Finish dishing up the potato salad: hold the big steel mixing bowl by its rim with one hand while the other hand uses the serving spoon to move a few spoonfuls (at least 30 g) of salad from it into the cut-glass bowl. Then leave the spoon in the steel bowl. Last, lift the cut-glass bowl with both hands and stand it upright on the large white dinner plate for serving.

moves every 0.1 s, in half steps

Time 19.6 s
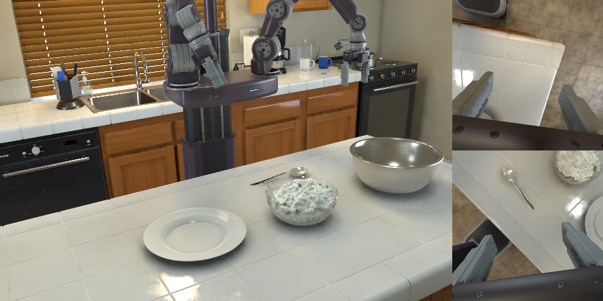C521 R494570590540590483489487402094e456477652 L624592671500600500588500548094e576487685

R497500500500500500462 L497498500500500500460
R504508501501498498500 L498502490499494502460
R517520499502496494500 L495506475498486506460
R535540496503492490500 L492514448497474513482
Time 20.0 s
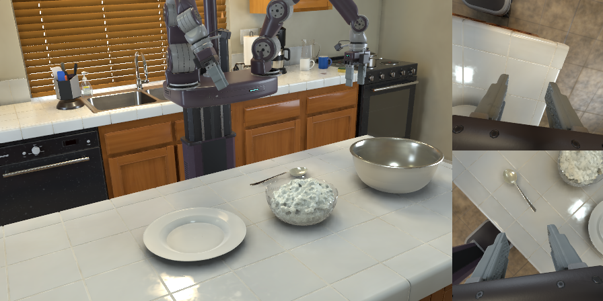C521 R497573590543589485490488401056e457477649 L623593667497600499584503554047e578488684

R552562492505486485500 L490522420494462519500
R563576491506484481500 L490528402490454523500
R569580490505482478500 L489530396489450525500
R567580492505482478500 L488528397491448526500
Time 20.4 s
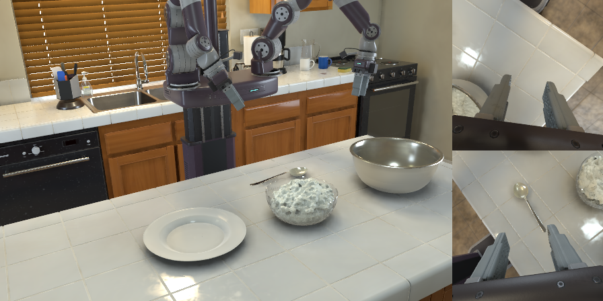C521 R511590588555583497502494400056e464483628 L622599646482598490558519579047e586495675

R565578495505484478500 L487526399489448525500
R564578497505484478500 L488526397489448525500
R565578495505484478500 L489526396489448525500
R566578494505484478500 L489526396489448525500
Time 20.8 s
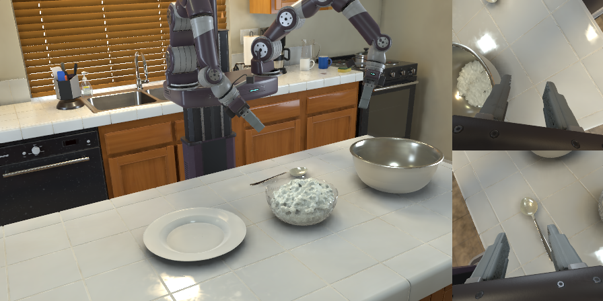C521 R526608586566574509515499401056e474499608 L620605624470592475520531593047e592506666

R566578494505484478500 L492526396489446525500
R565578495504482477500 L492524396489446525500
R562578495504484480500 L491522400489450522500
R554582496504486483500 L492518417490458518500
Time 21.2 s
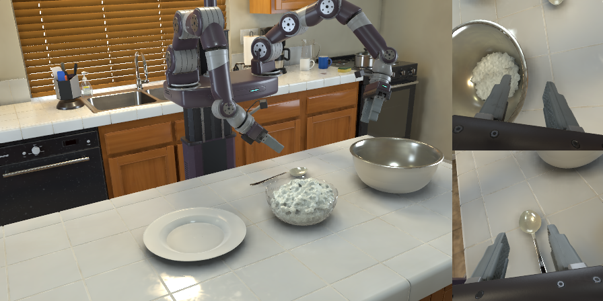C521 R541626585574563522528501404056e484522594 L618611601467585458479536591047e595516657

R539586497503490484500 L497512442492470512500
R524578500501494490500 L498506469493482508500
R507558501 L498500490
R499532502498502499500
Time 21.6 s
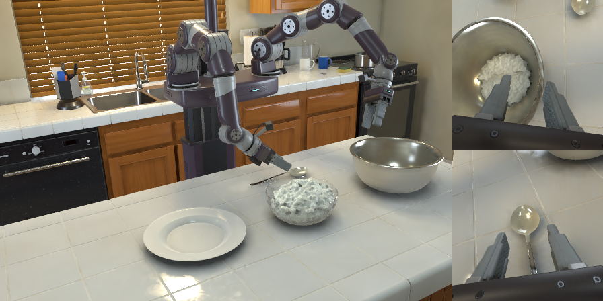C521 R545641585576559526532501405056e489541589 L618612595468582452467538587047e596520654

L499496502500498500500
hold
hold
hold
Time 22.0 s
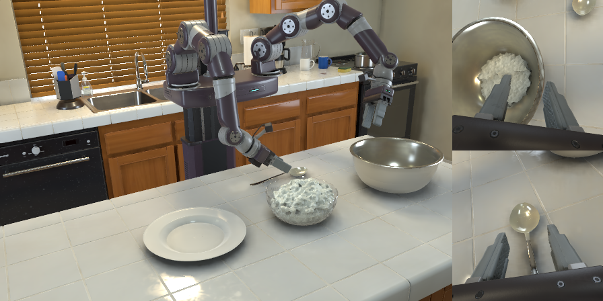C521 R545641585577559525531500405056e489542589 L619612595468582452466537586047e596520654

hold
hold
R496496502 L495496503
hold
hold
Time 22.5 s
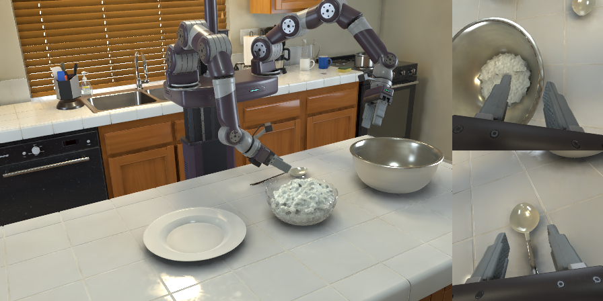C521 R545641585577559525531500405056e489542589 L618612595468582452466537586047e595519654

hold
R499500502500500500474
R496504502
R496508502
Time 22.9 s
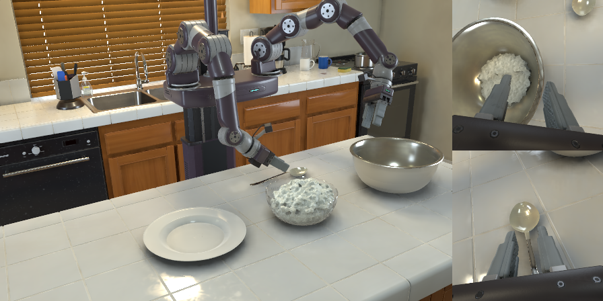C521 R545642585577559525531500405030e489542588 L618612595468582452466537586047e595519654

R494510500
R494508500
R494508500498498499500
R496510502
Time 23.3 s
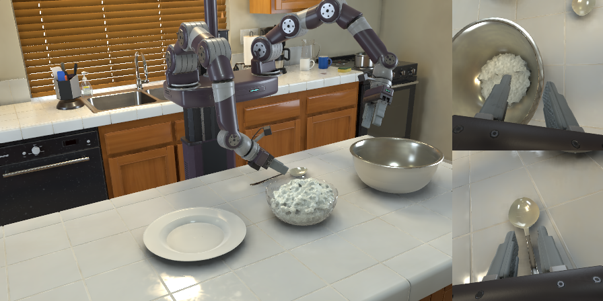C521 R544644585577559526532500405030e489545588 L618612595468582452466537586047e595519654

R497510500
R496508499
R494508500500500500500
R494510500
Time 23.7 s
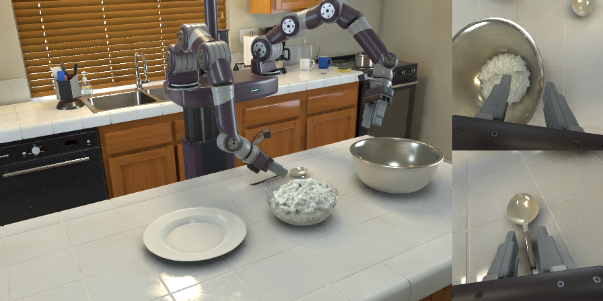C521 R544646584577559526532500405030e488547587 L618612595468582452466537586047e595519654

R496510502
R496508502
R499506502
R500506503
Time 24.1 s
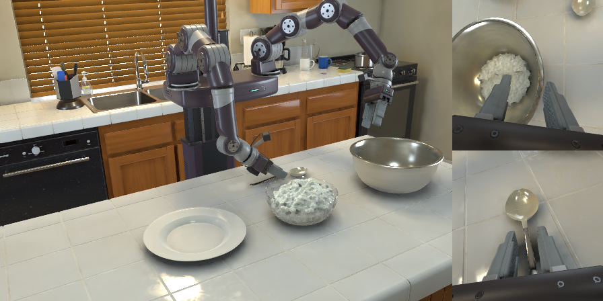C521 R544649584577559526532500405030e488549587 L618612595468582452466537586047e595519654

R502506504
R502506504
R500504503
R500504503
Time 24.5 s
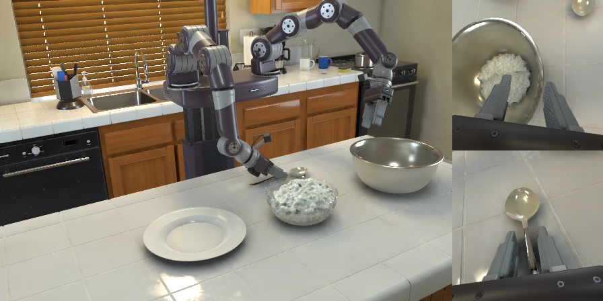C521 R544650585577559526532500405030e489550587 L618612595468582452466537586047e595519654

R499498502
hold
hold
hold
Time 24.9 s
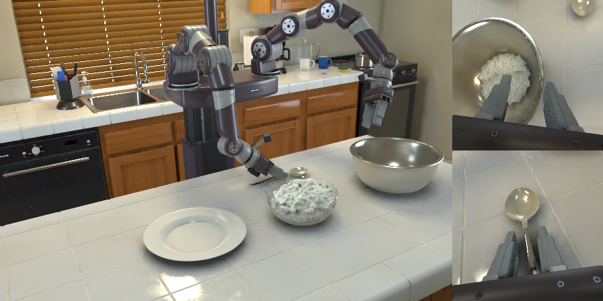C521 R544650585577559526532500405030e489550587 L618612595468582452466537586047e596520654

hold
hold
R497496500
R497494500500500500470
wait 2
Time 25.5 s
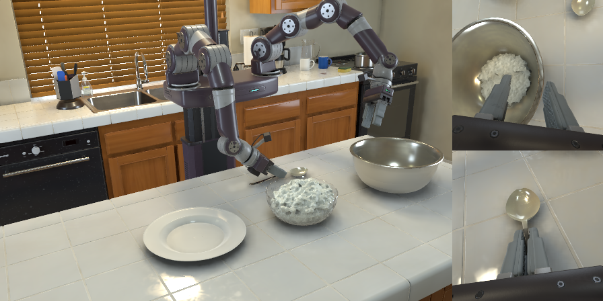C521 R544649585577559526532500405008e489550587 L618612595468582452466537586047e595519654

hold
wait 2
R499484502 L495516503
R497468500 L490538505
R499444502 L486556504
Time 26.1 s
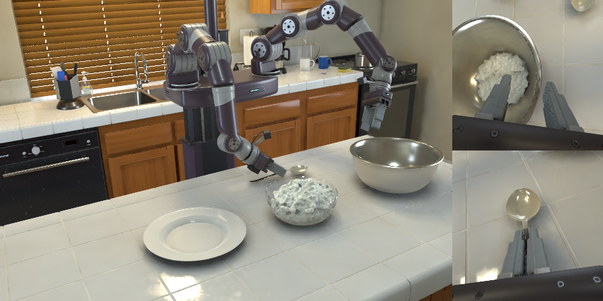C521 R544646585577559526532500405008e489547588 L617616596468582452466537587047e596522654

R499422502 L486566501
R500406503499498504500 L487556497
R502402501498500511500 L491538495498500499460
R505416504495500522500 L493520496498500499460
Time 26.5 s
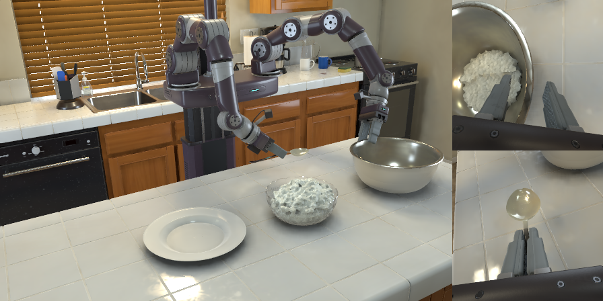C521 R544628585574563524531500405008e488528593 L615628595468582452466537587036e598530651

R506436505491500532500 L494506500500500500463
R507448504492502538500 L489500504
R507452504492502538500 L478500507500500500500
R506452502490502536500 L459498515
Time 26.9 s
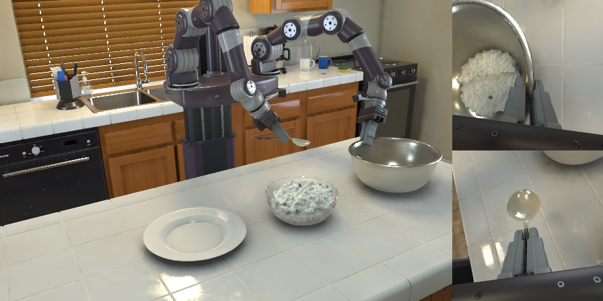C521 R546617585559579519530501405008e491510603 L614629595468582452466537586013e597529651

R504450501490502536500 L439498519
R503450503488502535500 L422498523
R503452503488504535500 L415498525
R503462503492504528500 L414498526
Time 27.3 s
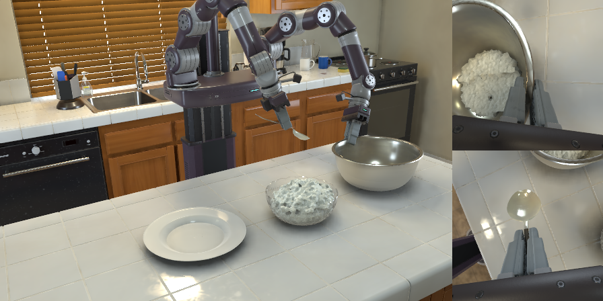C521 R547605586533594510527501404008e495500612 L599629600469582452466538586013e592522650

R503474500494502519500 L414498526
R498486499 L414498526
R498494499497500503500 L413498525
L413500525
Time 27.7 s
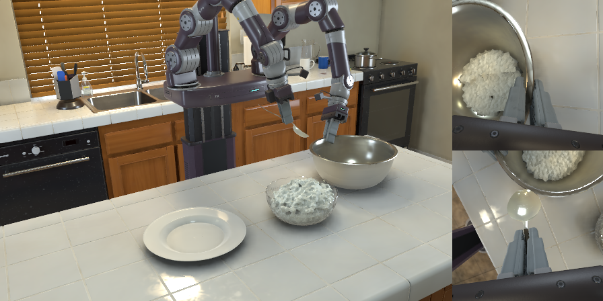C521 R548602585525597507526500404008e496499615 L582629605469582452466538586013e584517650

L413500525
L411498527
L414498526
L413498525499502502500
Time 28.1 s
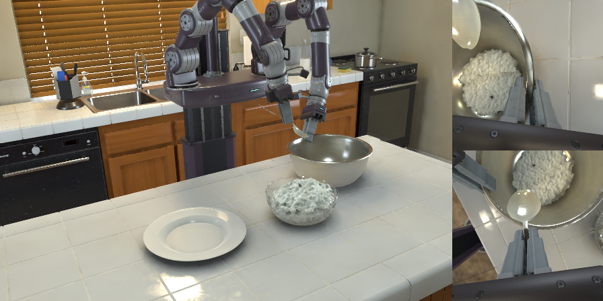C521 R548602585525597507526500404008e496499615 L564629611469582452466537586013e574514650

L415498525
L424498524
L435498521
L453498515
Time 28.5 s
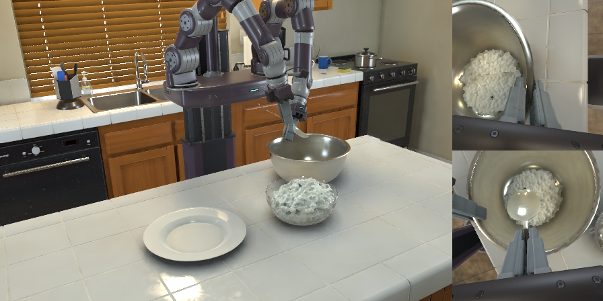C521 R548602585525597507526500404008e496499615 L548629616469582452465538586013e563513649

L471498509
L486498507
hold
hold
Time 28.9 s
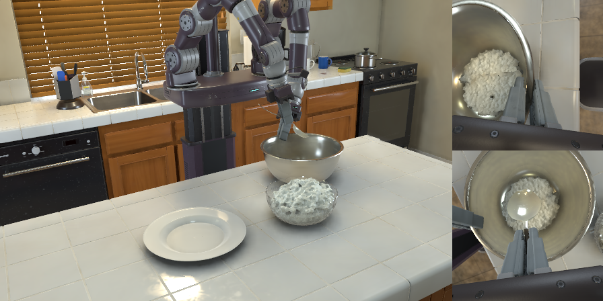C521 R548602585525597507526500404008e496499615 L545629617469582452466538586013e561513649

hold
hold
hold
R494504495496494505500
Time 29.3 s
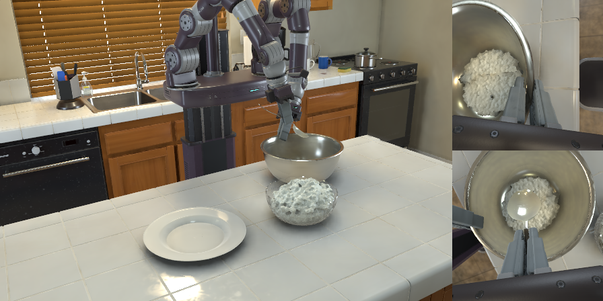C521 R548602585525597507526500404008e496499615 L545629617468582452466537586013e561513649

R489514488494486510500
R484530479489476522500
R480540467484470528500
R479544463481466531500
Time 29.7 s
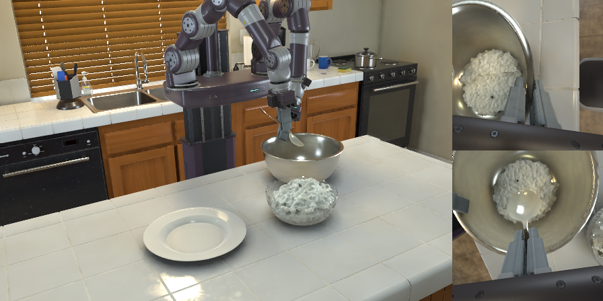C521 R545608580510600502542498409008e501504612 L545629617468582452466537586013e561513649

R479544463480464533500
R479546463480464533500
R482550466481466531500
R490554481487478521500
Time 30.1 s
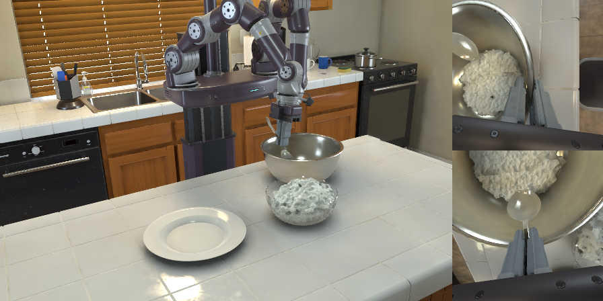C521 R541619572487598488564500423008e509515610 L545629617468582452466537586013e561513649

R500552497
R505538507
R505524510500498500500
R507516511
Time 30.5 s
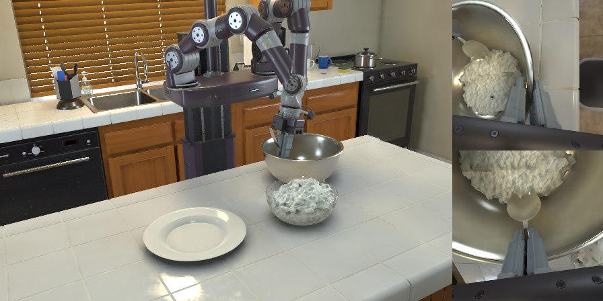C521 R542628572483598485567500426008e513522609 L545629617468582452466537586013e561513649

R508514512
R513510516
R517508520501500498500
R522506524504500495500
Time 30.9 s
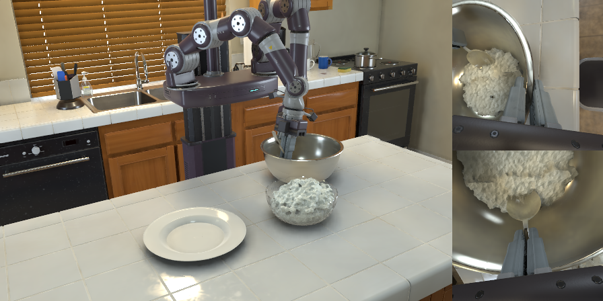C521 R545630575484598485567500426008e515524610 L545629617468582452466537586013e561513649

R526504528505500494500
R528504529505500494500
R529504530507500492500
R532506530510500488500
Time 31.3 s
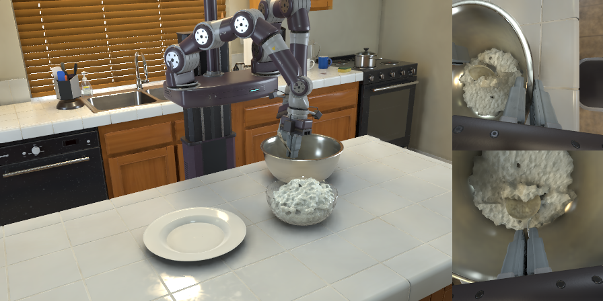C521 R552631581488599489567500426008e517525612 L545629617468582452466537586013e561513649

R535508533516500482500
R532510533521502476500
R529512530523502473500
R523510522525500471500
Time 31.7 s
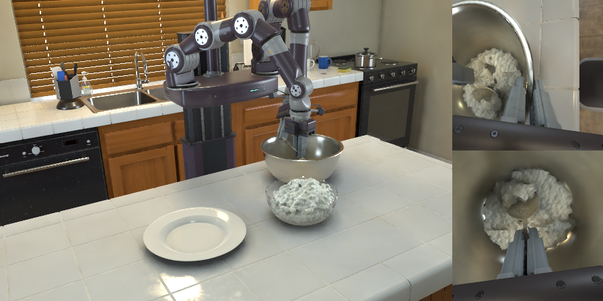C521 R559633587503600503567500426008e517526611 L545629617468582452466537586013e561513649

R515504516525500471500
R511496512526500470500
R508488509526502470500
R506476505526502470500
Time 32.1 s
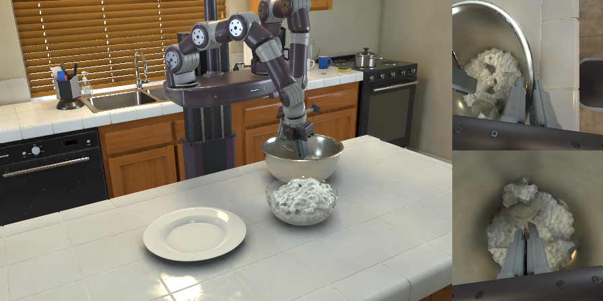C521 R562634590524595522567500426008e512527606 L545629617468582452466537586013e561513649

R503464503525500471500
R494446495521500476500
R483430486516500482500
R476422479510500488500
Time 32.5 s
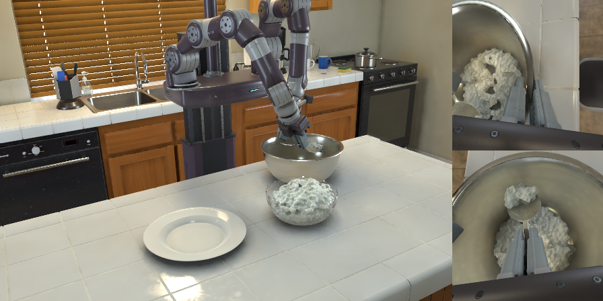C521 R562625590538586534567500426008e505523601 L545629617468582452466537586013e561513649

R471422478
R474436481503500497500
R482456487
R491476495
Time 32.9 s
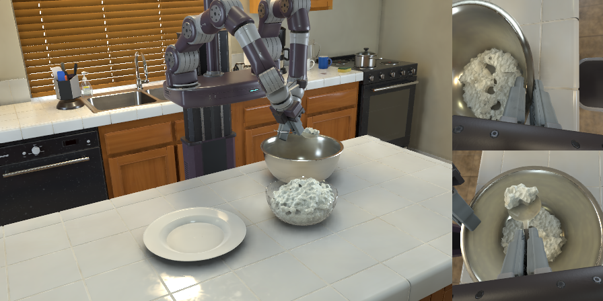C521 R557611585542583537567499426008e499515601 L545629617468582452466537586013e561513649

hold
hold
hold
R497498500
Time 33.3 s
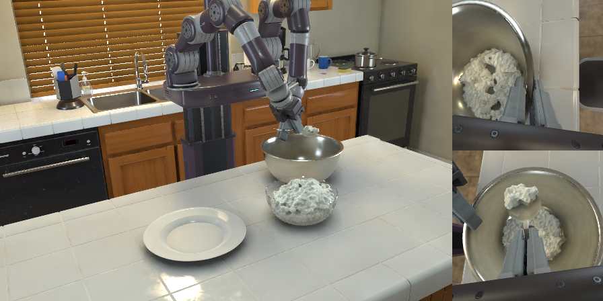C521 R556609585542583537567500426008e499515601 L545629617468582452466537586013e561513649

hold
R497496500
R497488500
R497480495501502498500
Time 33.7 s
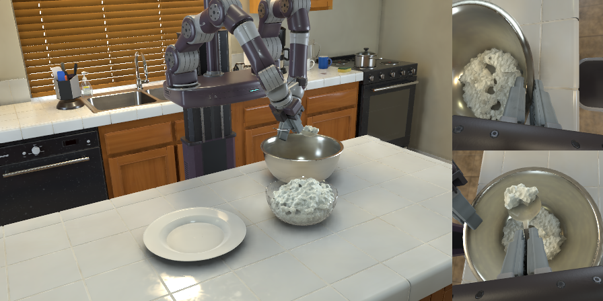C521 R556609584542583537567500426008e498514601 L545629617468582452466537586013e561513649

R488484471501512498500
R477492441501522498500
R470500419501530498500
R468506409501534496500
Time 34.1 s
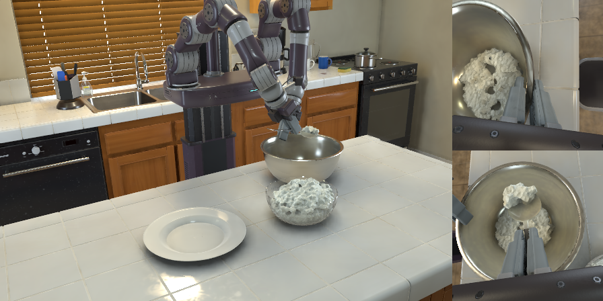C521 R553607575546582533558500419008e494515597 L545629617468582452466537586013e561513649

R466508405501536496500
R464508406500534497500
R464508403497534497500
R466510405495534496500
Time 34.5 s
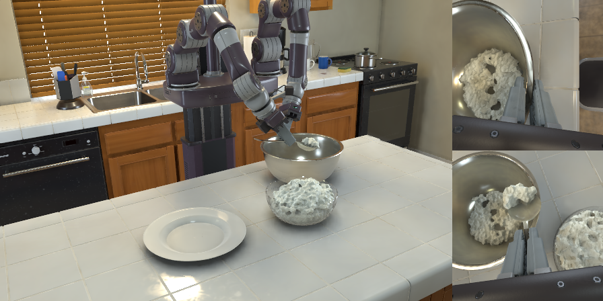C521 R545609551556580519533500405008e487520589 L544629617468582452466537586013e561513649

R466514405493530496500
R464514403490528497500
R464516403487526497500
R463518405483524498500
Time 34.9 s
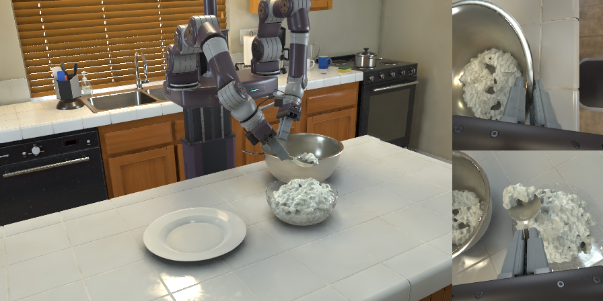C521 R537613530560580502512493401008e481528583 L544629617468582452466537586013e561513649

R466516410473514498500
R472510418463502500500
R484500442451484505500
R498490469443468509500
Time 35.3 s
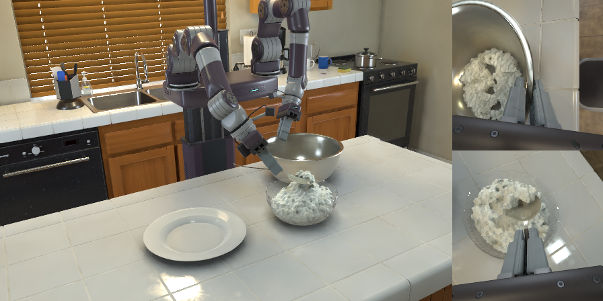C521 R532615514561578484509474404008e478534580 L544629617468582452466537586013e561513649

R504486483437458512500
R508484488439456513500
R508482491439456513500
R509482492440456512500e499496510
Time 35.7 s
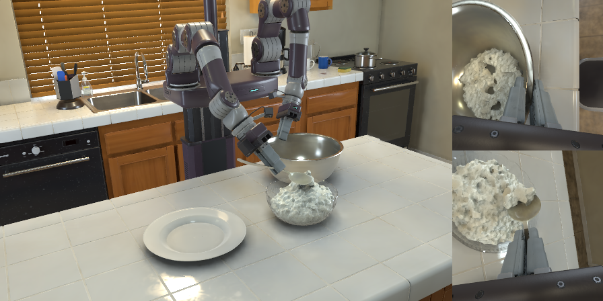C521 R533612509562571467542434438008e478532582 L544629617468582452466537586013e561513649

R510480495439456513500e500498506
R511480496439456513500 Le502500489
R511478499437456512500
R511478502438456510500
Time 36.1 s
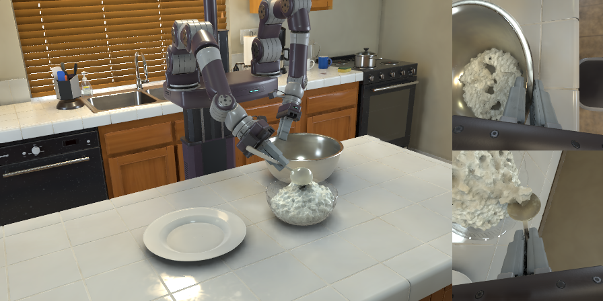C521 R536608508569559458561422490008e478532584 L544629617468582452466537586013e561513648

R510482506443458511500
R510484506448460511500
R508486507461470509500
R505490507472482505500
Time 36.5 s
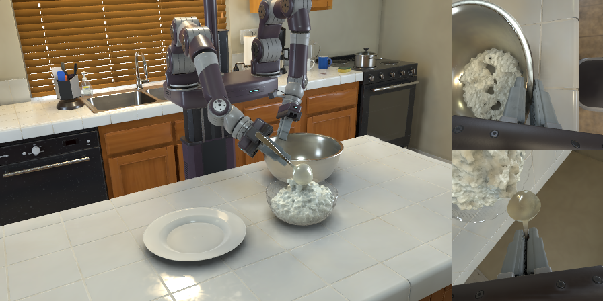C521 R538606509576550458564430532008e476536586 L544629617468582452466537586013e562513648

R503494505486492501500
hold
R499496502
hold
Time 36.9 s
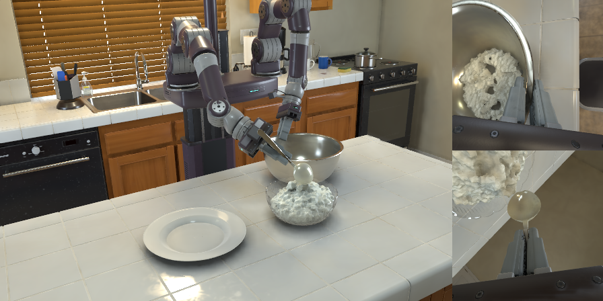C521 R539605509578547458563434542008e476536586 L544629617468582452466537586013e562513648

hold
hold
R500498503
hold
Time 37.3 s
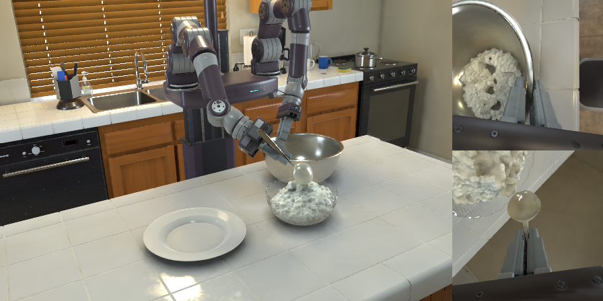C521 R538605509578547458563434542008e476536586 L544629617468582452466537586013e562513648

hold
R499496504
hold
hold
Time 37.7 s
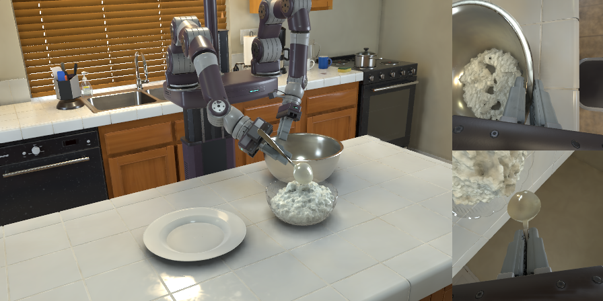C521 R539605509578547458563434542008e476536586 L544629617468582452466537586013e562513648

R500498503
hold
hold
hold
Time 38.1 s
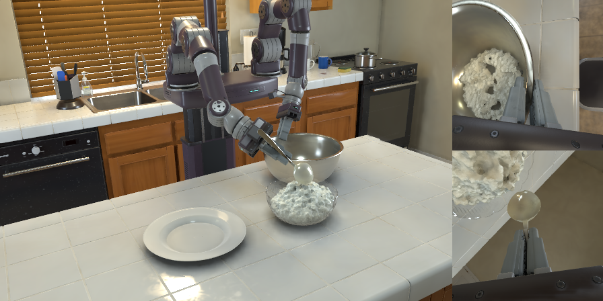C521 R539605509578547458563434542008e476536586 L544629617468582452466537586013e562513648

R503496518508502499500
R508498536521504500500
R515498560540508500500
R519498582554510499500
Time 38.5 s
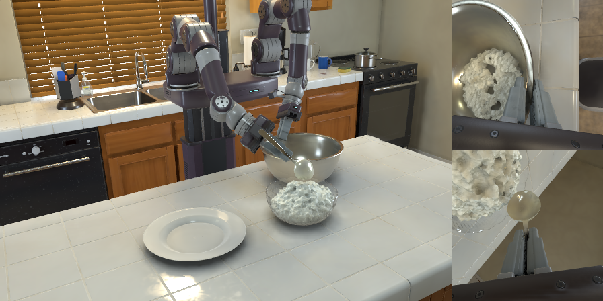C521 R540605516576553463564428528008e477531588 L544629617468582452466537586013e562513648

R520496594559514498500
R519498595561518502500
R516498595561520505500
R511498594559524508500
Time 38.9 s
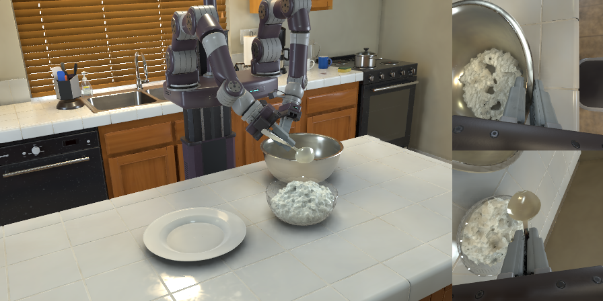C521 R544605536571567480566426487008e481519593 L544629617468582452466537586013e561513648

R506498595555528513500
R500498592552530516500
R498496588550532519500
R495496585548536520500
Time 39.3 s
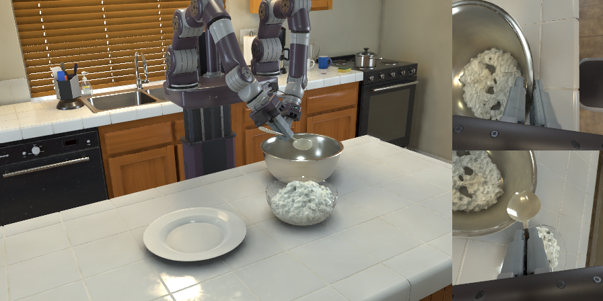C521 R545605555560580493565446446008e485509600 L544629617468582452466537586013e562513648

R492496583546540523500
R490494579542542525500
R488490572535546527500
R488488566529550528500
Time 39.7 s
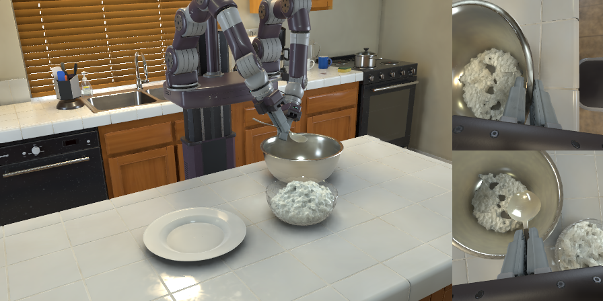C521 R543604572544590501548478415008e489501608 L544629617468582452466537586013e562513648

R492486559522552527500
R491484553516554527500
R487484549512556529500
R480486548510554532500
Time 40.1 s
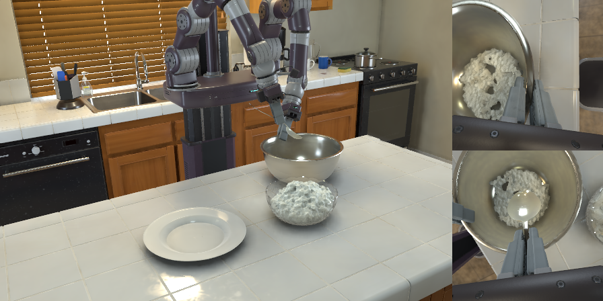C521 R541601583526597500513496401008e491495617 L544629617468582452466537586013e562513648

R471494549507552535500
R467506548507546538500
R477538533507530538500
R490570515507512538500
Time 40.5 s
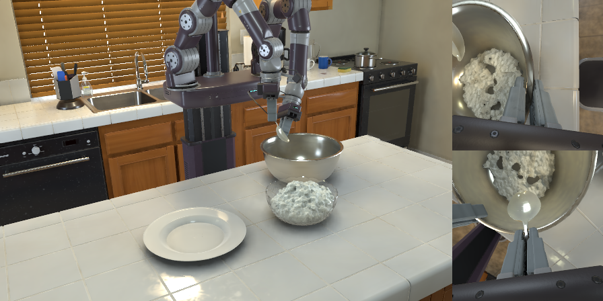C521 R535604592499600500481500402008e497497620 L544629617468582452466537586013e562513648

R499588504507504535500
R503588503505500528500
R503574503503500515500
R504556501
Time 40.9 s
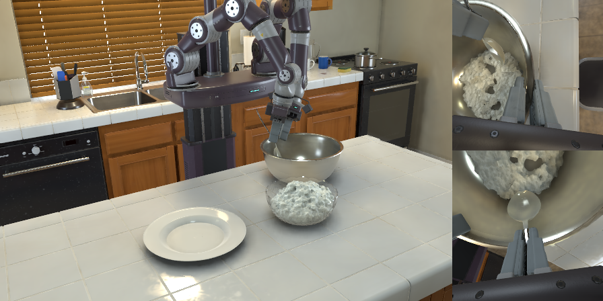C521 R536622592478597505479500402008e511514614 L545629617468582452466537586013e561513648

R506536500
R508520499
R511514499
R515514497
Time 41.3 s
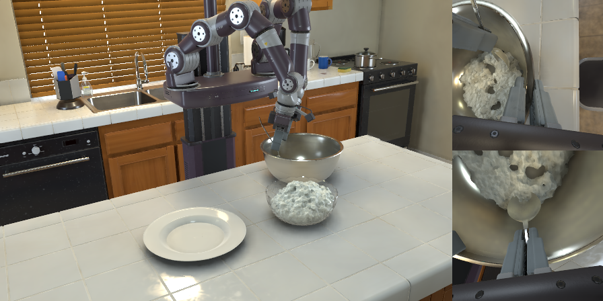C521 R539628592478598505479500402008e514519613 L545629617468582452466538586013e562513648

R520512496
R522506495500500497500
R528504495498500493500
R535504493497500492500
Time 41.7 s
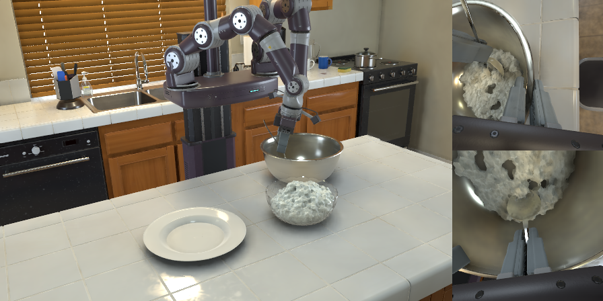C521 R544630591480598504479500402008e516522613 L545629617468582452466537586013e562513648

R538504493498500490500
R541504493498500487500
R545506491497500482500
R548508491495500475500
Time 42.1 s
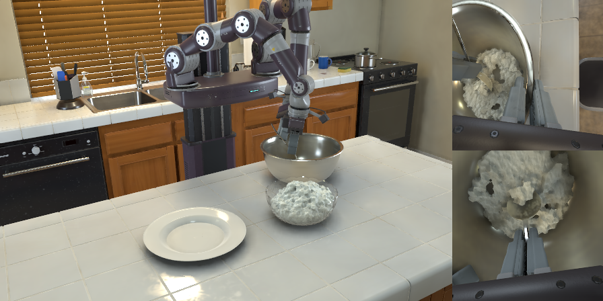C521 R553631589489599503479500402008e518525613 L545629617468582452466537586013e561513648

R542510491493500468500
R532510493492500464500
R524508494491500461500
R518502497491500461500
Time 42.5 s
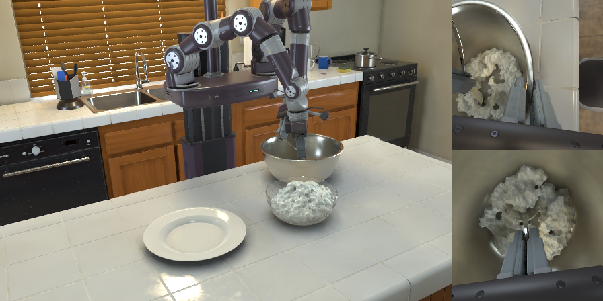C521 R561634587514599498480501402008e516524612 L545629617468582452466537586013e562513648

R513494498492500464500
R508490497492502467500
R507482495492502467500
R503474497493500465500
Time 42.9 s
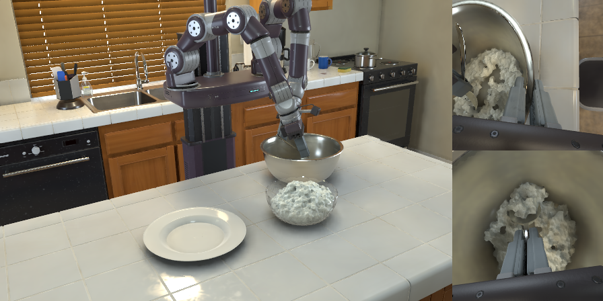C521 R564633587536593493479500402008e509522613 L545629617468582452466537586013e562513648

R492456501493500468500
R479440506494500474500e431480531
R468430510496500483500e445456524
R462424510499498492500e449446525
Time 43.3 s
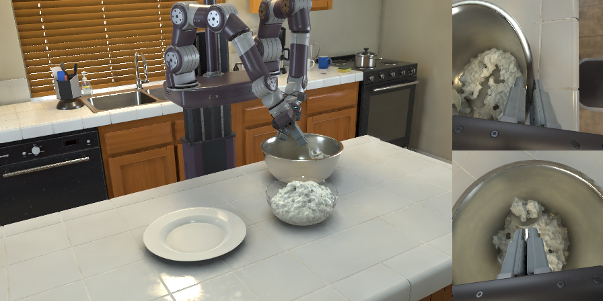C521 R562622587555582488479500402008e494519621 L544629617468582452466537586013e562513648

R465434510e462448517 Le500500500
R474454509501500498500e478458510 Le499500502
R484476507e490476505 Le497500503
Re495494503
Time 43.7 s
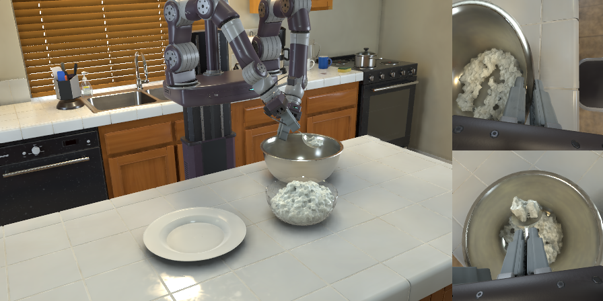C521 R555609588558580488479500402008e488510624 L544629617468582452466537586013e562513648

hold
hold
R497496503
R497488500
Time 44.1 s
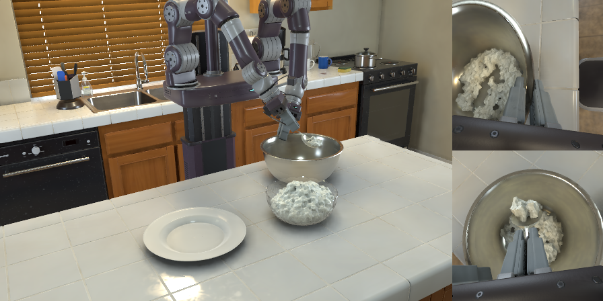C521 R555609588558581488480500402008e488510624 L544629617468582452466537586013e561513648

R497480492
R486484467498506496500
R477490441497510492500
R468496420495512490500
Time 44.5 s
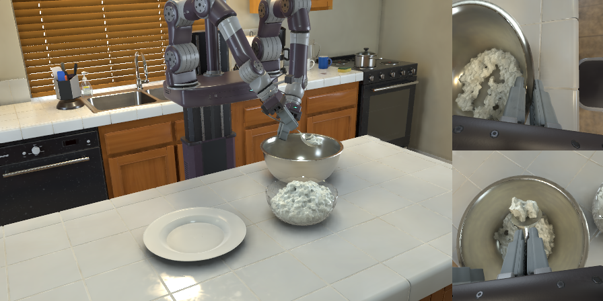C521 R553606581560579485476500403008e485509622 L544629617468582452466537586013e561513648

R466500410495514490500
R466502408496514489500
R465502409493514489500
R463504408492514491500
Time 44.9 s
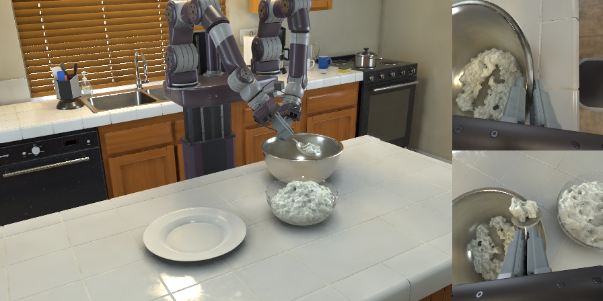C521 R547607563563575479468500405008e481515614 L544629617468582452466537586013e561513648

R465508409491514492500
R466512408488510492500
R465516409485508493500
R465518409482506493500
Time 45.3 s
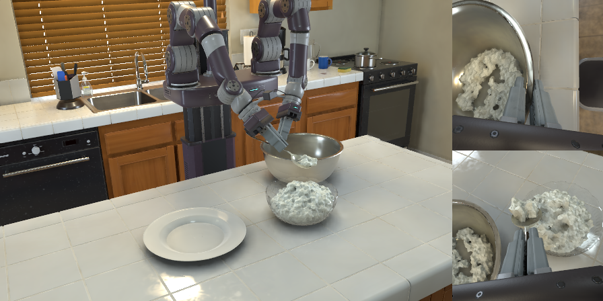C521 R539609543565569469461496408008e478523605 L544629617468582452466537586013e561513649

R465520412480504496500
R465520418472500502500
R469516426467492508500
R479506451456478518500
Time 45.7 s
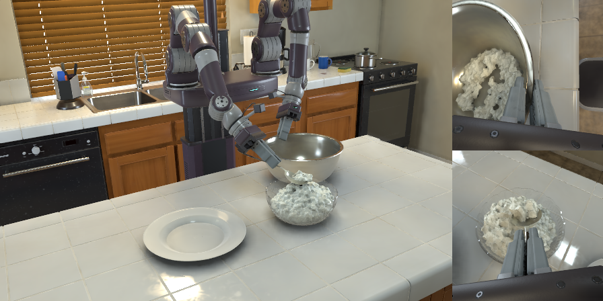C521 R532615522566562457462477410008e475535597 L544629617468582452466537586013e561513649

R490496475448468527500
R496492489444464531500
R499490492443462533500
R499488492446462533500
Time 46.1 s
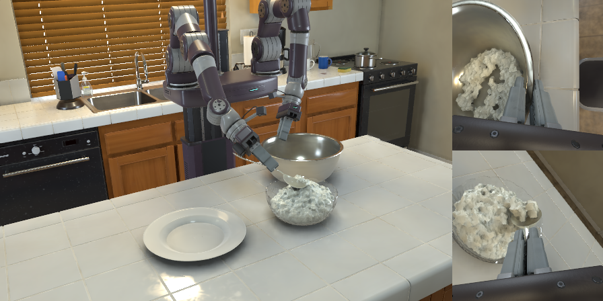C521 R530614518565557450495437422008e473542600 L544629617468582452466537586013e561513648

R499486492446464533500
R502486491446464533500e495522512
R504486493444462531500e499512502
R504484495444462531500e500504497
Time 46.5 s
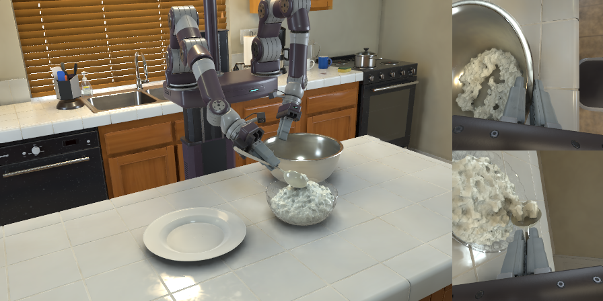C521 R531611515566551446531415457008e472546603 L544629617468582452466537586013e561513649

R504484498447464531500e500502497
R506486500450466531500e501502496
R506486500455468528500e500502494
R504490501467478520500e498502496
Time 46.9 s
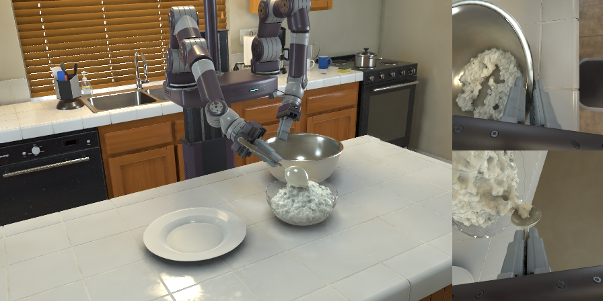C521 R532609514570546445556417501008e472546602 L544629617468582452466537586013e561513649

R503494503480486511500e498502499
R500496503490494505500
R499496502
hold
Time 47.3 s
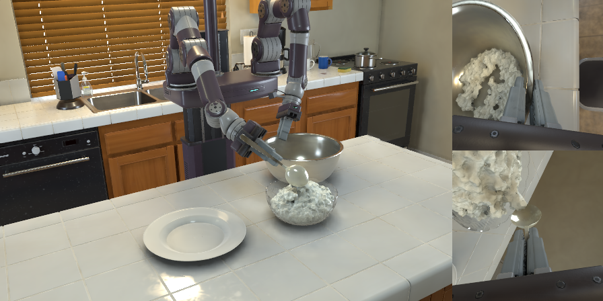C521 R532608514571545445560421512008e472546602 L544629617468582452466537586013e561513649

hold
hold
hold
hold
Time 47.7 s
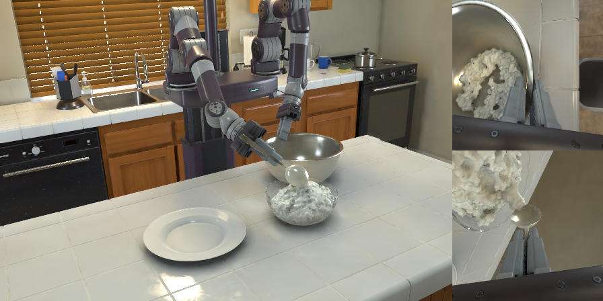C521 R532608514570545445560421512008e472546602 L544629617468582452466537586013e561513649

hold
hold
R500482506
R499468510
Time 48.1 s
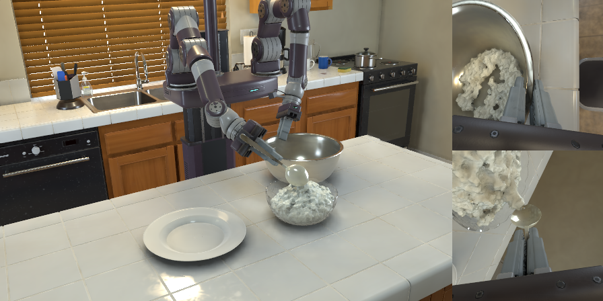C521 R532607515570544445559420512008e472545603 L544629617468582452466537586013e561513649

R501462511
R502466510
R502480507500498500500
R500492503
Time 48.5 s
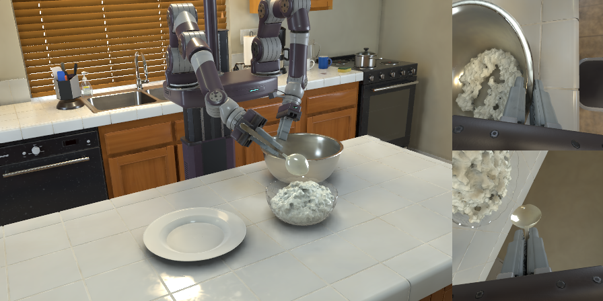C521 R533601516570545445560421512008e472540605 L544629617468582452466537586013e561513649

R499496502
hold
hold
hold
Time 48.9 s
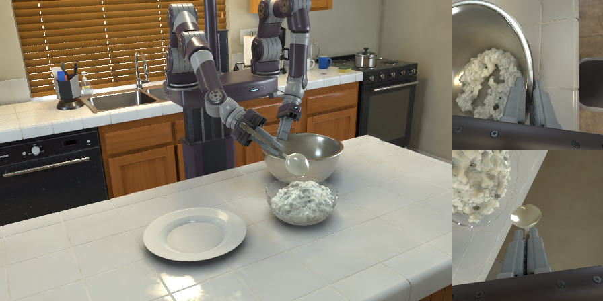C521 R533600516571545445560421512008e472540605 L544629617468582452466537586013e561513649

R500498506
R503502518508500499500
R508506536523500501500
R518512562540500503500
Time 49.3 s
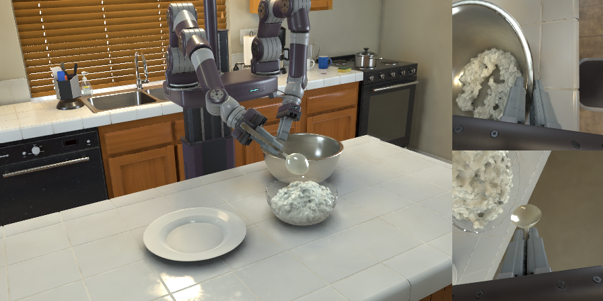C521 R533602520571549449560420506008e472537605 L544629617468582452466537586013e561513649

R525516585553500503500
R529514599560502504500
R532508607563502504500
R533498612561506505500
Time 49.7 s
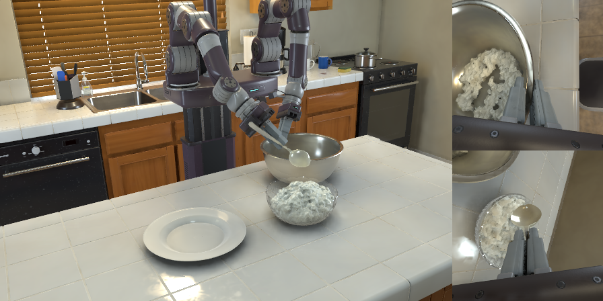C521 R539605540568568472561426472008e477523605 L544629617468582452466537586013e561513649

R531488611559512508500
R528484611558516515500
R524484610556520521500
R518482602549528526500
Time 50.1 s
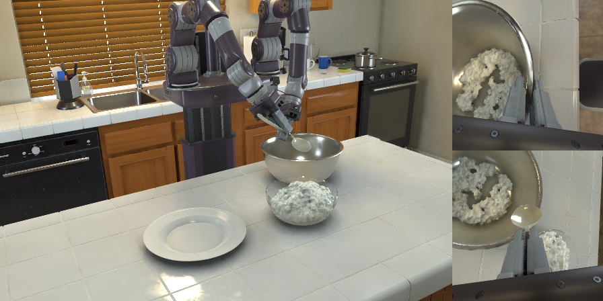C521 R545603560560580493562448441008e483510609 L544629617468582452466537586013e561513649

R511480591543534529500
R507480577535538533500
R503480561526542538500
R497480547516546537500
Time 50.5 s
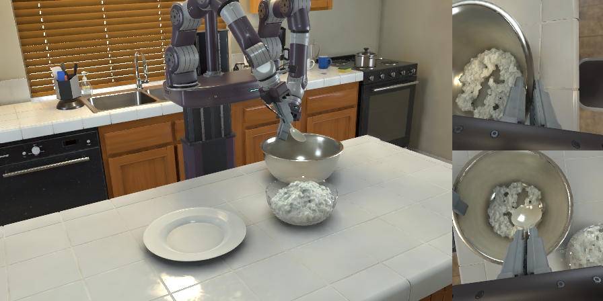C521 R547599580537593504547485413008e489501616 L544629617468582452466537586013e561513649

R489482538509548539500
R477490536506546542500
R469502534502542544500
R475540526499528541500
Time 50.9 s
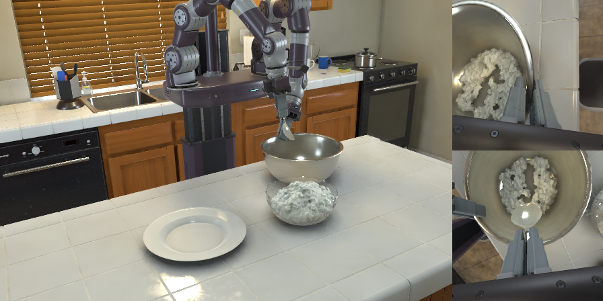C521 R543597586513599501521498402008e494498621 L544629617468582452466537586013e561513649

R487576515497514534500
R494596510498504527500
R496594507497500521500
R500580506497500513500
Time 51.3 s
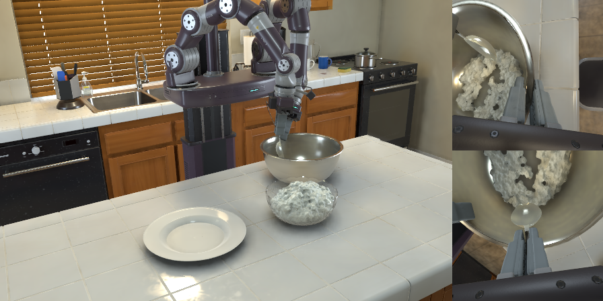C521 R541616589486599499511501401008e507512617 L544629617468582452466537586013e561513649

R505562504
R507538504 L497500500
R509522505
R510514503
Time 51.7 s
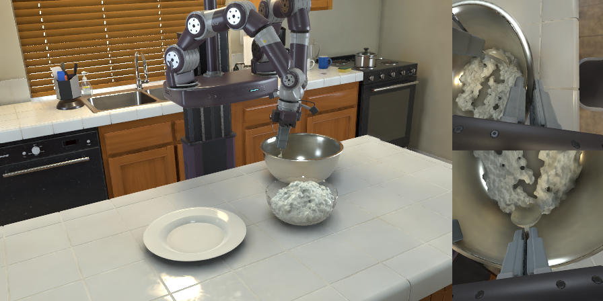C521 R543625590484599498511500401008e511519616 L545629617468582452466538586013e561513649

R513512503
R519510503
R524506502501500496500
R530506505501500493500
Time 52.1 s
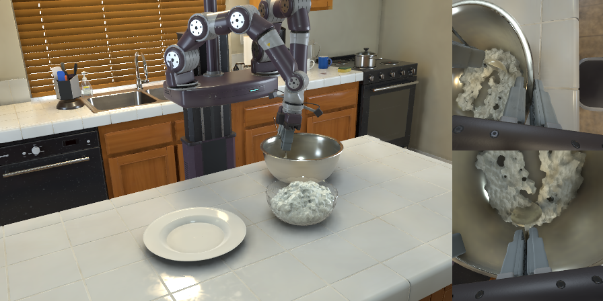C521 R547628590486599499511500401008e514522616 L545629617468582452466538586013e561513649

R536502504501500490500
R537502506500500487500
R540502505502500483500
R540506505504500474500
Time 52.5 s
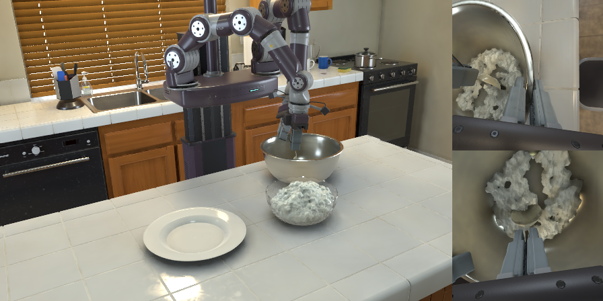C521 R556629592494600499511500401008e515524617 L544629617468582452466538586013e561513649

R536508504504500464500
R527510505504500461500
R519508503504500461500
R510506501504502461500
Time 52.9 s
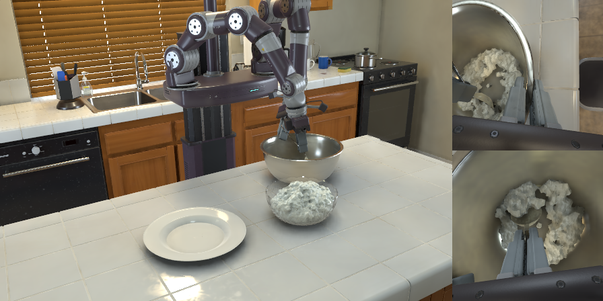C521 R563631593521598503511500401008e512523615 L544629617468582452466538586013e561513649

R506504500504502461500
R504500498503500463500
R504496498501500462500
R504492498503500460500
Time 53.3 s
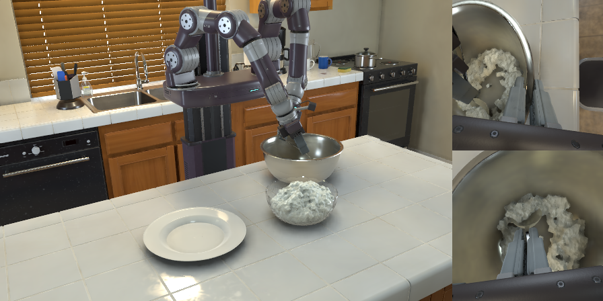C521 R564632592547588505511500401008e503526615 L544629617468582452466537586013e561513649

R502488501504500461500
R499482502504500461500
R496472499504502461500
R485454495503500466500
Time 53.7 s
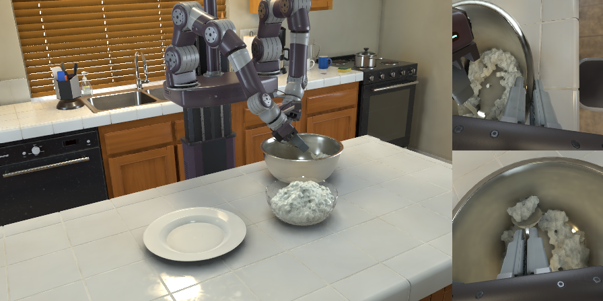C521 R564629593567574508511500401008e492533617 L544629617468582452466537586013e561513649

R475438495502500473500
R467426493503500484500
R465424491502500491500
R472440492501498496500
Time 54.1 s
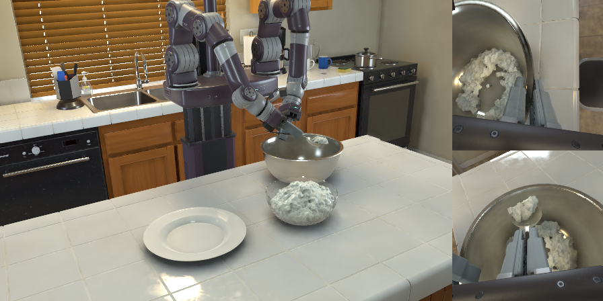C521 R559615591579561508510500401008e483526619 L544629617468582452466537586013e561513649

R483460496
R491480498
hold
hold
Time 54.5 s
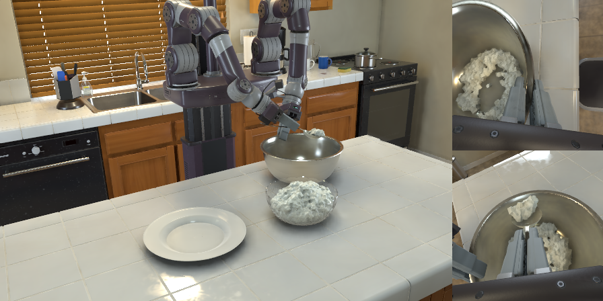C521 R555608589579560509511500401008e481522620 L544629617468582452466537586013e561513649

hold
R497488500
R495478493501502498500
R486482467501508498500
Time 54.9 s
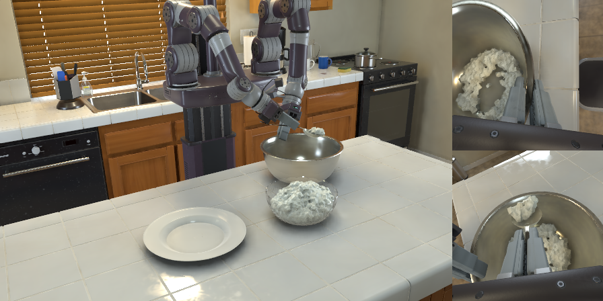C521 R555606589579560509510500401008e480521620 L544629617468582452466537586013e561513649

R476494439498512499500
R468502420498516499500
R466506410500518497500
R465508409500518497500
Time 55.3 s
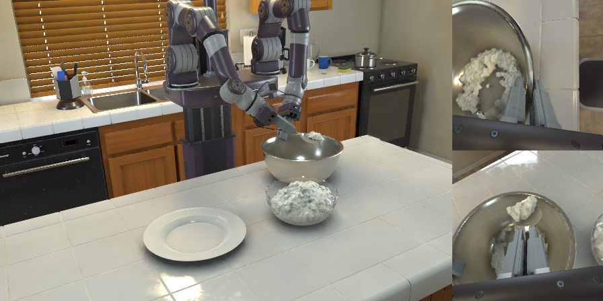C521 R549606573581559500500501400008e478523613 L544629617468582452466537586013e561513649

R463508408498520499500
R465508409496518499500
R463508408493518499500
R463508408492516501500
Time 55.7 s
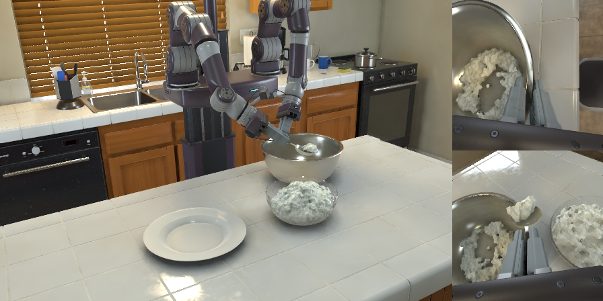C521 R542609552580558489487499401008e475528605 L544629617468582452466537586013e561513649

R463508408489514501500
R463510408486512501500
R465510409482508500500
R466508413473502503500
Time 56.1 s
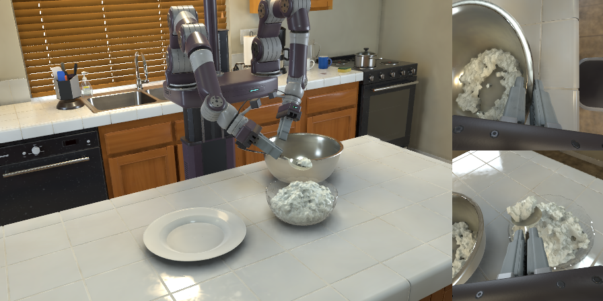C521 R535611534579558479480491402008e472535596 L544629617468582452466537586013e561513649

R470506424464494508500
R482500450451482514500
R492494475442470519500
R499490489439464519500
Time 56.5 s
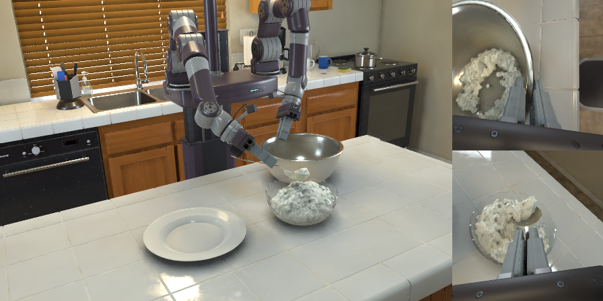C521 R530612520577556469491461408008e470541593 L544629617468582452466537586013e561513649

R501488490439464519500
R502488491441464520500
R504488493441462520500
R504488493441462520500
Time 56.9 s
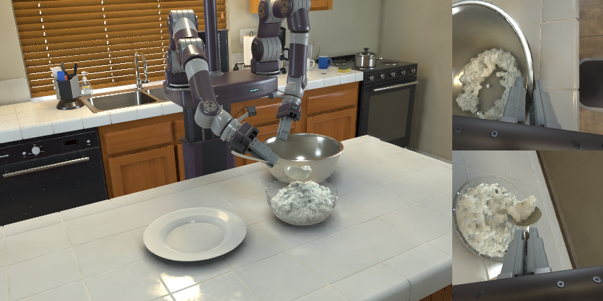C521 R531610518578552466526423442008e470545595 L544629617468582452466537586013e561513649

R502486494441464520500e499512502
R505484497439464519500e498500499
R506484500442464519500e500500497
R506486500445466518500e500502497
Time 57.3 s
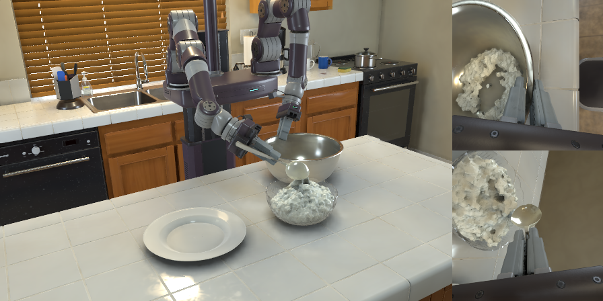C521 R532607516580549465549413491008e469546595 L544629617468582452466537586013e561513649

R506488502452470516500e501500498
R506490502464478511500e500500497
R502494501478488507500e501496496
R499496502489494504500
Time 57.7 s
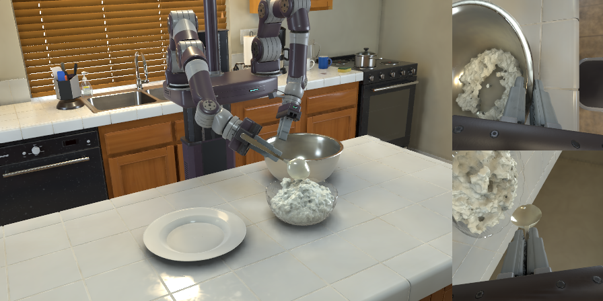C521 R533606516582547466555419522008e470546595 L544629617468582452466537586013e561513648

R500498503
hold
hold
hold
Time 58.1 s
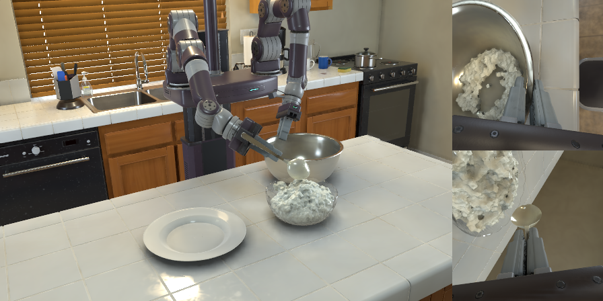C521 R533606516582547466556421525008e470546595 L544629617468582452466537586013e561513648

hold
hold
R505498515508504499500
R512498532520510501500
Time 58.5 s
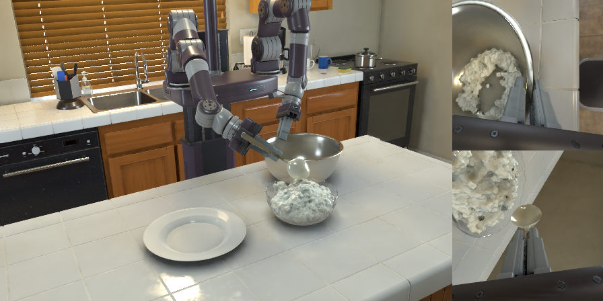C521 R533606517581547466556420522008e470545595 L544629617468582452466537586013e561513648

R523498556533516505500
R530498576544522504500
R535498585551524505500
R537500589553524506500
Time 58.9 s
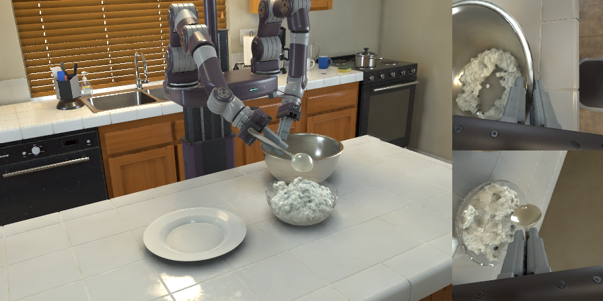C521 R539606532575559470559420488008e475533602 L544629617468582452466537586013e561513648

R537498589553526506500
R538498591554526504500
R538498591554526504500
R537498592554526504500
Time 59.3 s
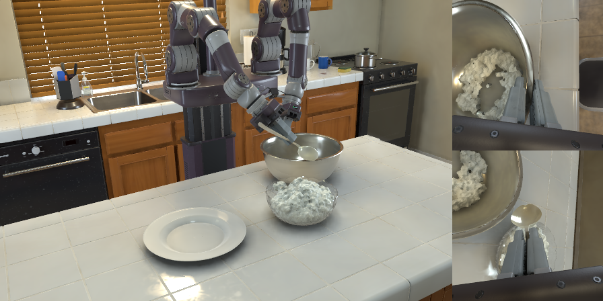C521 R546606549568571480556433452008e481521608 L544629617468582452466537586013e561513648

R538496591554526504500
R540494592554526504500
R538494594554526504500
R537496592554526504500
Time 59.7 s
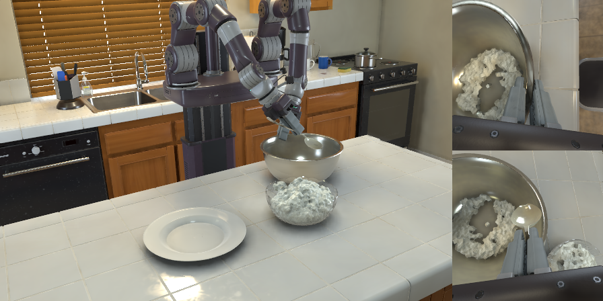C521 R556606571562578499542465417008e488514611 L544629617468582452466537586013e561513648

R538498591556526503500
R536504587551524502500
R524532561536516502500
R511562530517508502500
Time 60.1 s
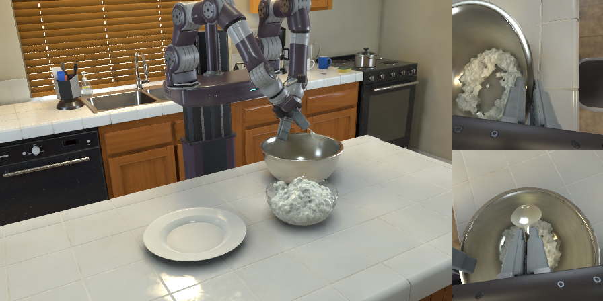C521 R563607586561578514529495404008e494514612 L544629617468582452466537586013e561513648

R504576511
R499578504501502498500
R496574502
R497564500
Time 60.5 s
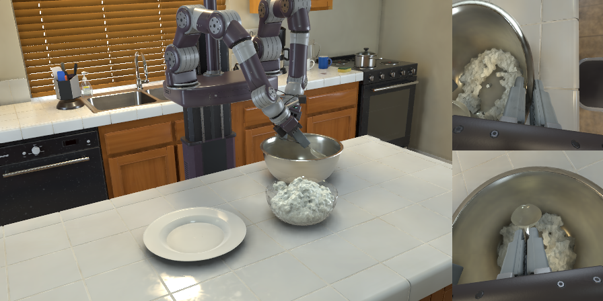C521 R564624589561577517526501404008e498526608 L544629617468582452466537586013e561513648

R497546500
R496534502
R493524499
R489520498
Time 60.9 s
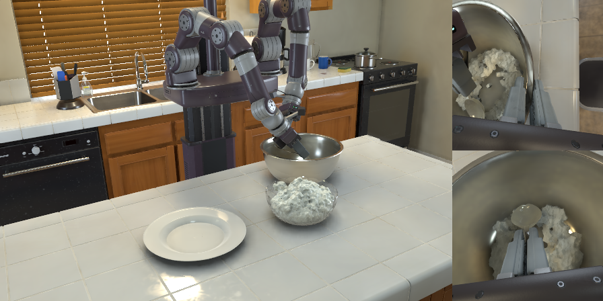C521 R563634589562577517526500403008e499533607 L544629617468582452466538586013e561513648

R489520498
R489520498
R489520501
R492516501
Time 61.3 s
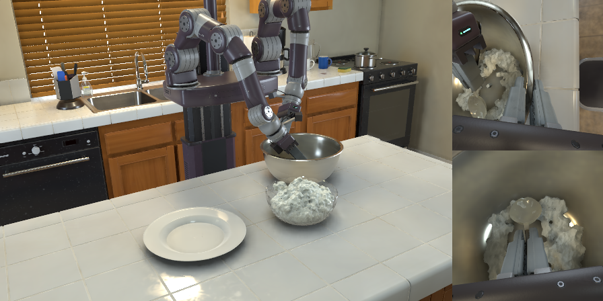C521 R561638588562577517526500403008e498537606 L544629617468582452466538586013e561513648

R494508500
R496502502499500502515
hold
hold
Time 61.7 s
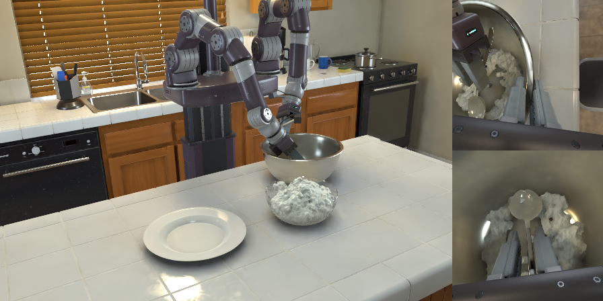C521 R560640588562577516526500403023e498538605 L544629617468582452466538586013e561513648

hold
hold
hold
hold
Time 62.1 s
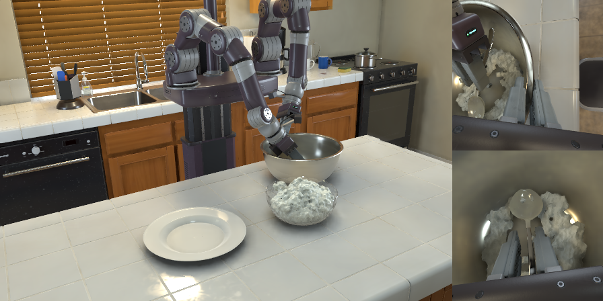C521 R560640588561577516526500403023e498538605 L544629617468582452466538586013e561513648

hold
hold
R498500499
hold
R499498502
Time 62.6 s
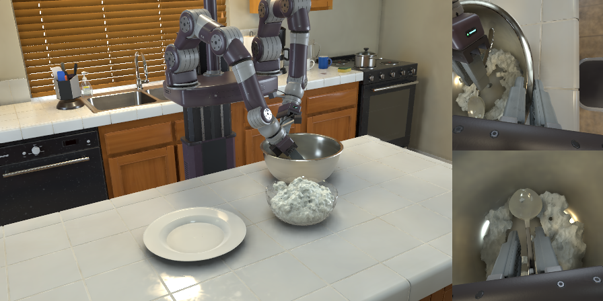C521 R560640588561577516526500403023e498538605 L544629617468582452466538586013e561513648

hold
hold
hold
hold
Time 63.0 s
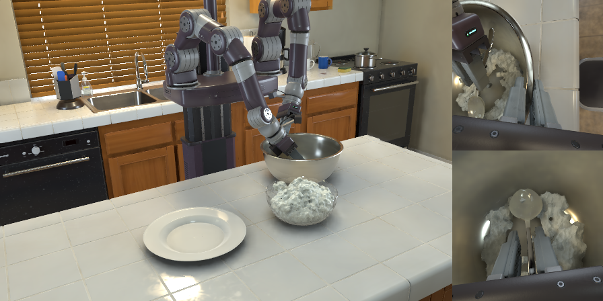C521 R560640588561577516526500403023e498538605 L544629617468582452466538586013e561513648

hold
hold
hold
hold
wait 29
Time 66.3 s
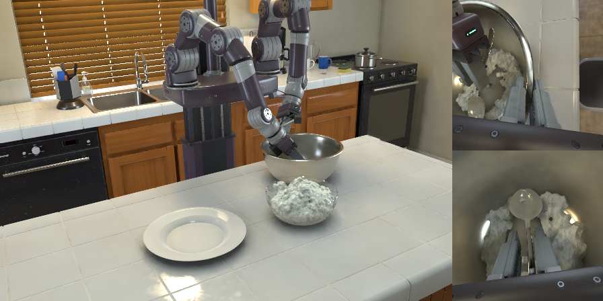C521 R560640588561577516526500403023e498538605 L544629617468582452466538586013e561513648

hold
hold
hold
hold
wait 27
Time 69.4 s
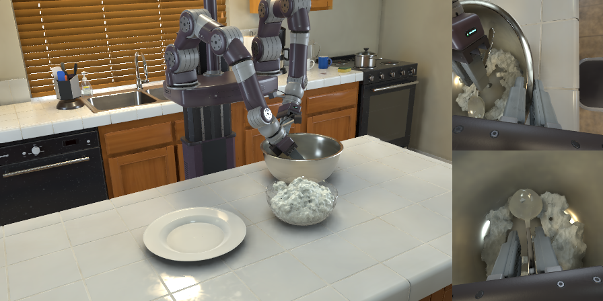C521 R560640588561577516526500403023e498538605 L544629617468582452466538586013e561513648

hold
hold
hold
hold
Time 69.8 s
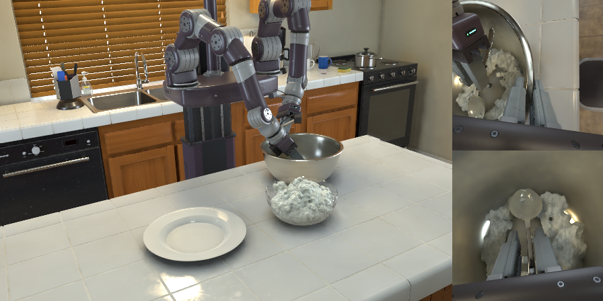C521 R560640588561577516526500403023e498538605 L544629617468582452466538586013e561513648

hold
hold
hold
hold
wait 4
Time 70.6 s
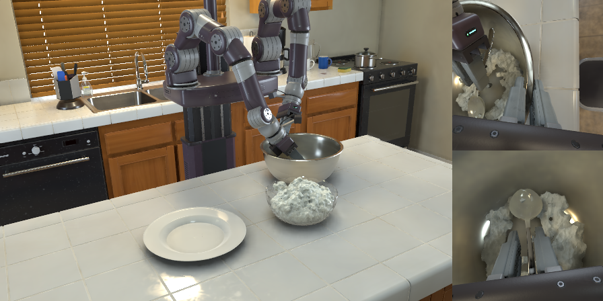C521 R560640588561577516526500403023e498538605 L544629617468582452466538586013e561513648

hold
hold
hold
hold
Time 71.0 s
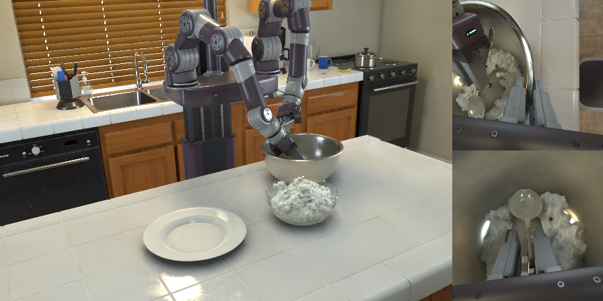C521 R560640588561577516526500403023e498538605 L544629617468582452466538586013e561513648

hold
hold
hold
hold
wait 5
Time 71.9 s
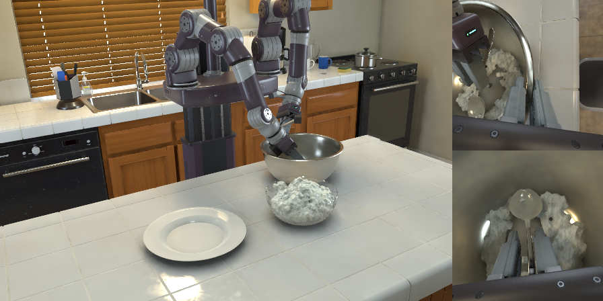C521 R560640588561577516526500403023e498538605 L544629617468582452466538586013e561513648

hold
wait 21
R496490499
R493476499
R489452498
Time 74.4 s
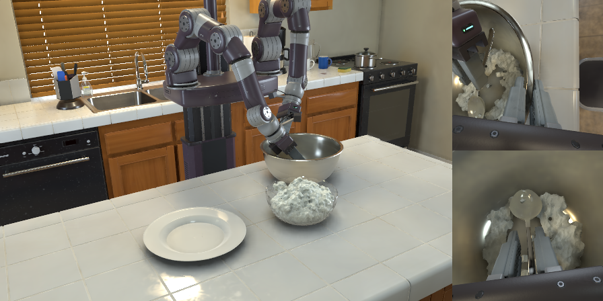C521 R560638587561577516526500403023e498536606 L544629617468582452466538586013e561513648

R487432497
R488414492501500498500
R489406485501504498524 L500500500
R484418460504514495500 L507500498
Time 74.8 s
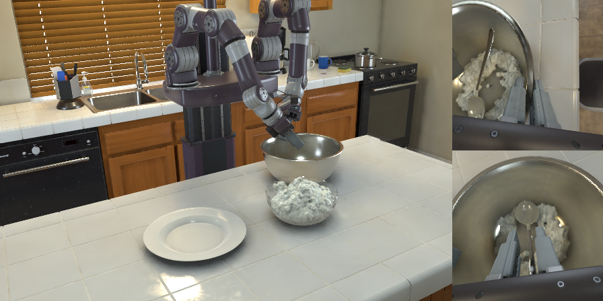C521 R557620585562577515524499403040e493522608 L544629617468582452466537586013e561513648

R481436431505522494500 L518500494
R478452412505528491500 L537500487
R477458407506530490500 L557500483
R476462405505532491500 L569500481
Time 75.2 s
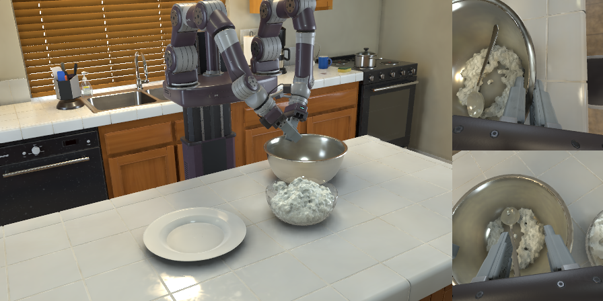C521 R552609568569572505505503400047e486517604 L551629615467582453467537587013e567513649

R474462404503534490500 L580500477
R474460407503532490500 L585500478
R472462407503532490500 L586500479
R473462403503534490500 L588500478
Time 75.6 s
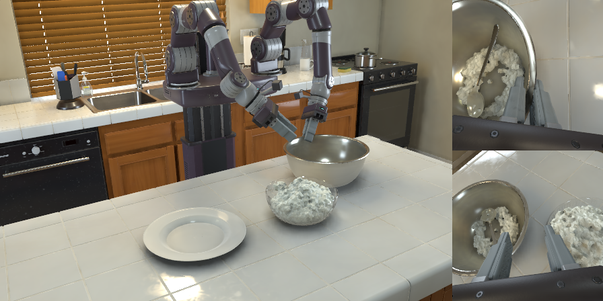C521 R547601547574567491481507402047e481517599 L569629610467582453467537587013e578515650

R473462406503534490500 L585500475
R473462406503532490500 L585500475
R473462406503532490500 L585500478
R471462404503534490500 L585500478
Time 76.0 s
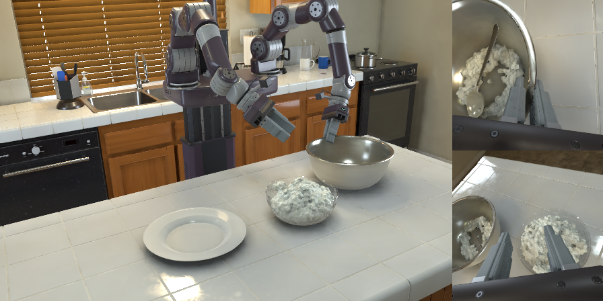C521 R541594528575562477462512408047e477518593 L584629605467582453467537587013e587518650

R471462404502534491500 L585500478
R473464408502532491500 L583500477
R472464413503530490500 L583500477
R478472434501524493500 L576500479
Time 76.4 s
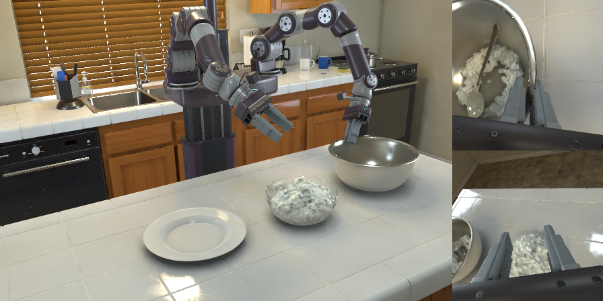C521 R535585505571558460440520422047e474521588 L604629599467582453467537587013e594524651

R487480457500516494500 L562500482
R493488481500510497500 L546502489500498497500
L529502494500498497529
R500498503 L513500498500498500500
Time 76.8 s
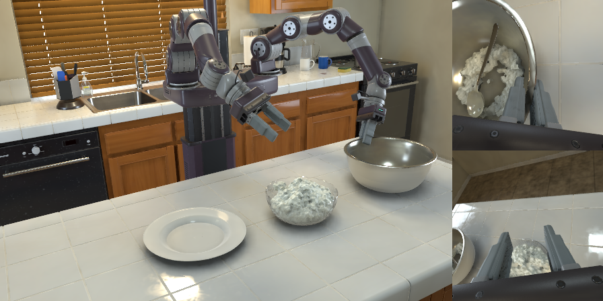C521 R532582499569556454435521427047e474522586 L615629596468582453467537587027e598529651

hold
L500498500
hold
hold
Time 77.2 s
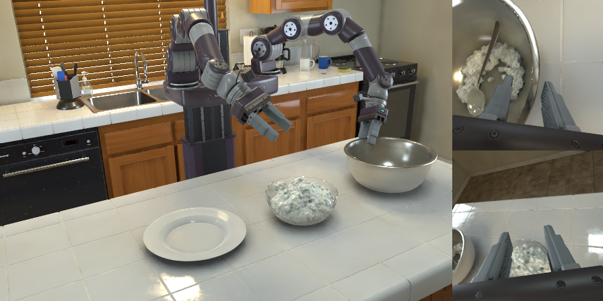C521 R533583499569556454435521427047e474522586 L615629596468582453466537587042e598530651

hold
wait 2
L499488504
L502472507
L505448512
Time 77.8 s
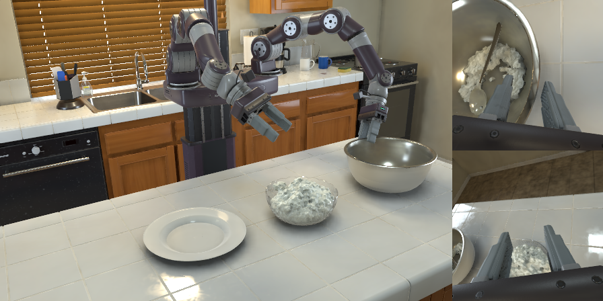C521 R533583499569556454435521427047e474522586 L616627596468582452466537586042e598528652

L504430511499498502505
L488426492498486511500
L469434471499472523500
L457450452500462531500
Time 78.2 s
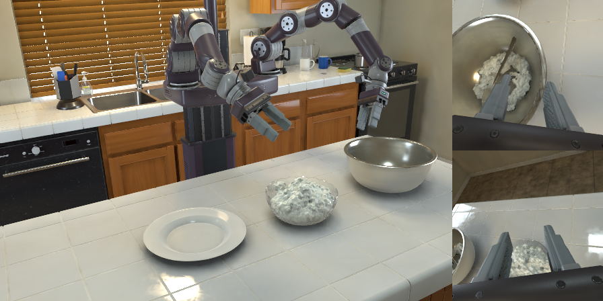C521 R533582499569556454435521427047e474522586 L614614596468580449458536583047e594518654

L450462444497456537500
L447468442494454537500
L449466443494452537500
L449466443496452539500
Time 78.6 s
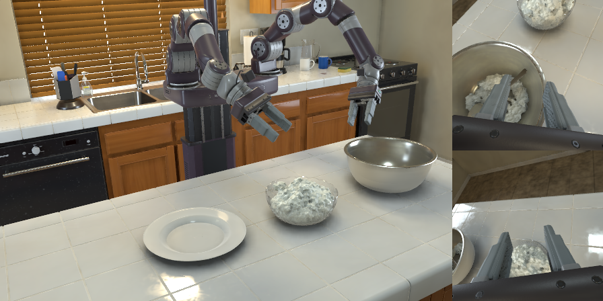C521 R533583499569556454435521427047e474522586 L603605582468569435422519559047e588514651

L452468443496454539500
L452470443496454539500
L452468443496452536500
L452468443496452536500
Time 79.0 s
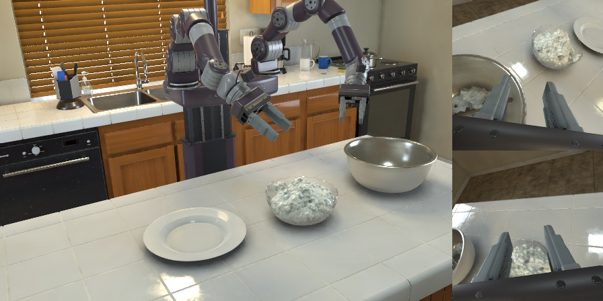C521 R533583499569556454435521427047e474522586 L592598569475559423404495527047e580511647

L450470444496452539500
L453468444496452539500
L453468447496452536500
L453470447496452536500
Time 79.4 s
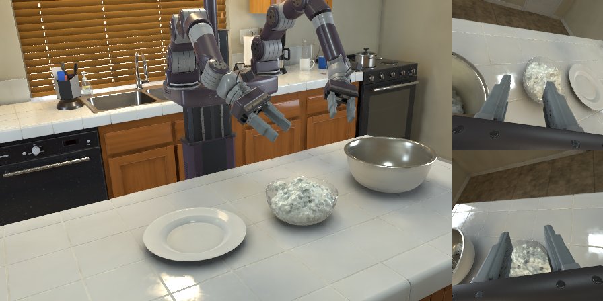C521 R533583499569556454435521427047e474522586 L582592556489552415406468493047e569508643

L453470447496452536500
L455470445496452536500
L456472449496454536500
L467480464498466527500
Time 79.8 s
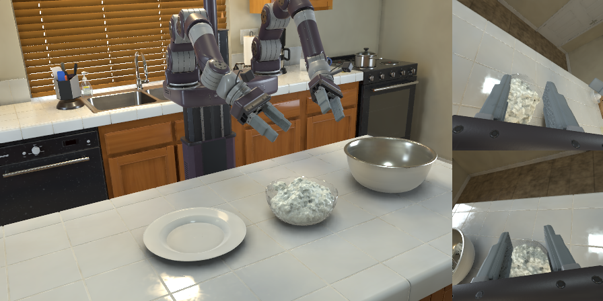C521 R533583499569556454435521427047e474522586 L573586544506549413426444463047e556507639

L481486479498482514500
R502498504 L489490485498488509500
L489492491499488507500
L490492494499486507500
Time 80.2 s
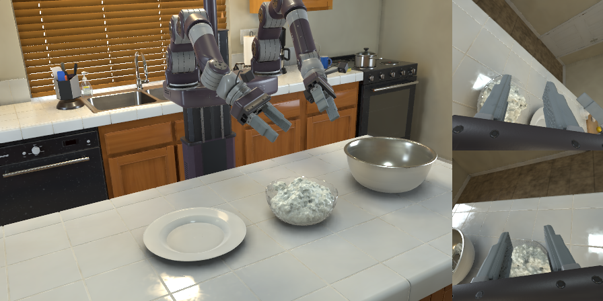C521 R533583499569556454435521427047e474523587 L570585540510549414436437456047e552510640

L485490495499486507500
L484490494499486507500
Re505486488 L485492493499486510500
L485496490500484513500
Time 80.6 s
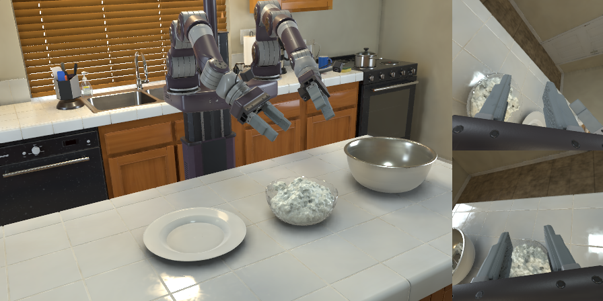C521 R533582500569556454435521427047e474523587 L566583538516550415446432450047e547532651

L488494487498484511500
L494494492e492518493
hold
hold
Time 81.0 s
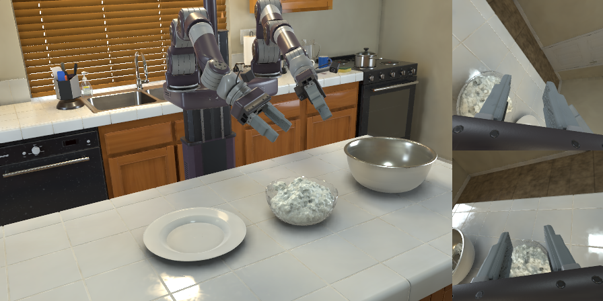C521 R533583499569556454435521427047e474521586 L565582535520550416453430447047e545537651

hold
hold
hold
hold
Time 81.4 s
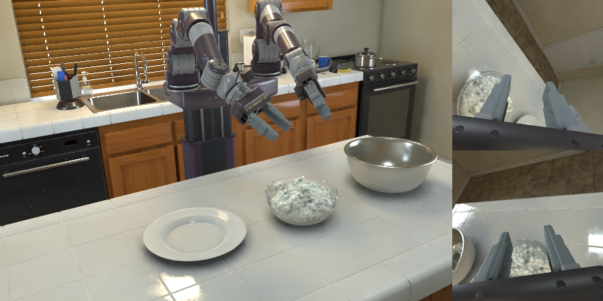C521 R533583499569556454435521427047e474521586 L565582535520550416453430447047e545538651

hold
hold
R499502504 L500500503
R500512503e500518497 L500512503e501514496
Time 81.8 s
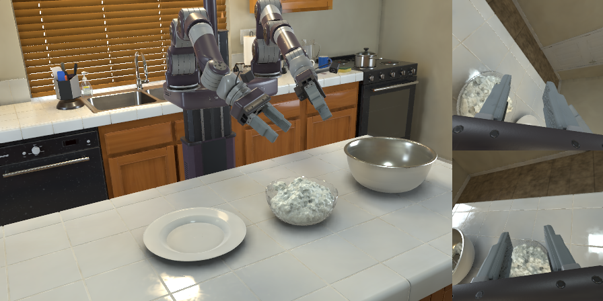C521 R533583499569556454435521427047e474522586 L565583535520550416453430447047e545538651

R500524503e501532498 L500524503e500528497
R500536503e501542498 L500536503e501540498
R500542503e500546497 L500544503e500546497
R500552506e501552496 L500554503e501552496
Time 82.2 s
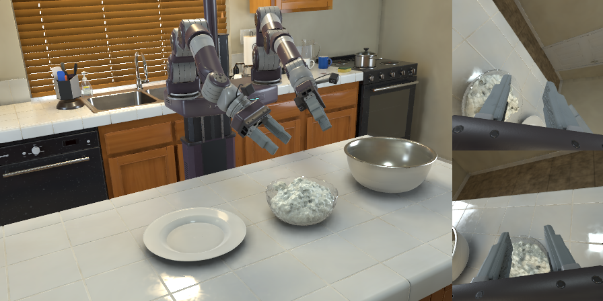C521 R533592499569556454435521427047e474529586 L565592535520550416453430447047e545546651

R500548506e501550496 L500548503e500550497
R500540503e501546498 L502540504e501544498
R500540503e500546497 L500542506e501544498
R500538503e500546497 L499540504e500542497
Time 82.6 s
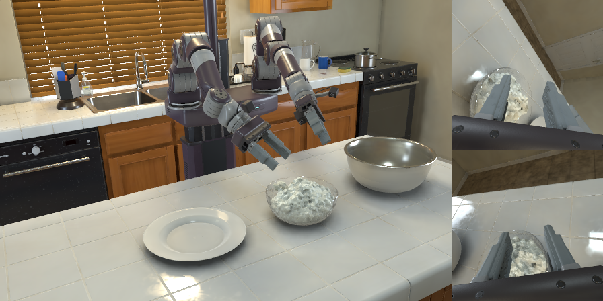C521 R533603499569556454435521427047e474539586 L565602535520550416453430447047e545556651

R500538503e501544498 L500538503e500540497
R500538503e501544498 L500538503e500540497
R499538504e501544498 L500540503e500542497
R500540506e501544498 L500540503e500544497
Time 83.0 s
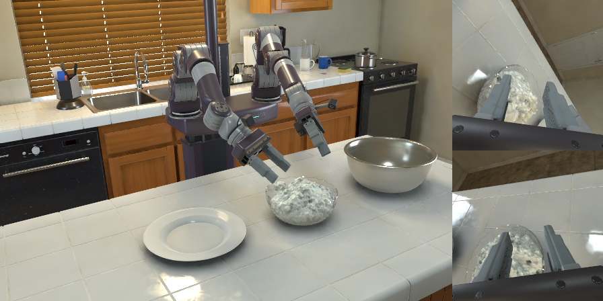C521 R533611499569556454435521427047e474548586 L565611535520550416453430447047e545565651

R502540504e501546498 L499540504e500542497
R500540503e500546497 L499540504e500542497
R500538503e500544497 L500538503e500542497
R500534503e501542498 L500536503e500540497
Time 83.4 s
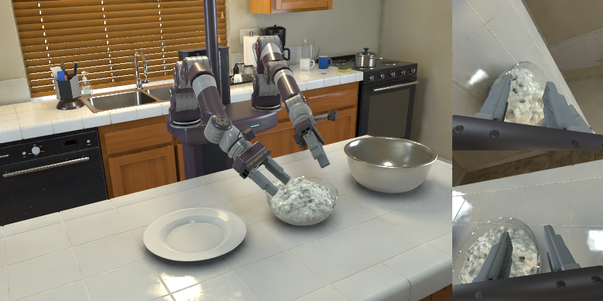C521 R533621499569556454435521427047e474558586 L565620535520550416453430447047e545574651

R500530503e500540500 L500530503e500534497
R500520503e500530500 L500518503e500524497
L500506503
hold
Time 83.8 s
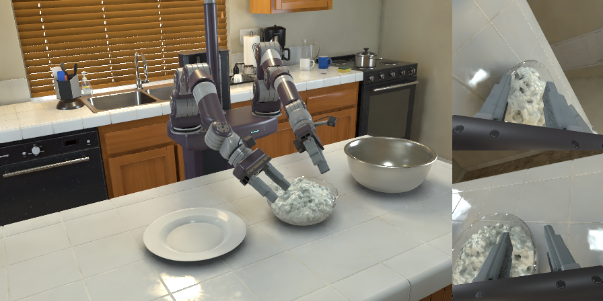C521 R533624499569556454435521427047e474563586 L565623535520550416453430447047e545579651

hold
hold
hold
R503514505 L499516504500500500507
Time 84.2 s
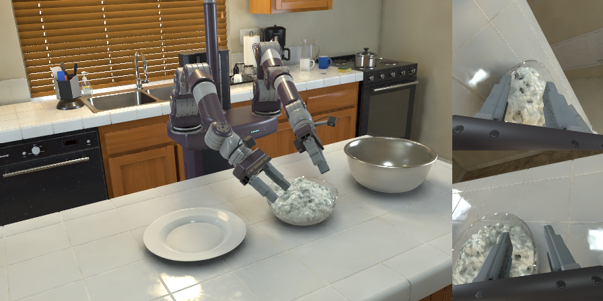C521 R533625499569556454435521427047e474563586 L565624535520550416453430447047e545579651

R506532505 L497534503e501518493
R511548502 L498550499499500502500
R516554500499500502500 L498556493
R515548497 L501546490
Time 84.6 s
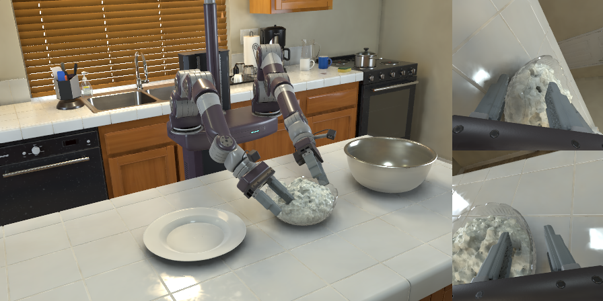C521 R536635499569556454435521427047e476569584 L565635534519550416453429447054e545585649

R514532496 L503530490
R508514499 L502514494
hold
hold
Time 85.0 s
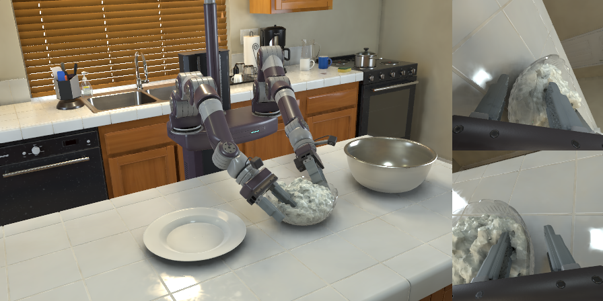C521 R537638498569556454435521427047e477573583 L565638532519550415453429447054e545588646

R500498503500500500460 L499498504500500500460
R500500503500500500460 L500500503500500500460
R500500503500500500464 L500500503500500500460
hold
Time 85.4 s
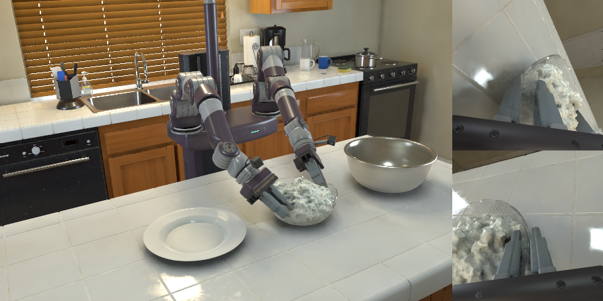C521 R537638498569556454435521427014e477573583 L565638533520551416453430446021e545588646

hold
hold
R500494503 L500488500
R500484503 L500480500
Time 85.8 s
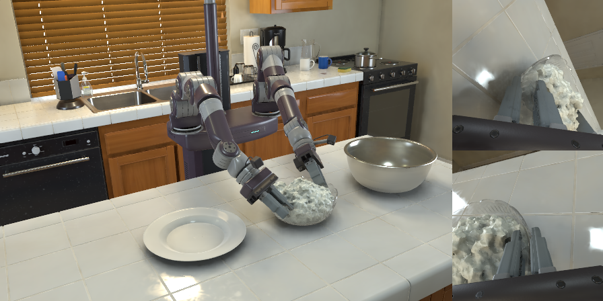C521 R537638498568556454434521428014e478573583 L565638533521552417453431445021e545587646

R500468503 L500464500
R500450503e499488502 L499446502e504456498
R499440507e497492503 L497434503e503448500
R504442514 L495432503
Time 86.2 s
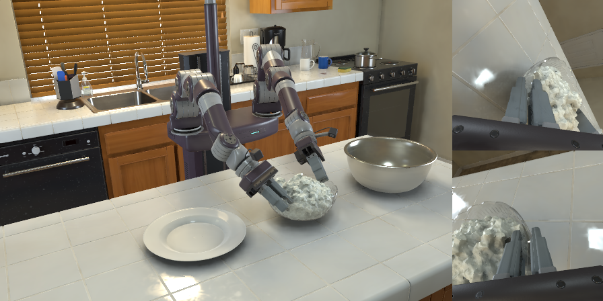C521 R536631497568557454434520428014e477570585 L566631533520552417452432445010e545578646

R505450512 L496444499
R505466510 L497460497
R506478508
hold
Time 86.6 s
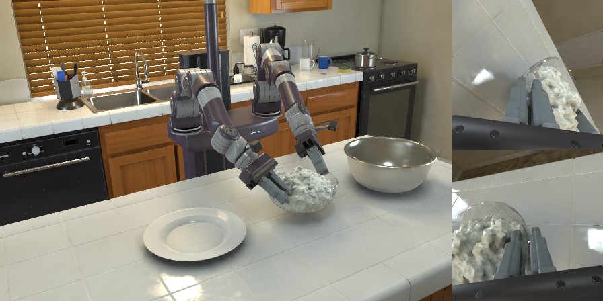C521 R537627497568557454434520428014e476567586 L566627533520552417452431445010e545573646

hold
hold
hold
R504486511
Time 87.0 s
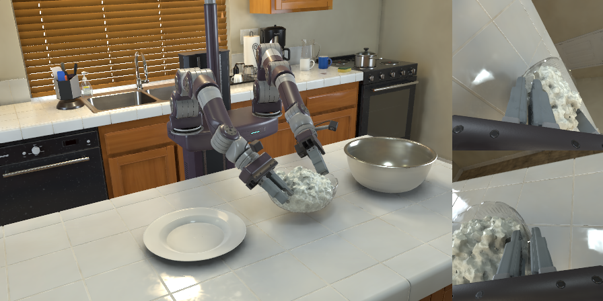C521 R537627497568557454434520428014e476567586 L566627533520552417452431445010e545573646

hold
hold
hold
L496480499
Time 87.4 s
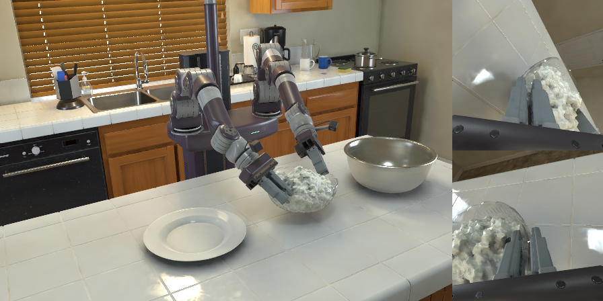C521 R536627497568557454434520428014e476567586 L566627533520552417452431445010e545573646

hold
hold
hold
hold
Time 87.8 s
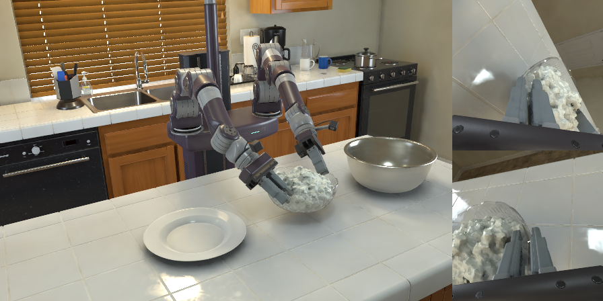C521 R536627497568557454434520428014e476567586 L566627533520552417452431445010e545573646

hold
hold
hold
hold
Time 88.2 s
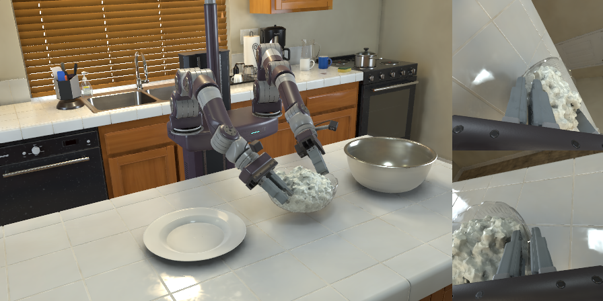C521 R536627497568557454434520428014e476567586 L566627533520552417452431445010e545573646

hold
hold
hold
hold
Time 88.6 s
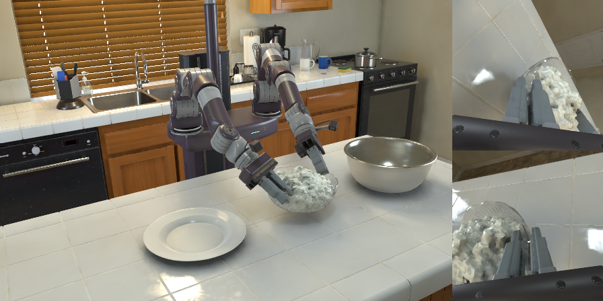C521 R536627497568557454434520428014e476567586 L566627533520552417452431445010e545573646

hold
hold
hold
hold
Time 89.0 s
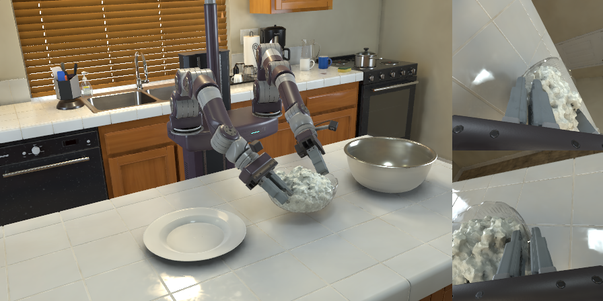C521 R536627497568557454434520428014e476567586 L566627533520552417452431445010e545573646

hold
hold
hold
hold
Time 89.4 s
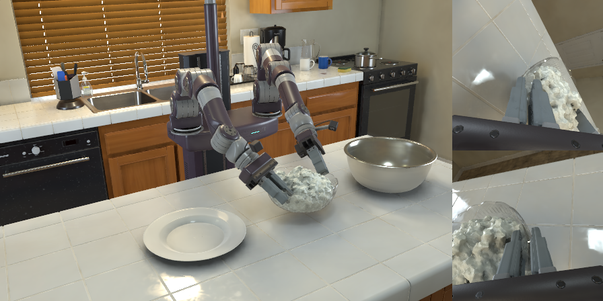C521 R536627497568557454434520428014e476567586 L566627533520552417452431445010e545573646

hold
hold
hold
hold
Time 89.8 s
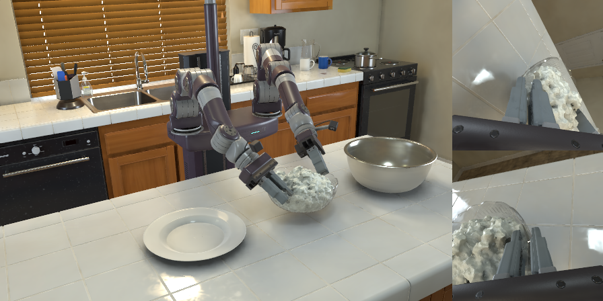C521 R536627497568557454434520428014e476567586 L566627533520552417452431445010e545573646

hold
hold
hold
hold
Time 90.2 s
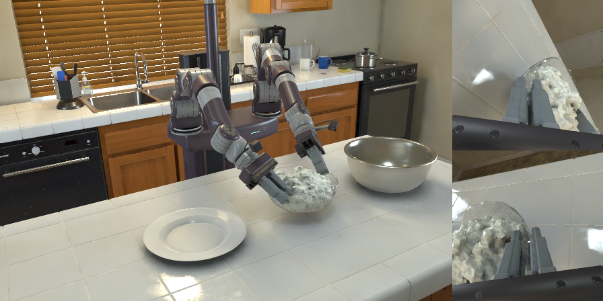C521 R536627497568557454434520428014e476567586 L566627533520552417452431445010e545573646

hold
hold
hold
hold
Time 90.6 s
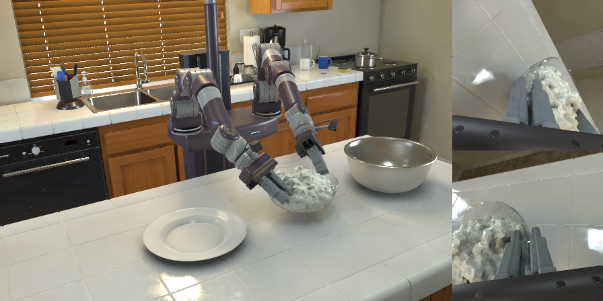C521 R536627497568557454434520428014e476567586 L566627533520552417452431445010e545573646

hold
hold
hold
hold
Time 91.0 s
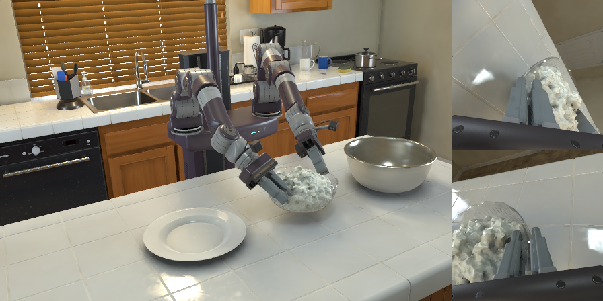C521 R536627497568557454434520428014e476567586 L566627533520552417452431445010e545573646

hold
hold
hold
hold
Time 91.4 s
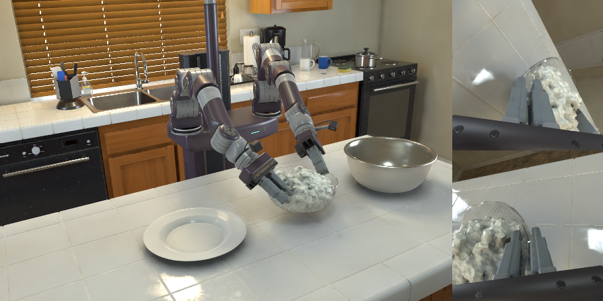C521 R536627497568557454434520428014e476567586 L566627533520552417452431445010e545573646

hold
hold
hold
hold
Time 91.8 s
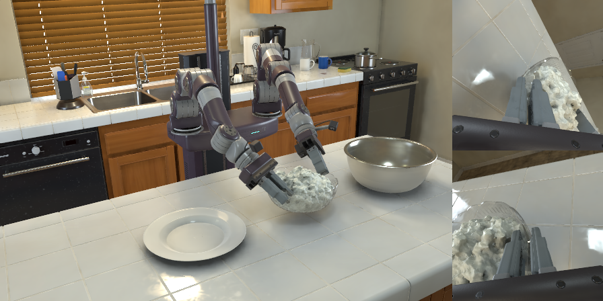C521 R536627497568557454434520428014e476567586 L566627533520552417452431445010e545573646

hold
hold
hold
hold
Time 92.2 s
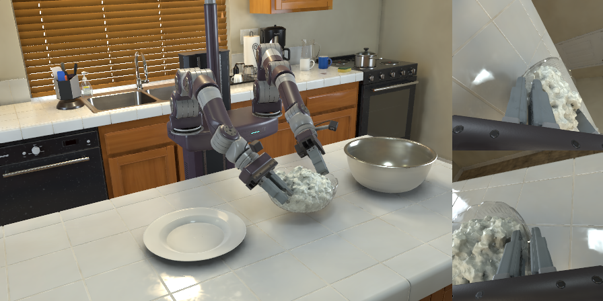C521 R536627497568557454434520428014e476567586 L566627533520552417452431445010e545573646

hold
hold
hold
hold
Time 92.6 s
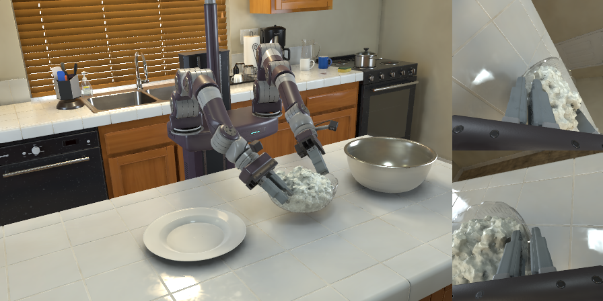C521 R536627497568557454434520428014e476567586 L566627533520552417452431445010e545573646

hold
hold
hold
hold
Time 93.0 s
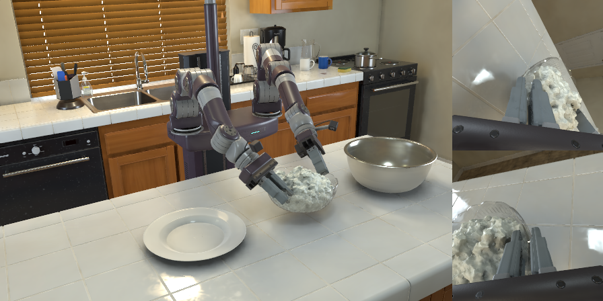C521 R536627497568557454434520428014e476567586 L566627533520552417452431445010e545573646

hold
hold
hold
hold
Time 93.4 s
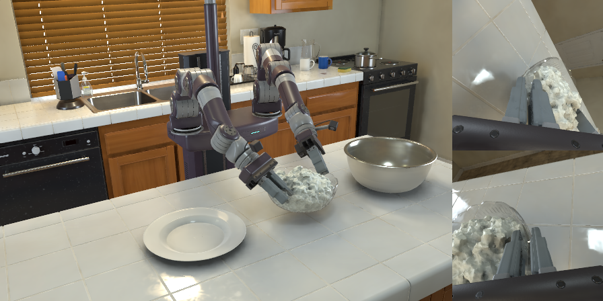C521 R536627497568557454434520428014e476567586 L566627533520552417452431445010e545573646

hold
hold
hold
hold
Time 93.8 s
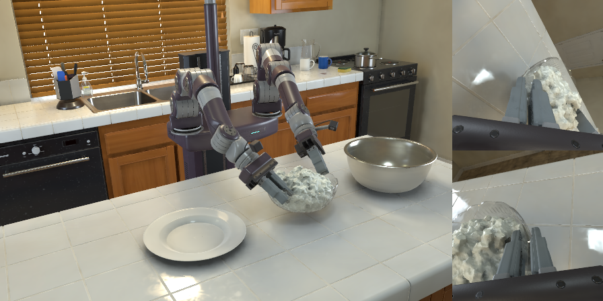C521 R536627497568557454434520428014e476567586 L566627533520552417452431445010e545573646

hold
hold
hold
hold
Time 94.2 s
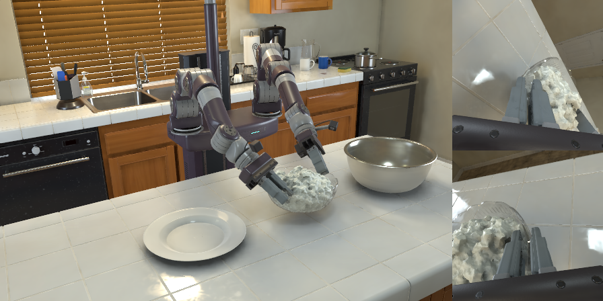C521 R536627497568557454434520428014e476567586 L566627533520552417452431445010e545573646

hold
hold
hold
hold
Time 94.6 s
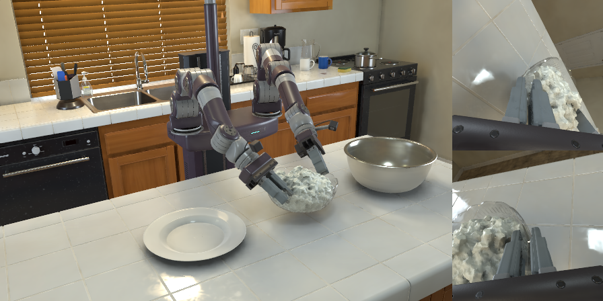C521 R536627497568557454434520428014e476567586 L566627533520552417452431445010e545573646

hold
hold
hold
hold
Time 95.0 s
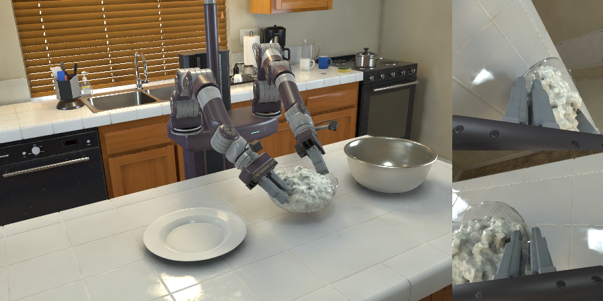C521 R536627497568557454434520428014e476567586 L566627533520552417452431445010e545573646

hold
hold
hold
hold
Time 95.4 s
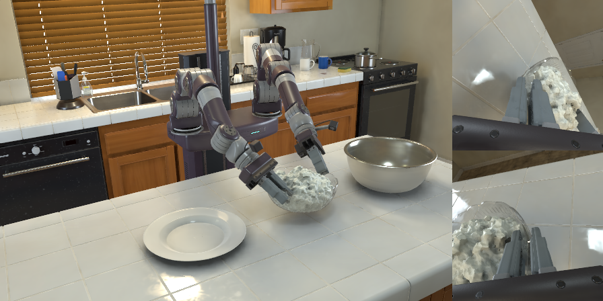C521 R536627497568557454434520428014e476567586 L566627533520552417452431445010e545573646

R498486509 L488482495
R489486507 L480480493
R475484505500500497500 L466478487492504503500
R459482502500504497500 L453476481492506503500
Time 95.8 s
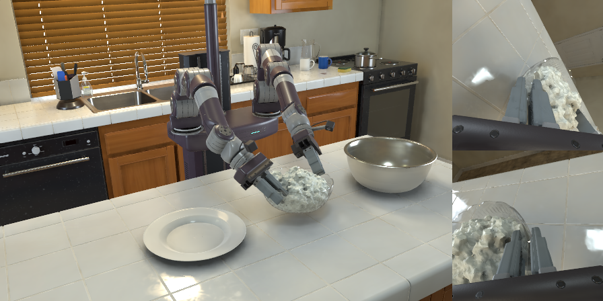C521 R532626496568557453433520429014e475567586 L562626531519552417452431446010e544574646

R445482500498504499500 L439476476495508503500
R436482498498504499500 L427476474495508503500
R432482497500504497500 L421476475492510503500
R432484497501506498500 L420476473492510503500
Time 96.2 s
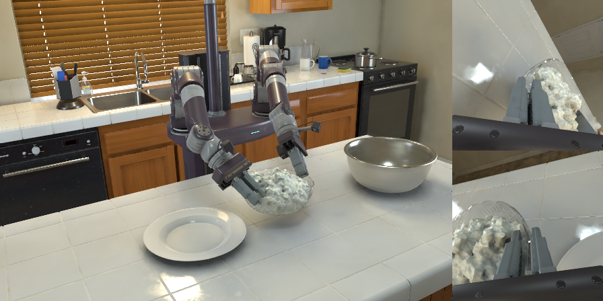C521 R516625493565556449430520432015e468564586 L548625526515552416449431448009e540574643

R432484497501506498500 L420476473493510505500
R433484495500506497500 L420476473493510505500
R430488495500506497500 L420480473492510503500
R430488495500506497500 L418480472492510503500
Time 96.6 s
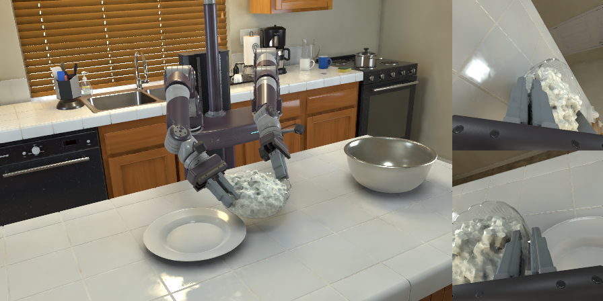C521 R499625490562557446426520436015e460564585 L533625521511552415446432451008e534576638

R432488497500506497500 L420480473493510505500
R433490495500504497500 L419480475493512505500
R433492495500504500500 L419482475492512506500
R433490495498506499500 L419482475492510506500
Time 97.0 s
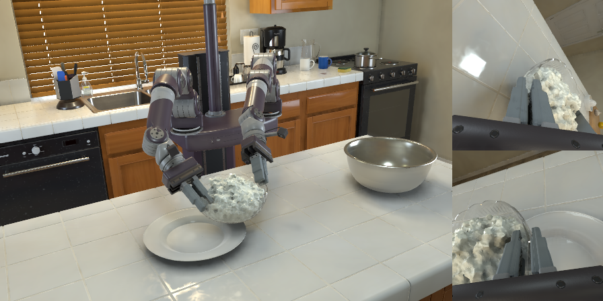C521 R482625486559557443422520440015e452565584 L518625516506553415444432454008e528578633

R433488495500506497500 L417482477493510505500
R432490497500506497500 L417482477493510505500
R430490495500506497500 L417482477492510506500
R436494495500506497500 L422484478492510506500
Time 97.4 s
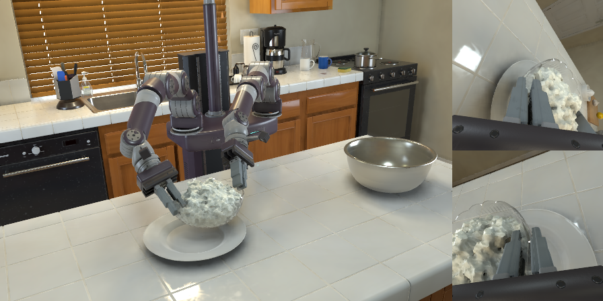C521 R467625483556557440420520444015e444567583 L505625511502553415442432456008e521582627

R449504498498506499500 L433494482493510505500
R467514501 L449508488
R489524507 L468518494
R503526508 L483518498492504506500e495534493
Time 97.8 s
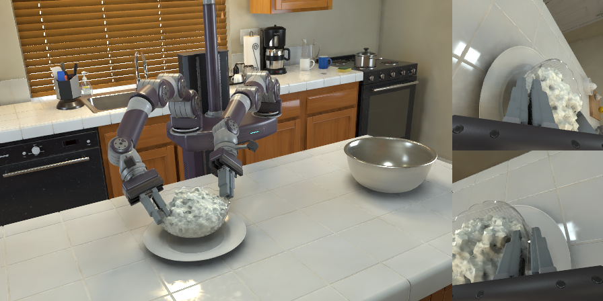C521 R457632481554556437418520447015e439572582 L496631507499553415440432458008e516590623

R511520512 L489510504e498518496
R512510513 L489500504e498512496
R512504513 L489494504493502505500
R514506512 L490500505
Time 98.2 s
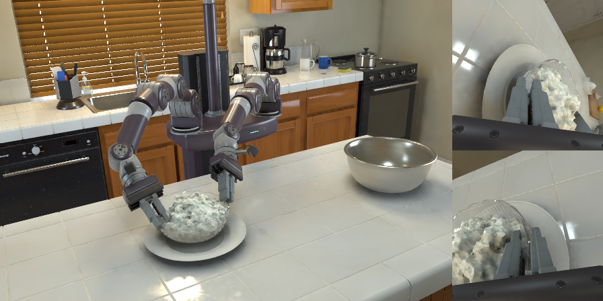C521 R457634481554556437417519447015e439575581 L495633507499551414440431460008e516592623

R515506510503498497500 L490502505
hold
hold
hold
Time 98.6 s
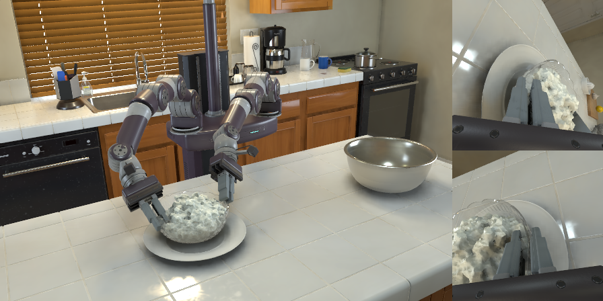C521 R456635481554556437417519447014e439576581 L495633507499550413440430461009e516593623

hold
hold
hold
R510498506 L495500503
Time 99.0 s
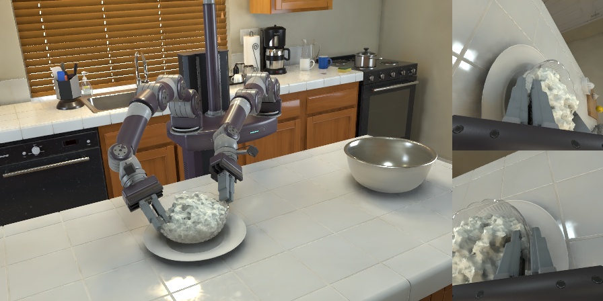C521 R456635481554556437417519447014e439576581 L495633507499550413440430461009e516593623

R502498504501498498535 L499498502499502504540
R500496503500498497500
L502498504
R500496506 L503498505
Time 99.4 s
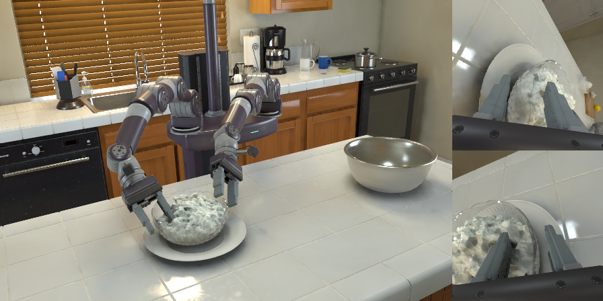C521 R456635481555556438418521446049e438577580 L495633507497549413441429462049e516593623

L503498505
R499490507 L502492510
R495478512 L501480517
R489454519 L502456525
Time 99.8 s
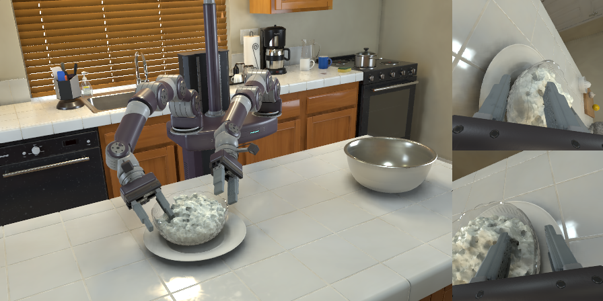C521 R455632482555556438418521446049e438575581 L495630508497549413441429462049e517591624

R486432525 L504434532
R490420539 L508420543
R497418553 L511420557
R502422565 L515426568
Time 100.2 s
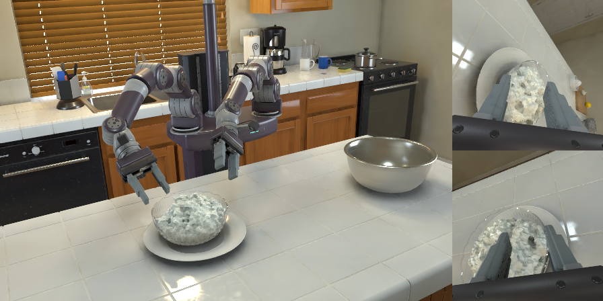C521 R453618489555556438418521447049e438561588 L496616516497549413441428462049e518575632

R504432572 L517434572
R503452561 L515452560
R503470542 L510470540
R503486518 L506488518
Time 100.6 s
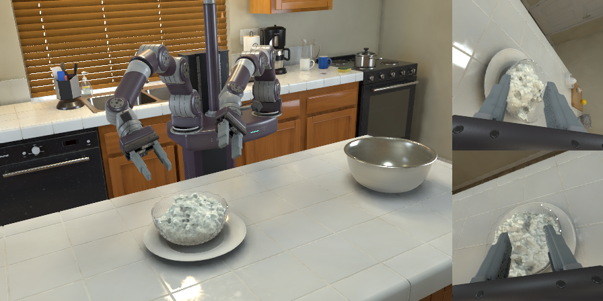C521 R454607502555556437418520447049e439548599 L499605528497549413441428462049e522563643

L500496506503500500500
R502498501
hold
hold
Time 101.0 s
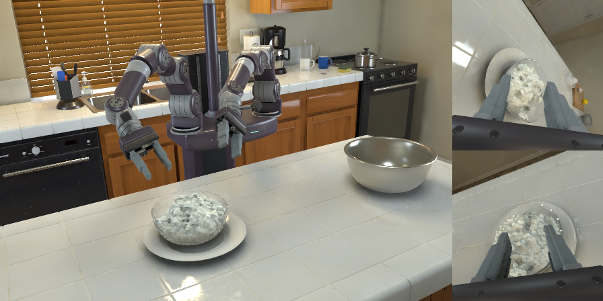C521 R454607502555556438418521446049e439548599 L499605529497550413441429461049e522561643

hold
R500498506 L502498504
R502496507 L503498505
R503496505
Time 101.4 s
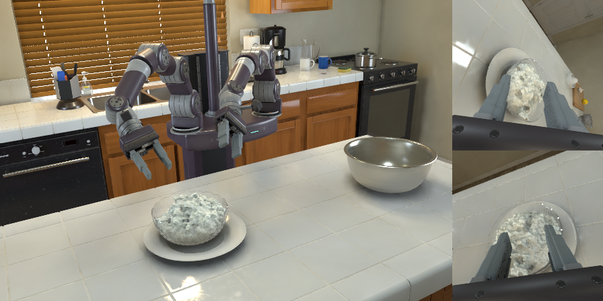C521 R454607502555556438418521446049e439547600 L500605529497550413441429461049e522561643

hold
hold
L500498503
hold
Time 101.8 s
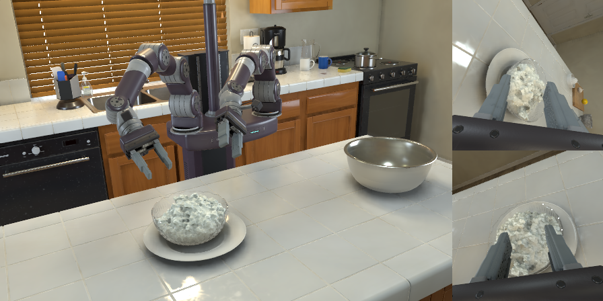C521 R454607503555556438418521446049e440547600 L500605529497550413441429461049e522561644

hold
hold
hold
hold
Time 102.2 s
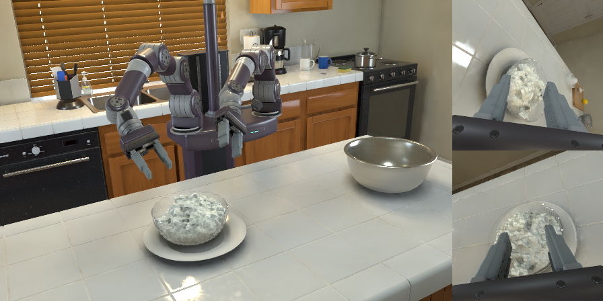C521 R454607503555556438418521446049e440547600 L500605529497550413441429461049e522561644

done
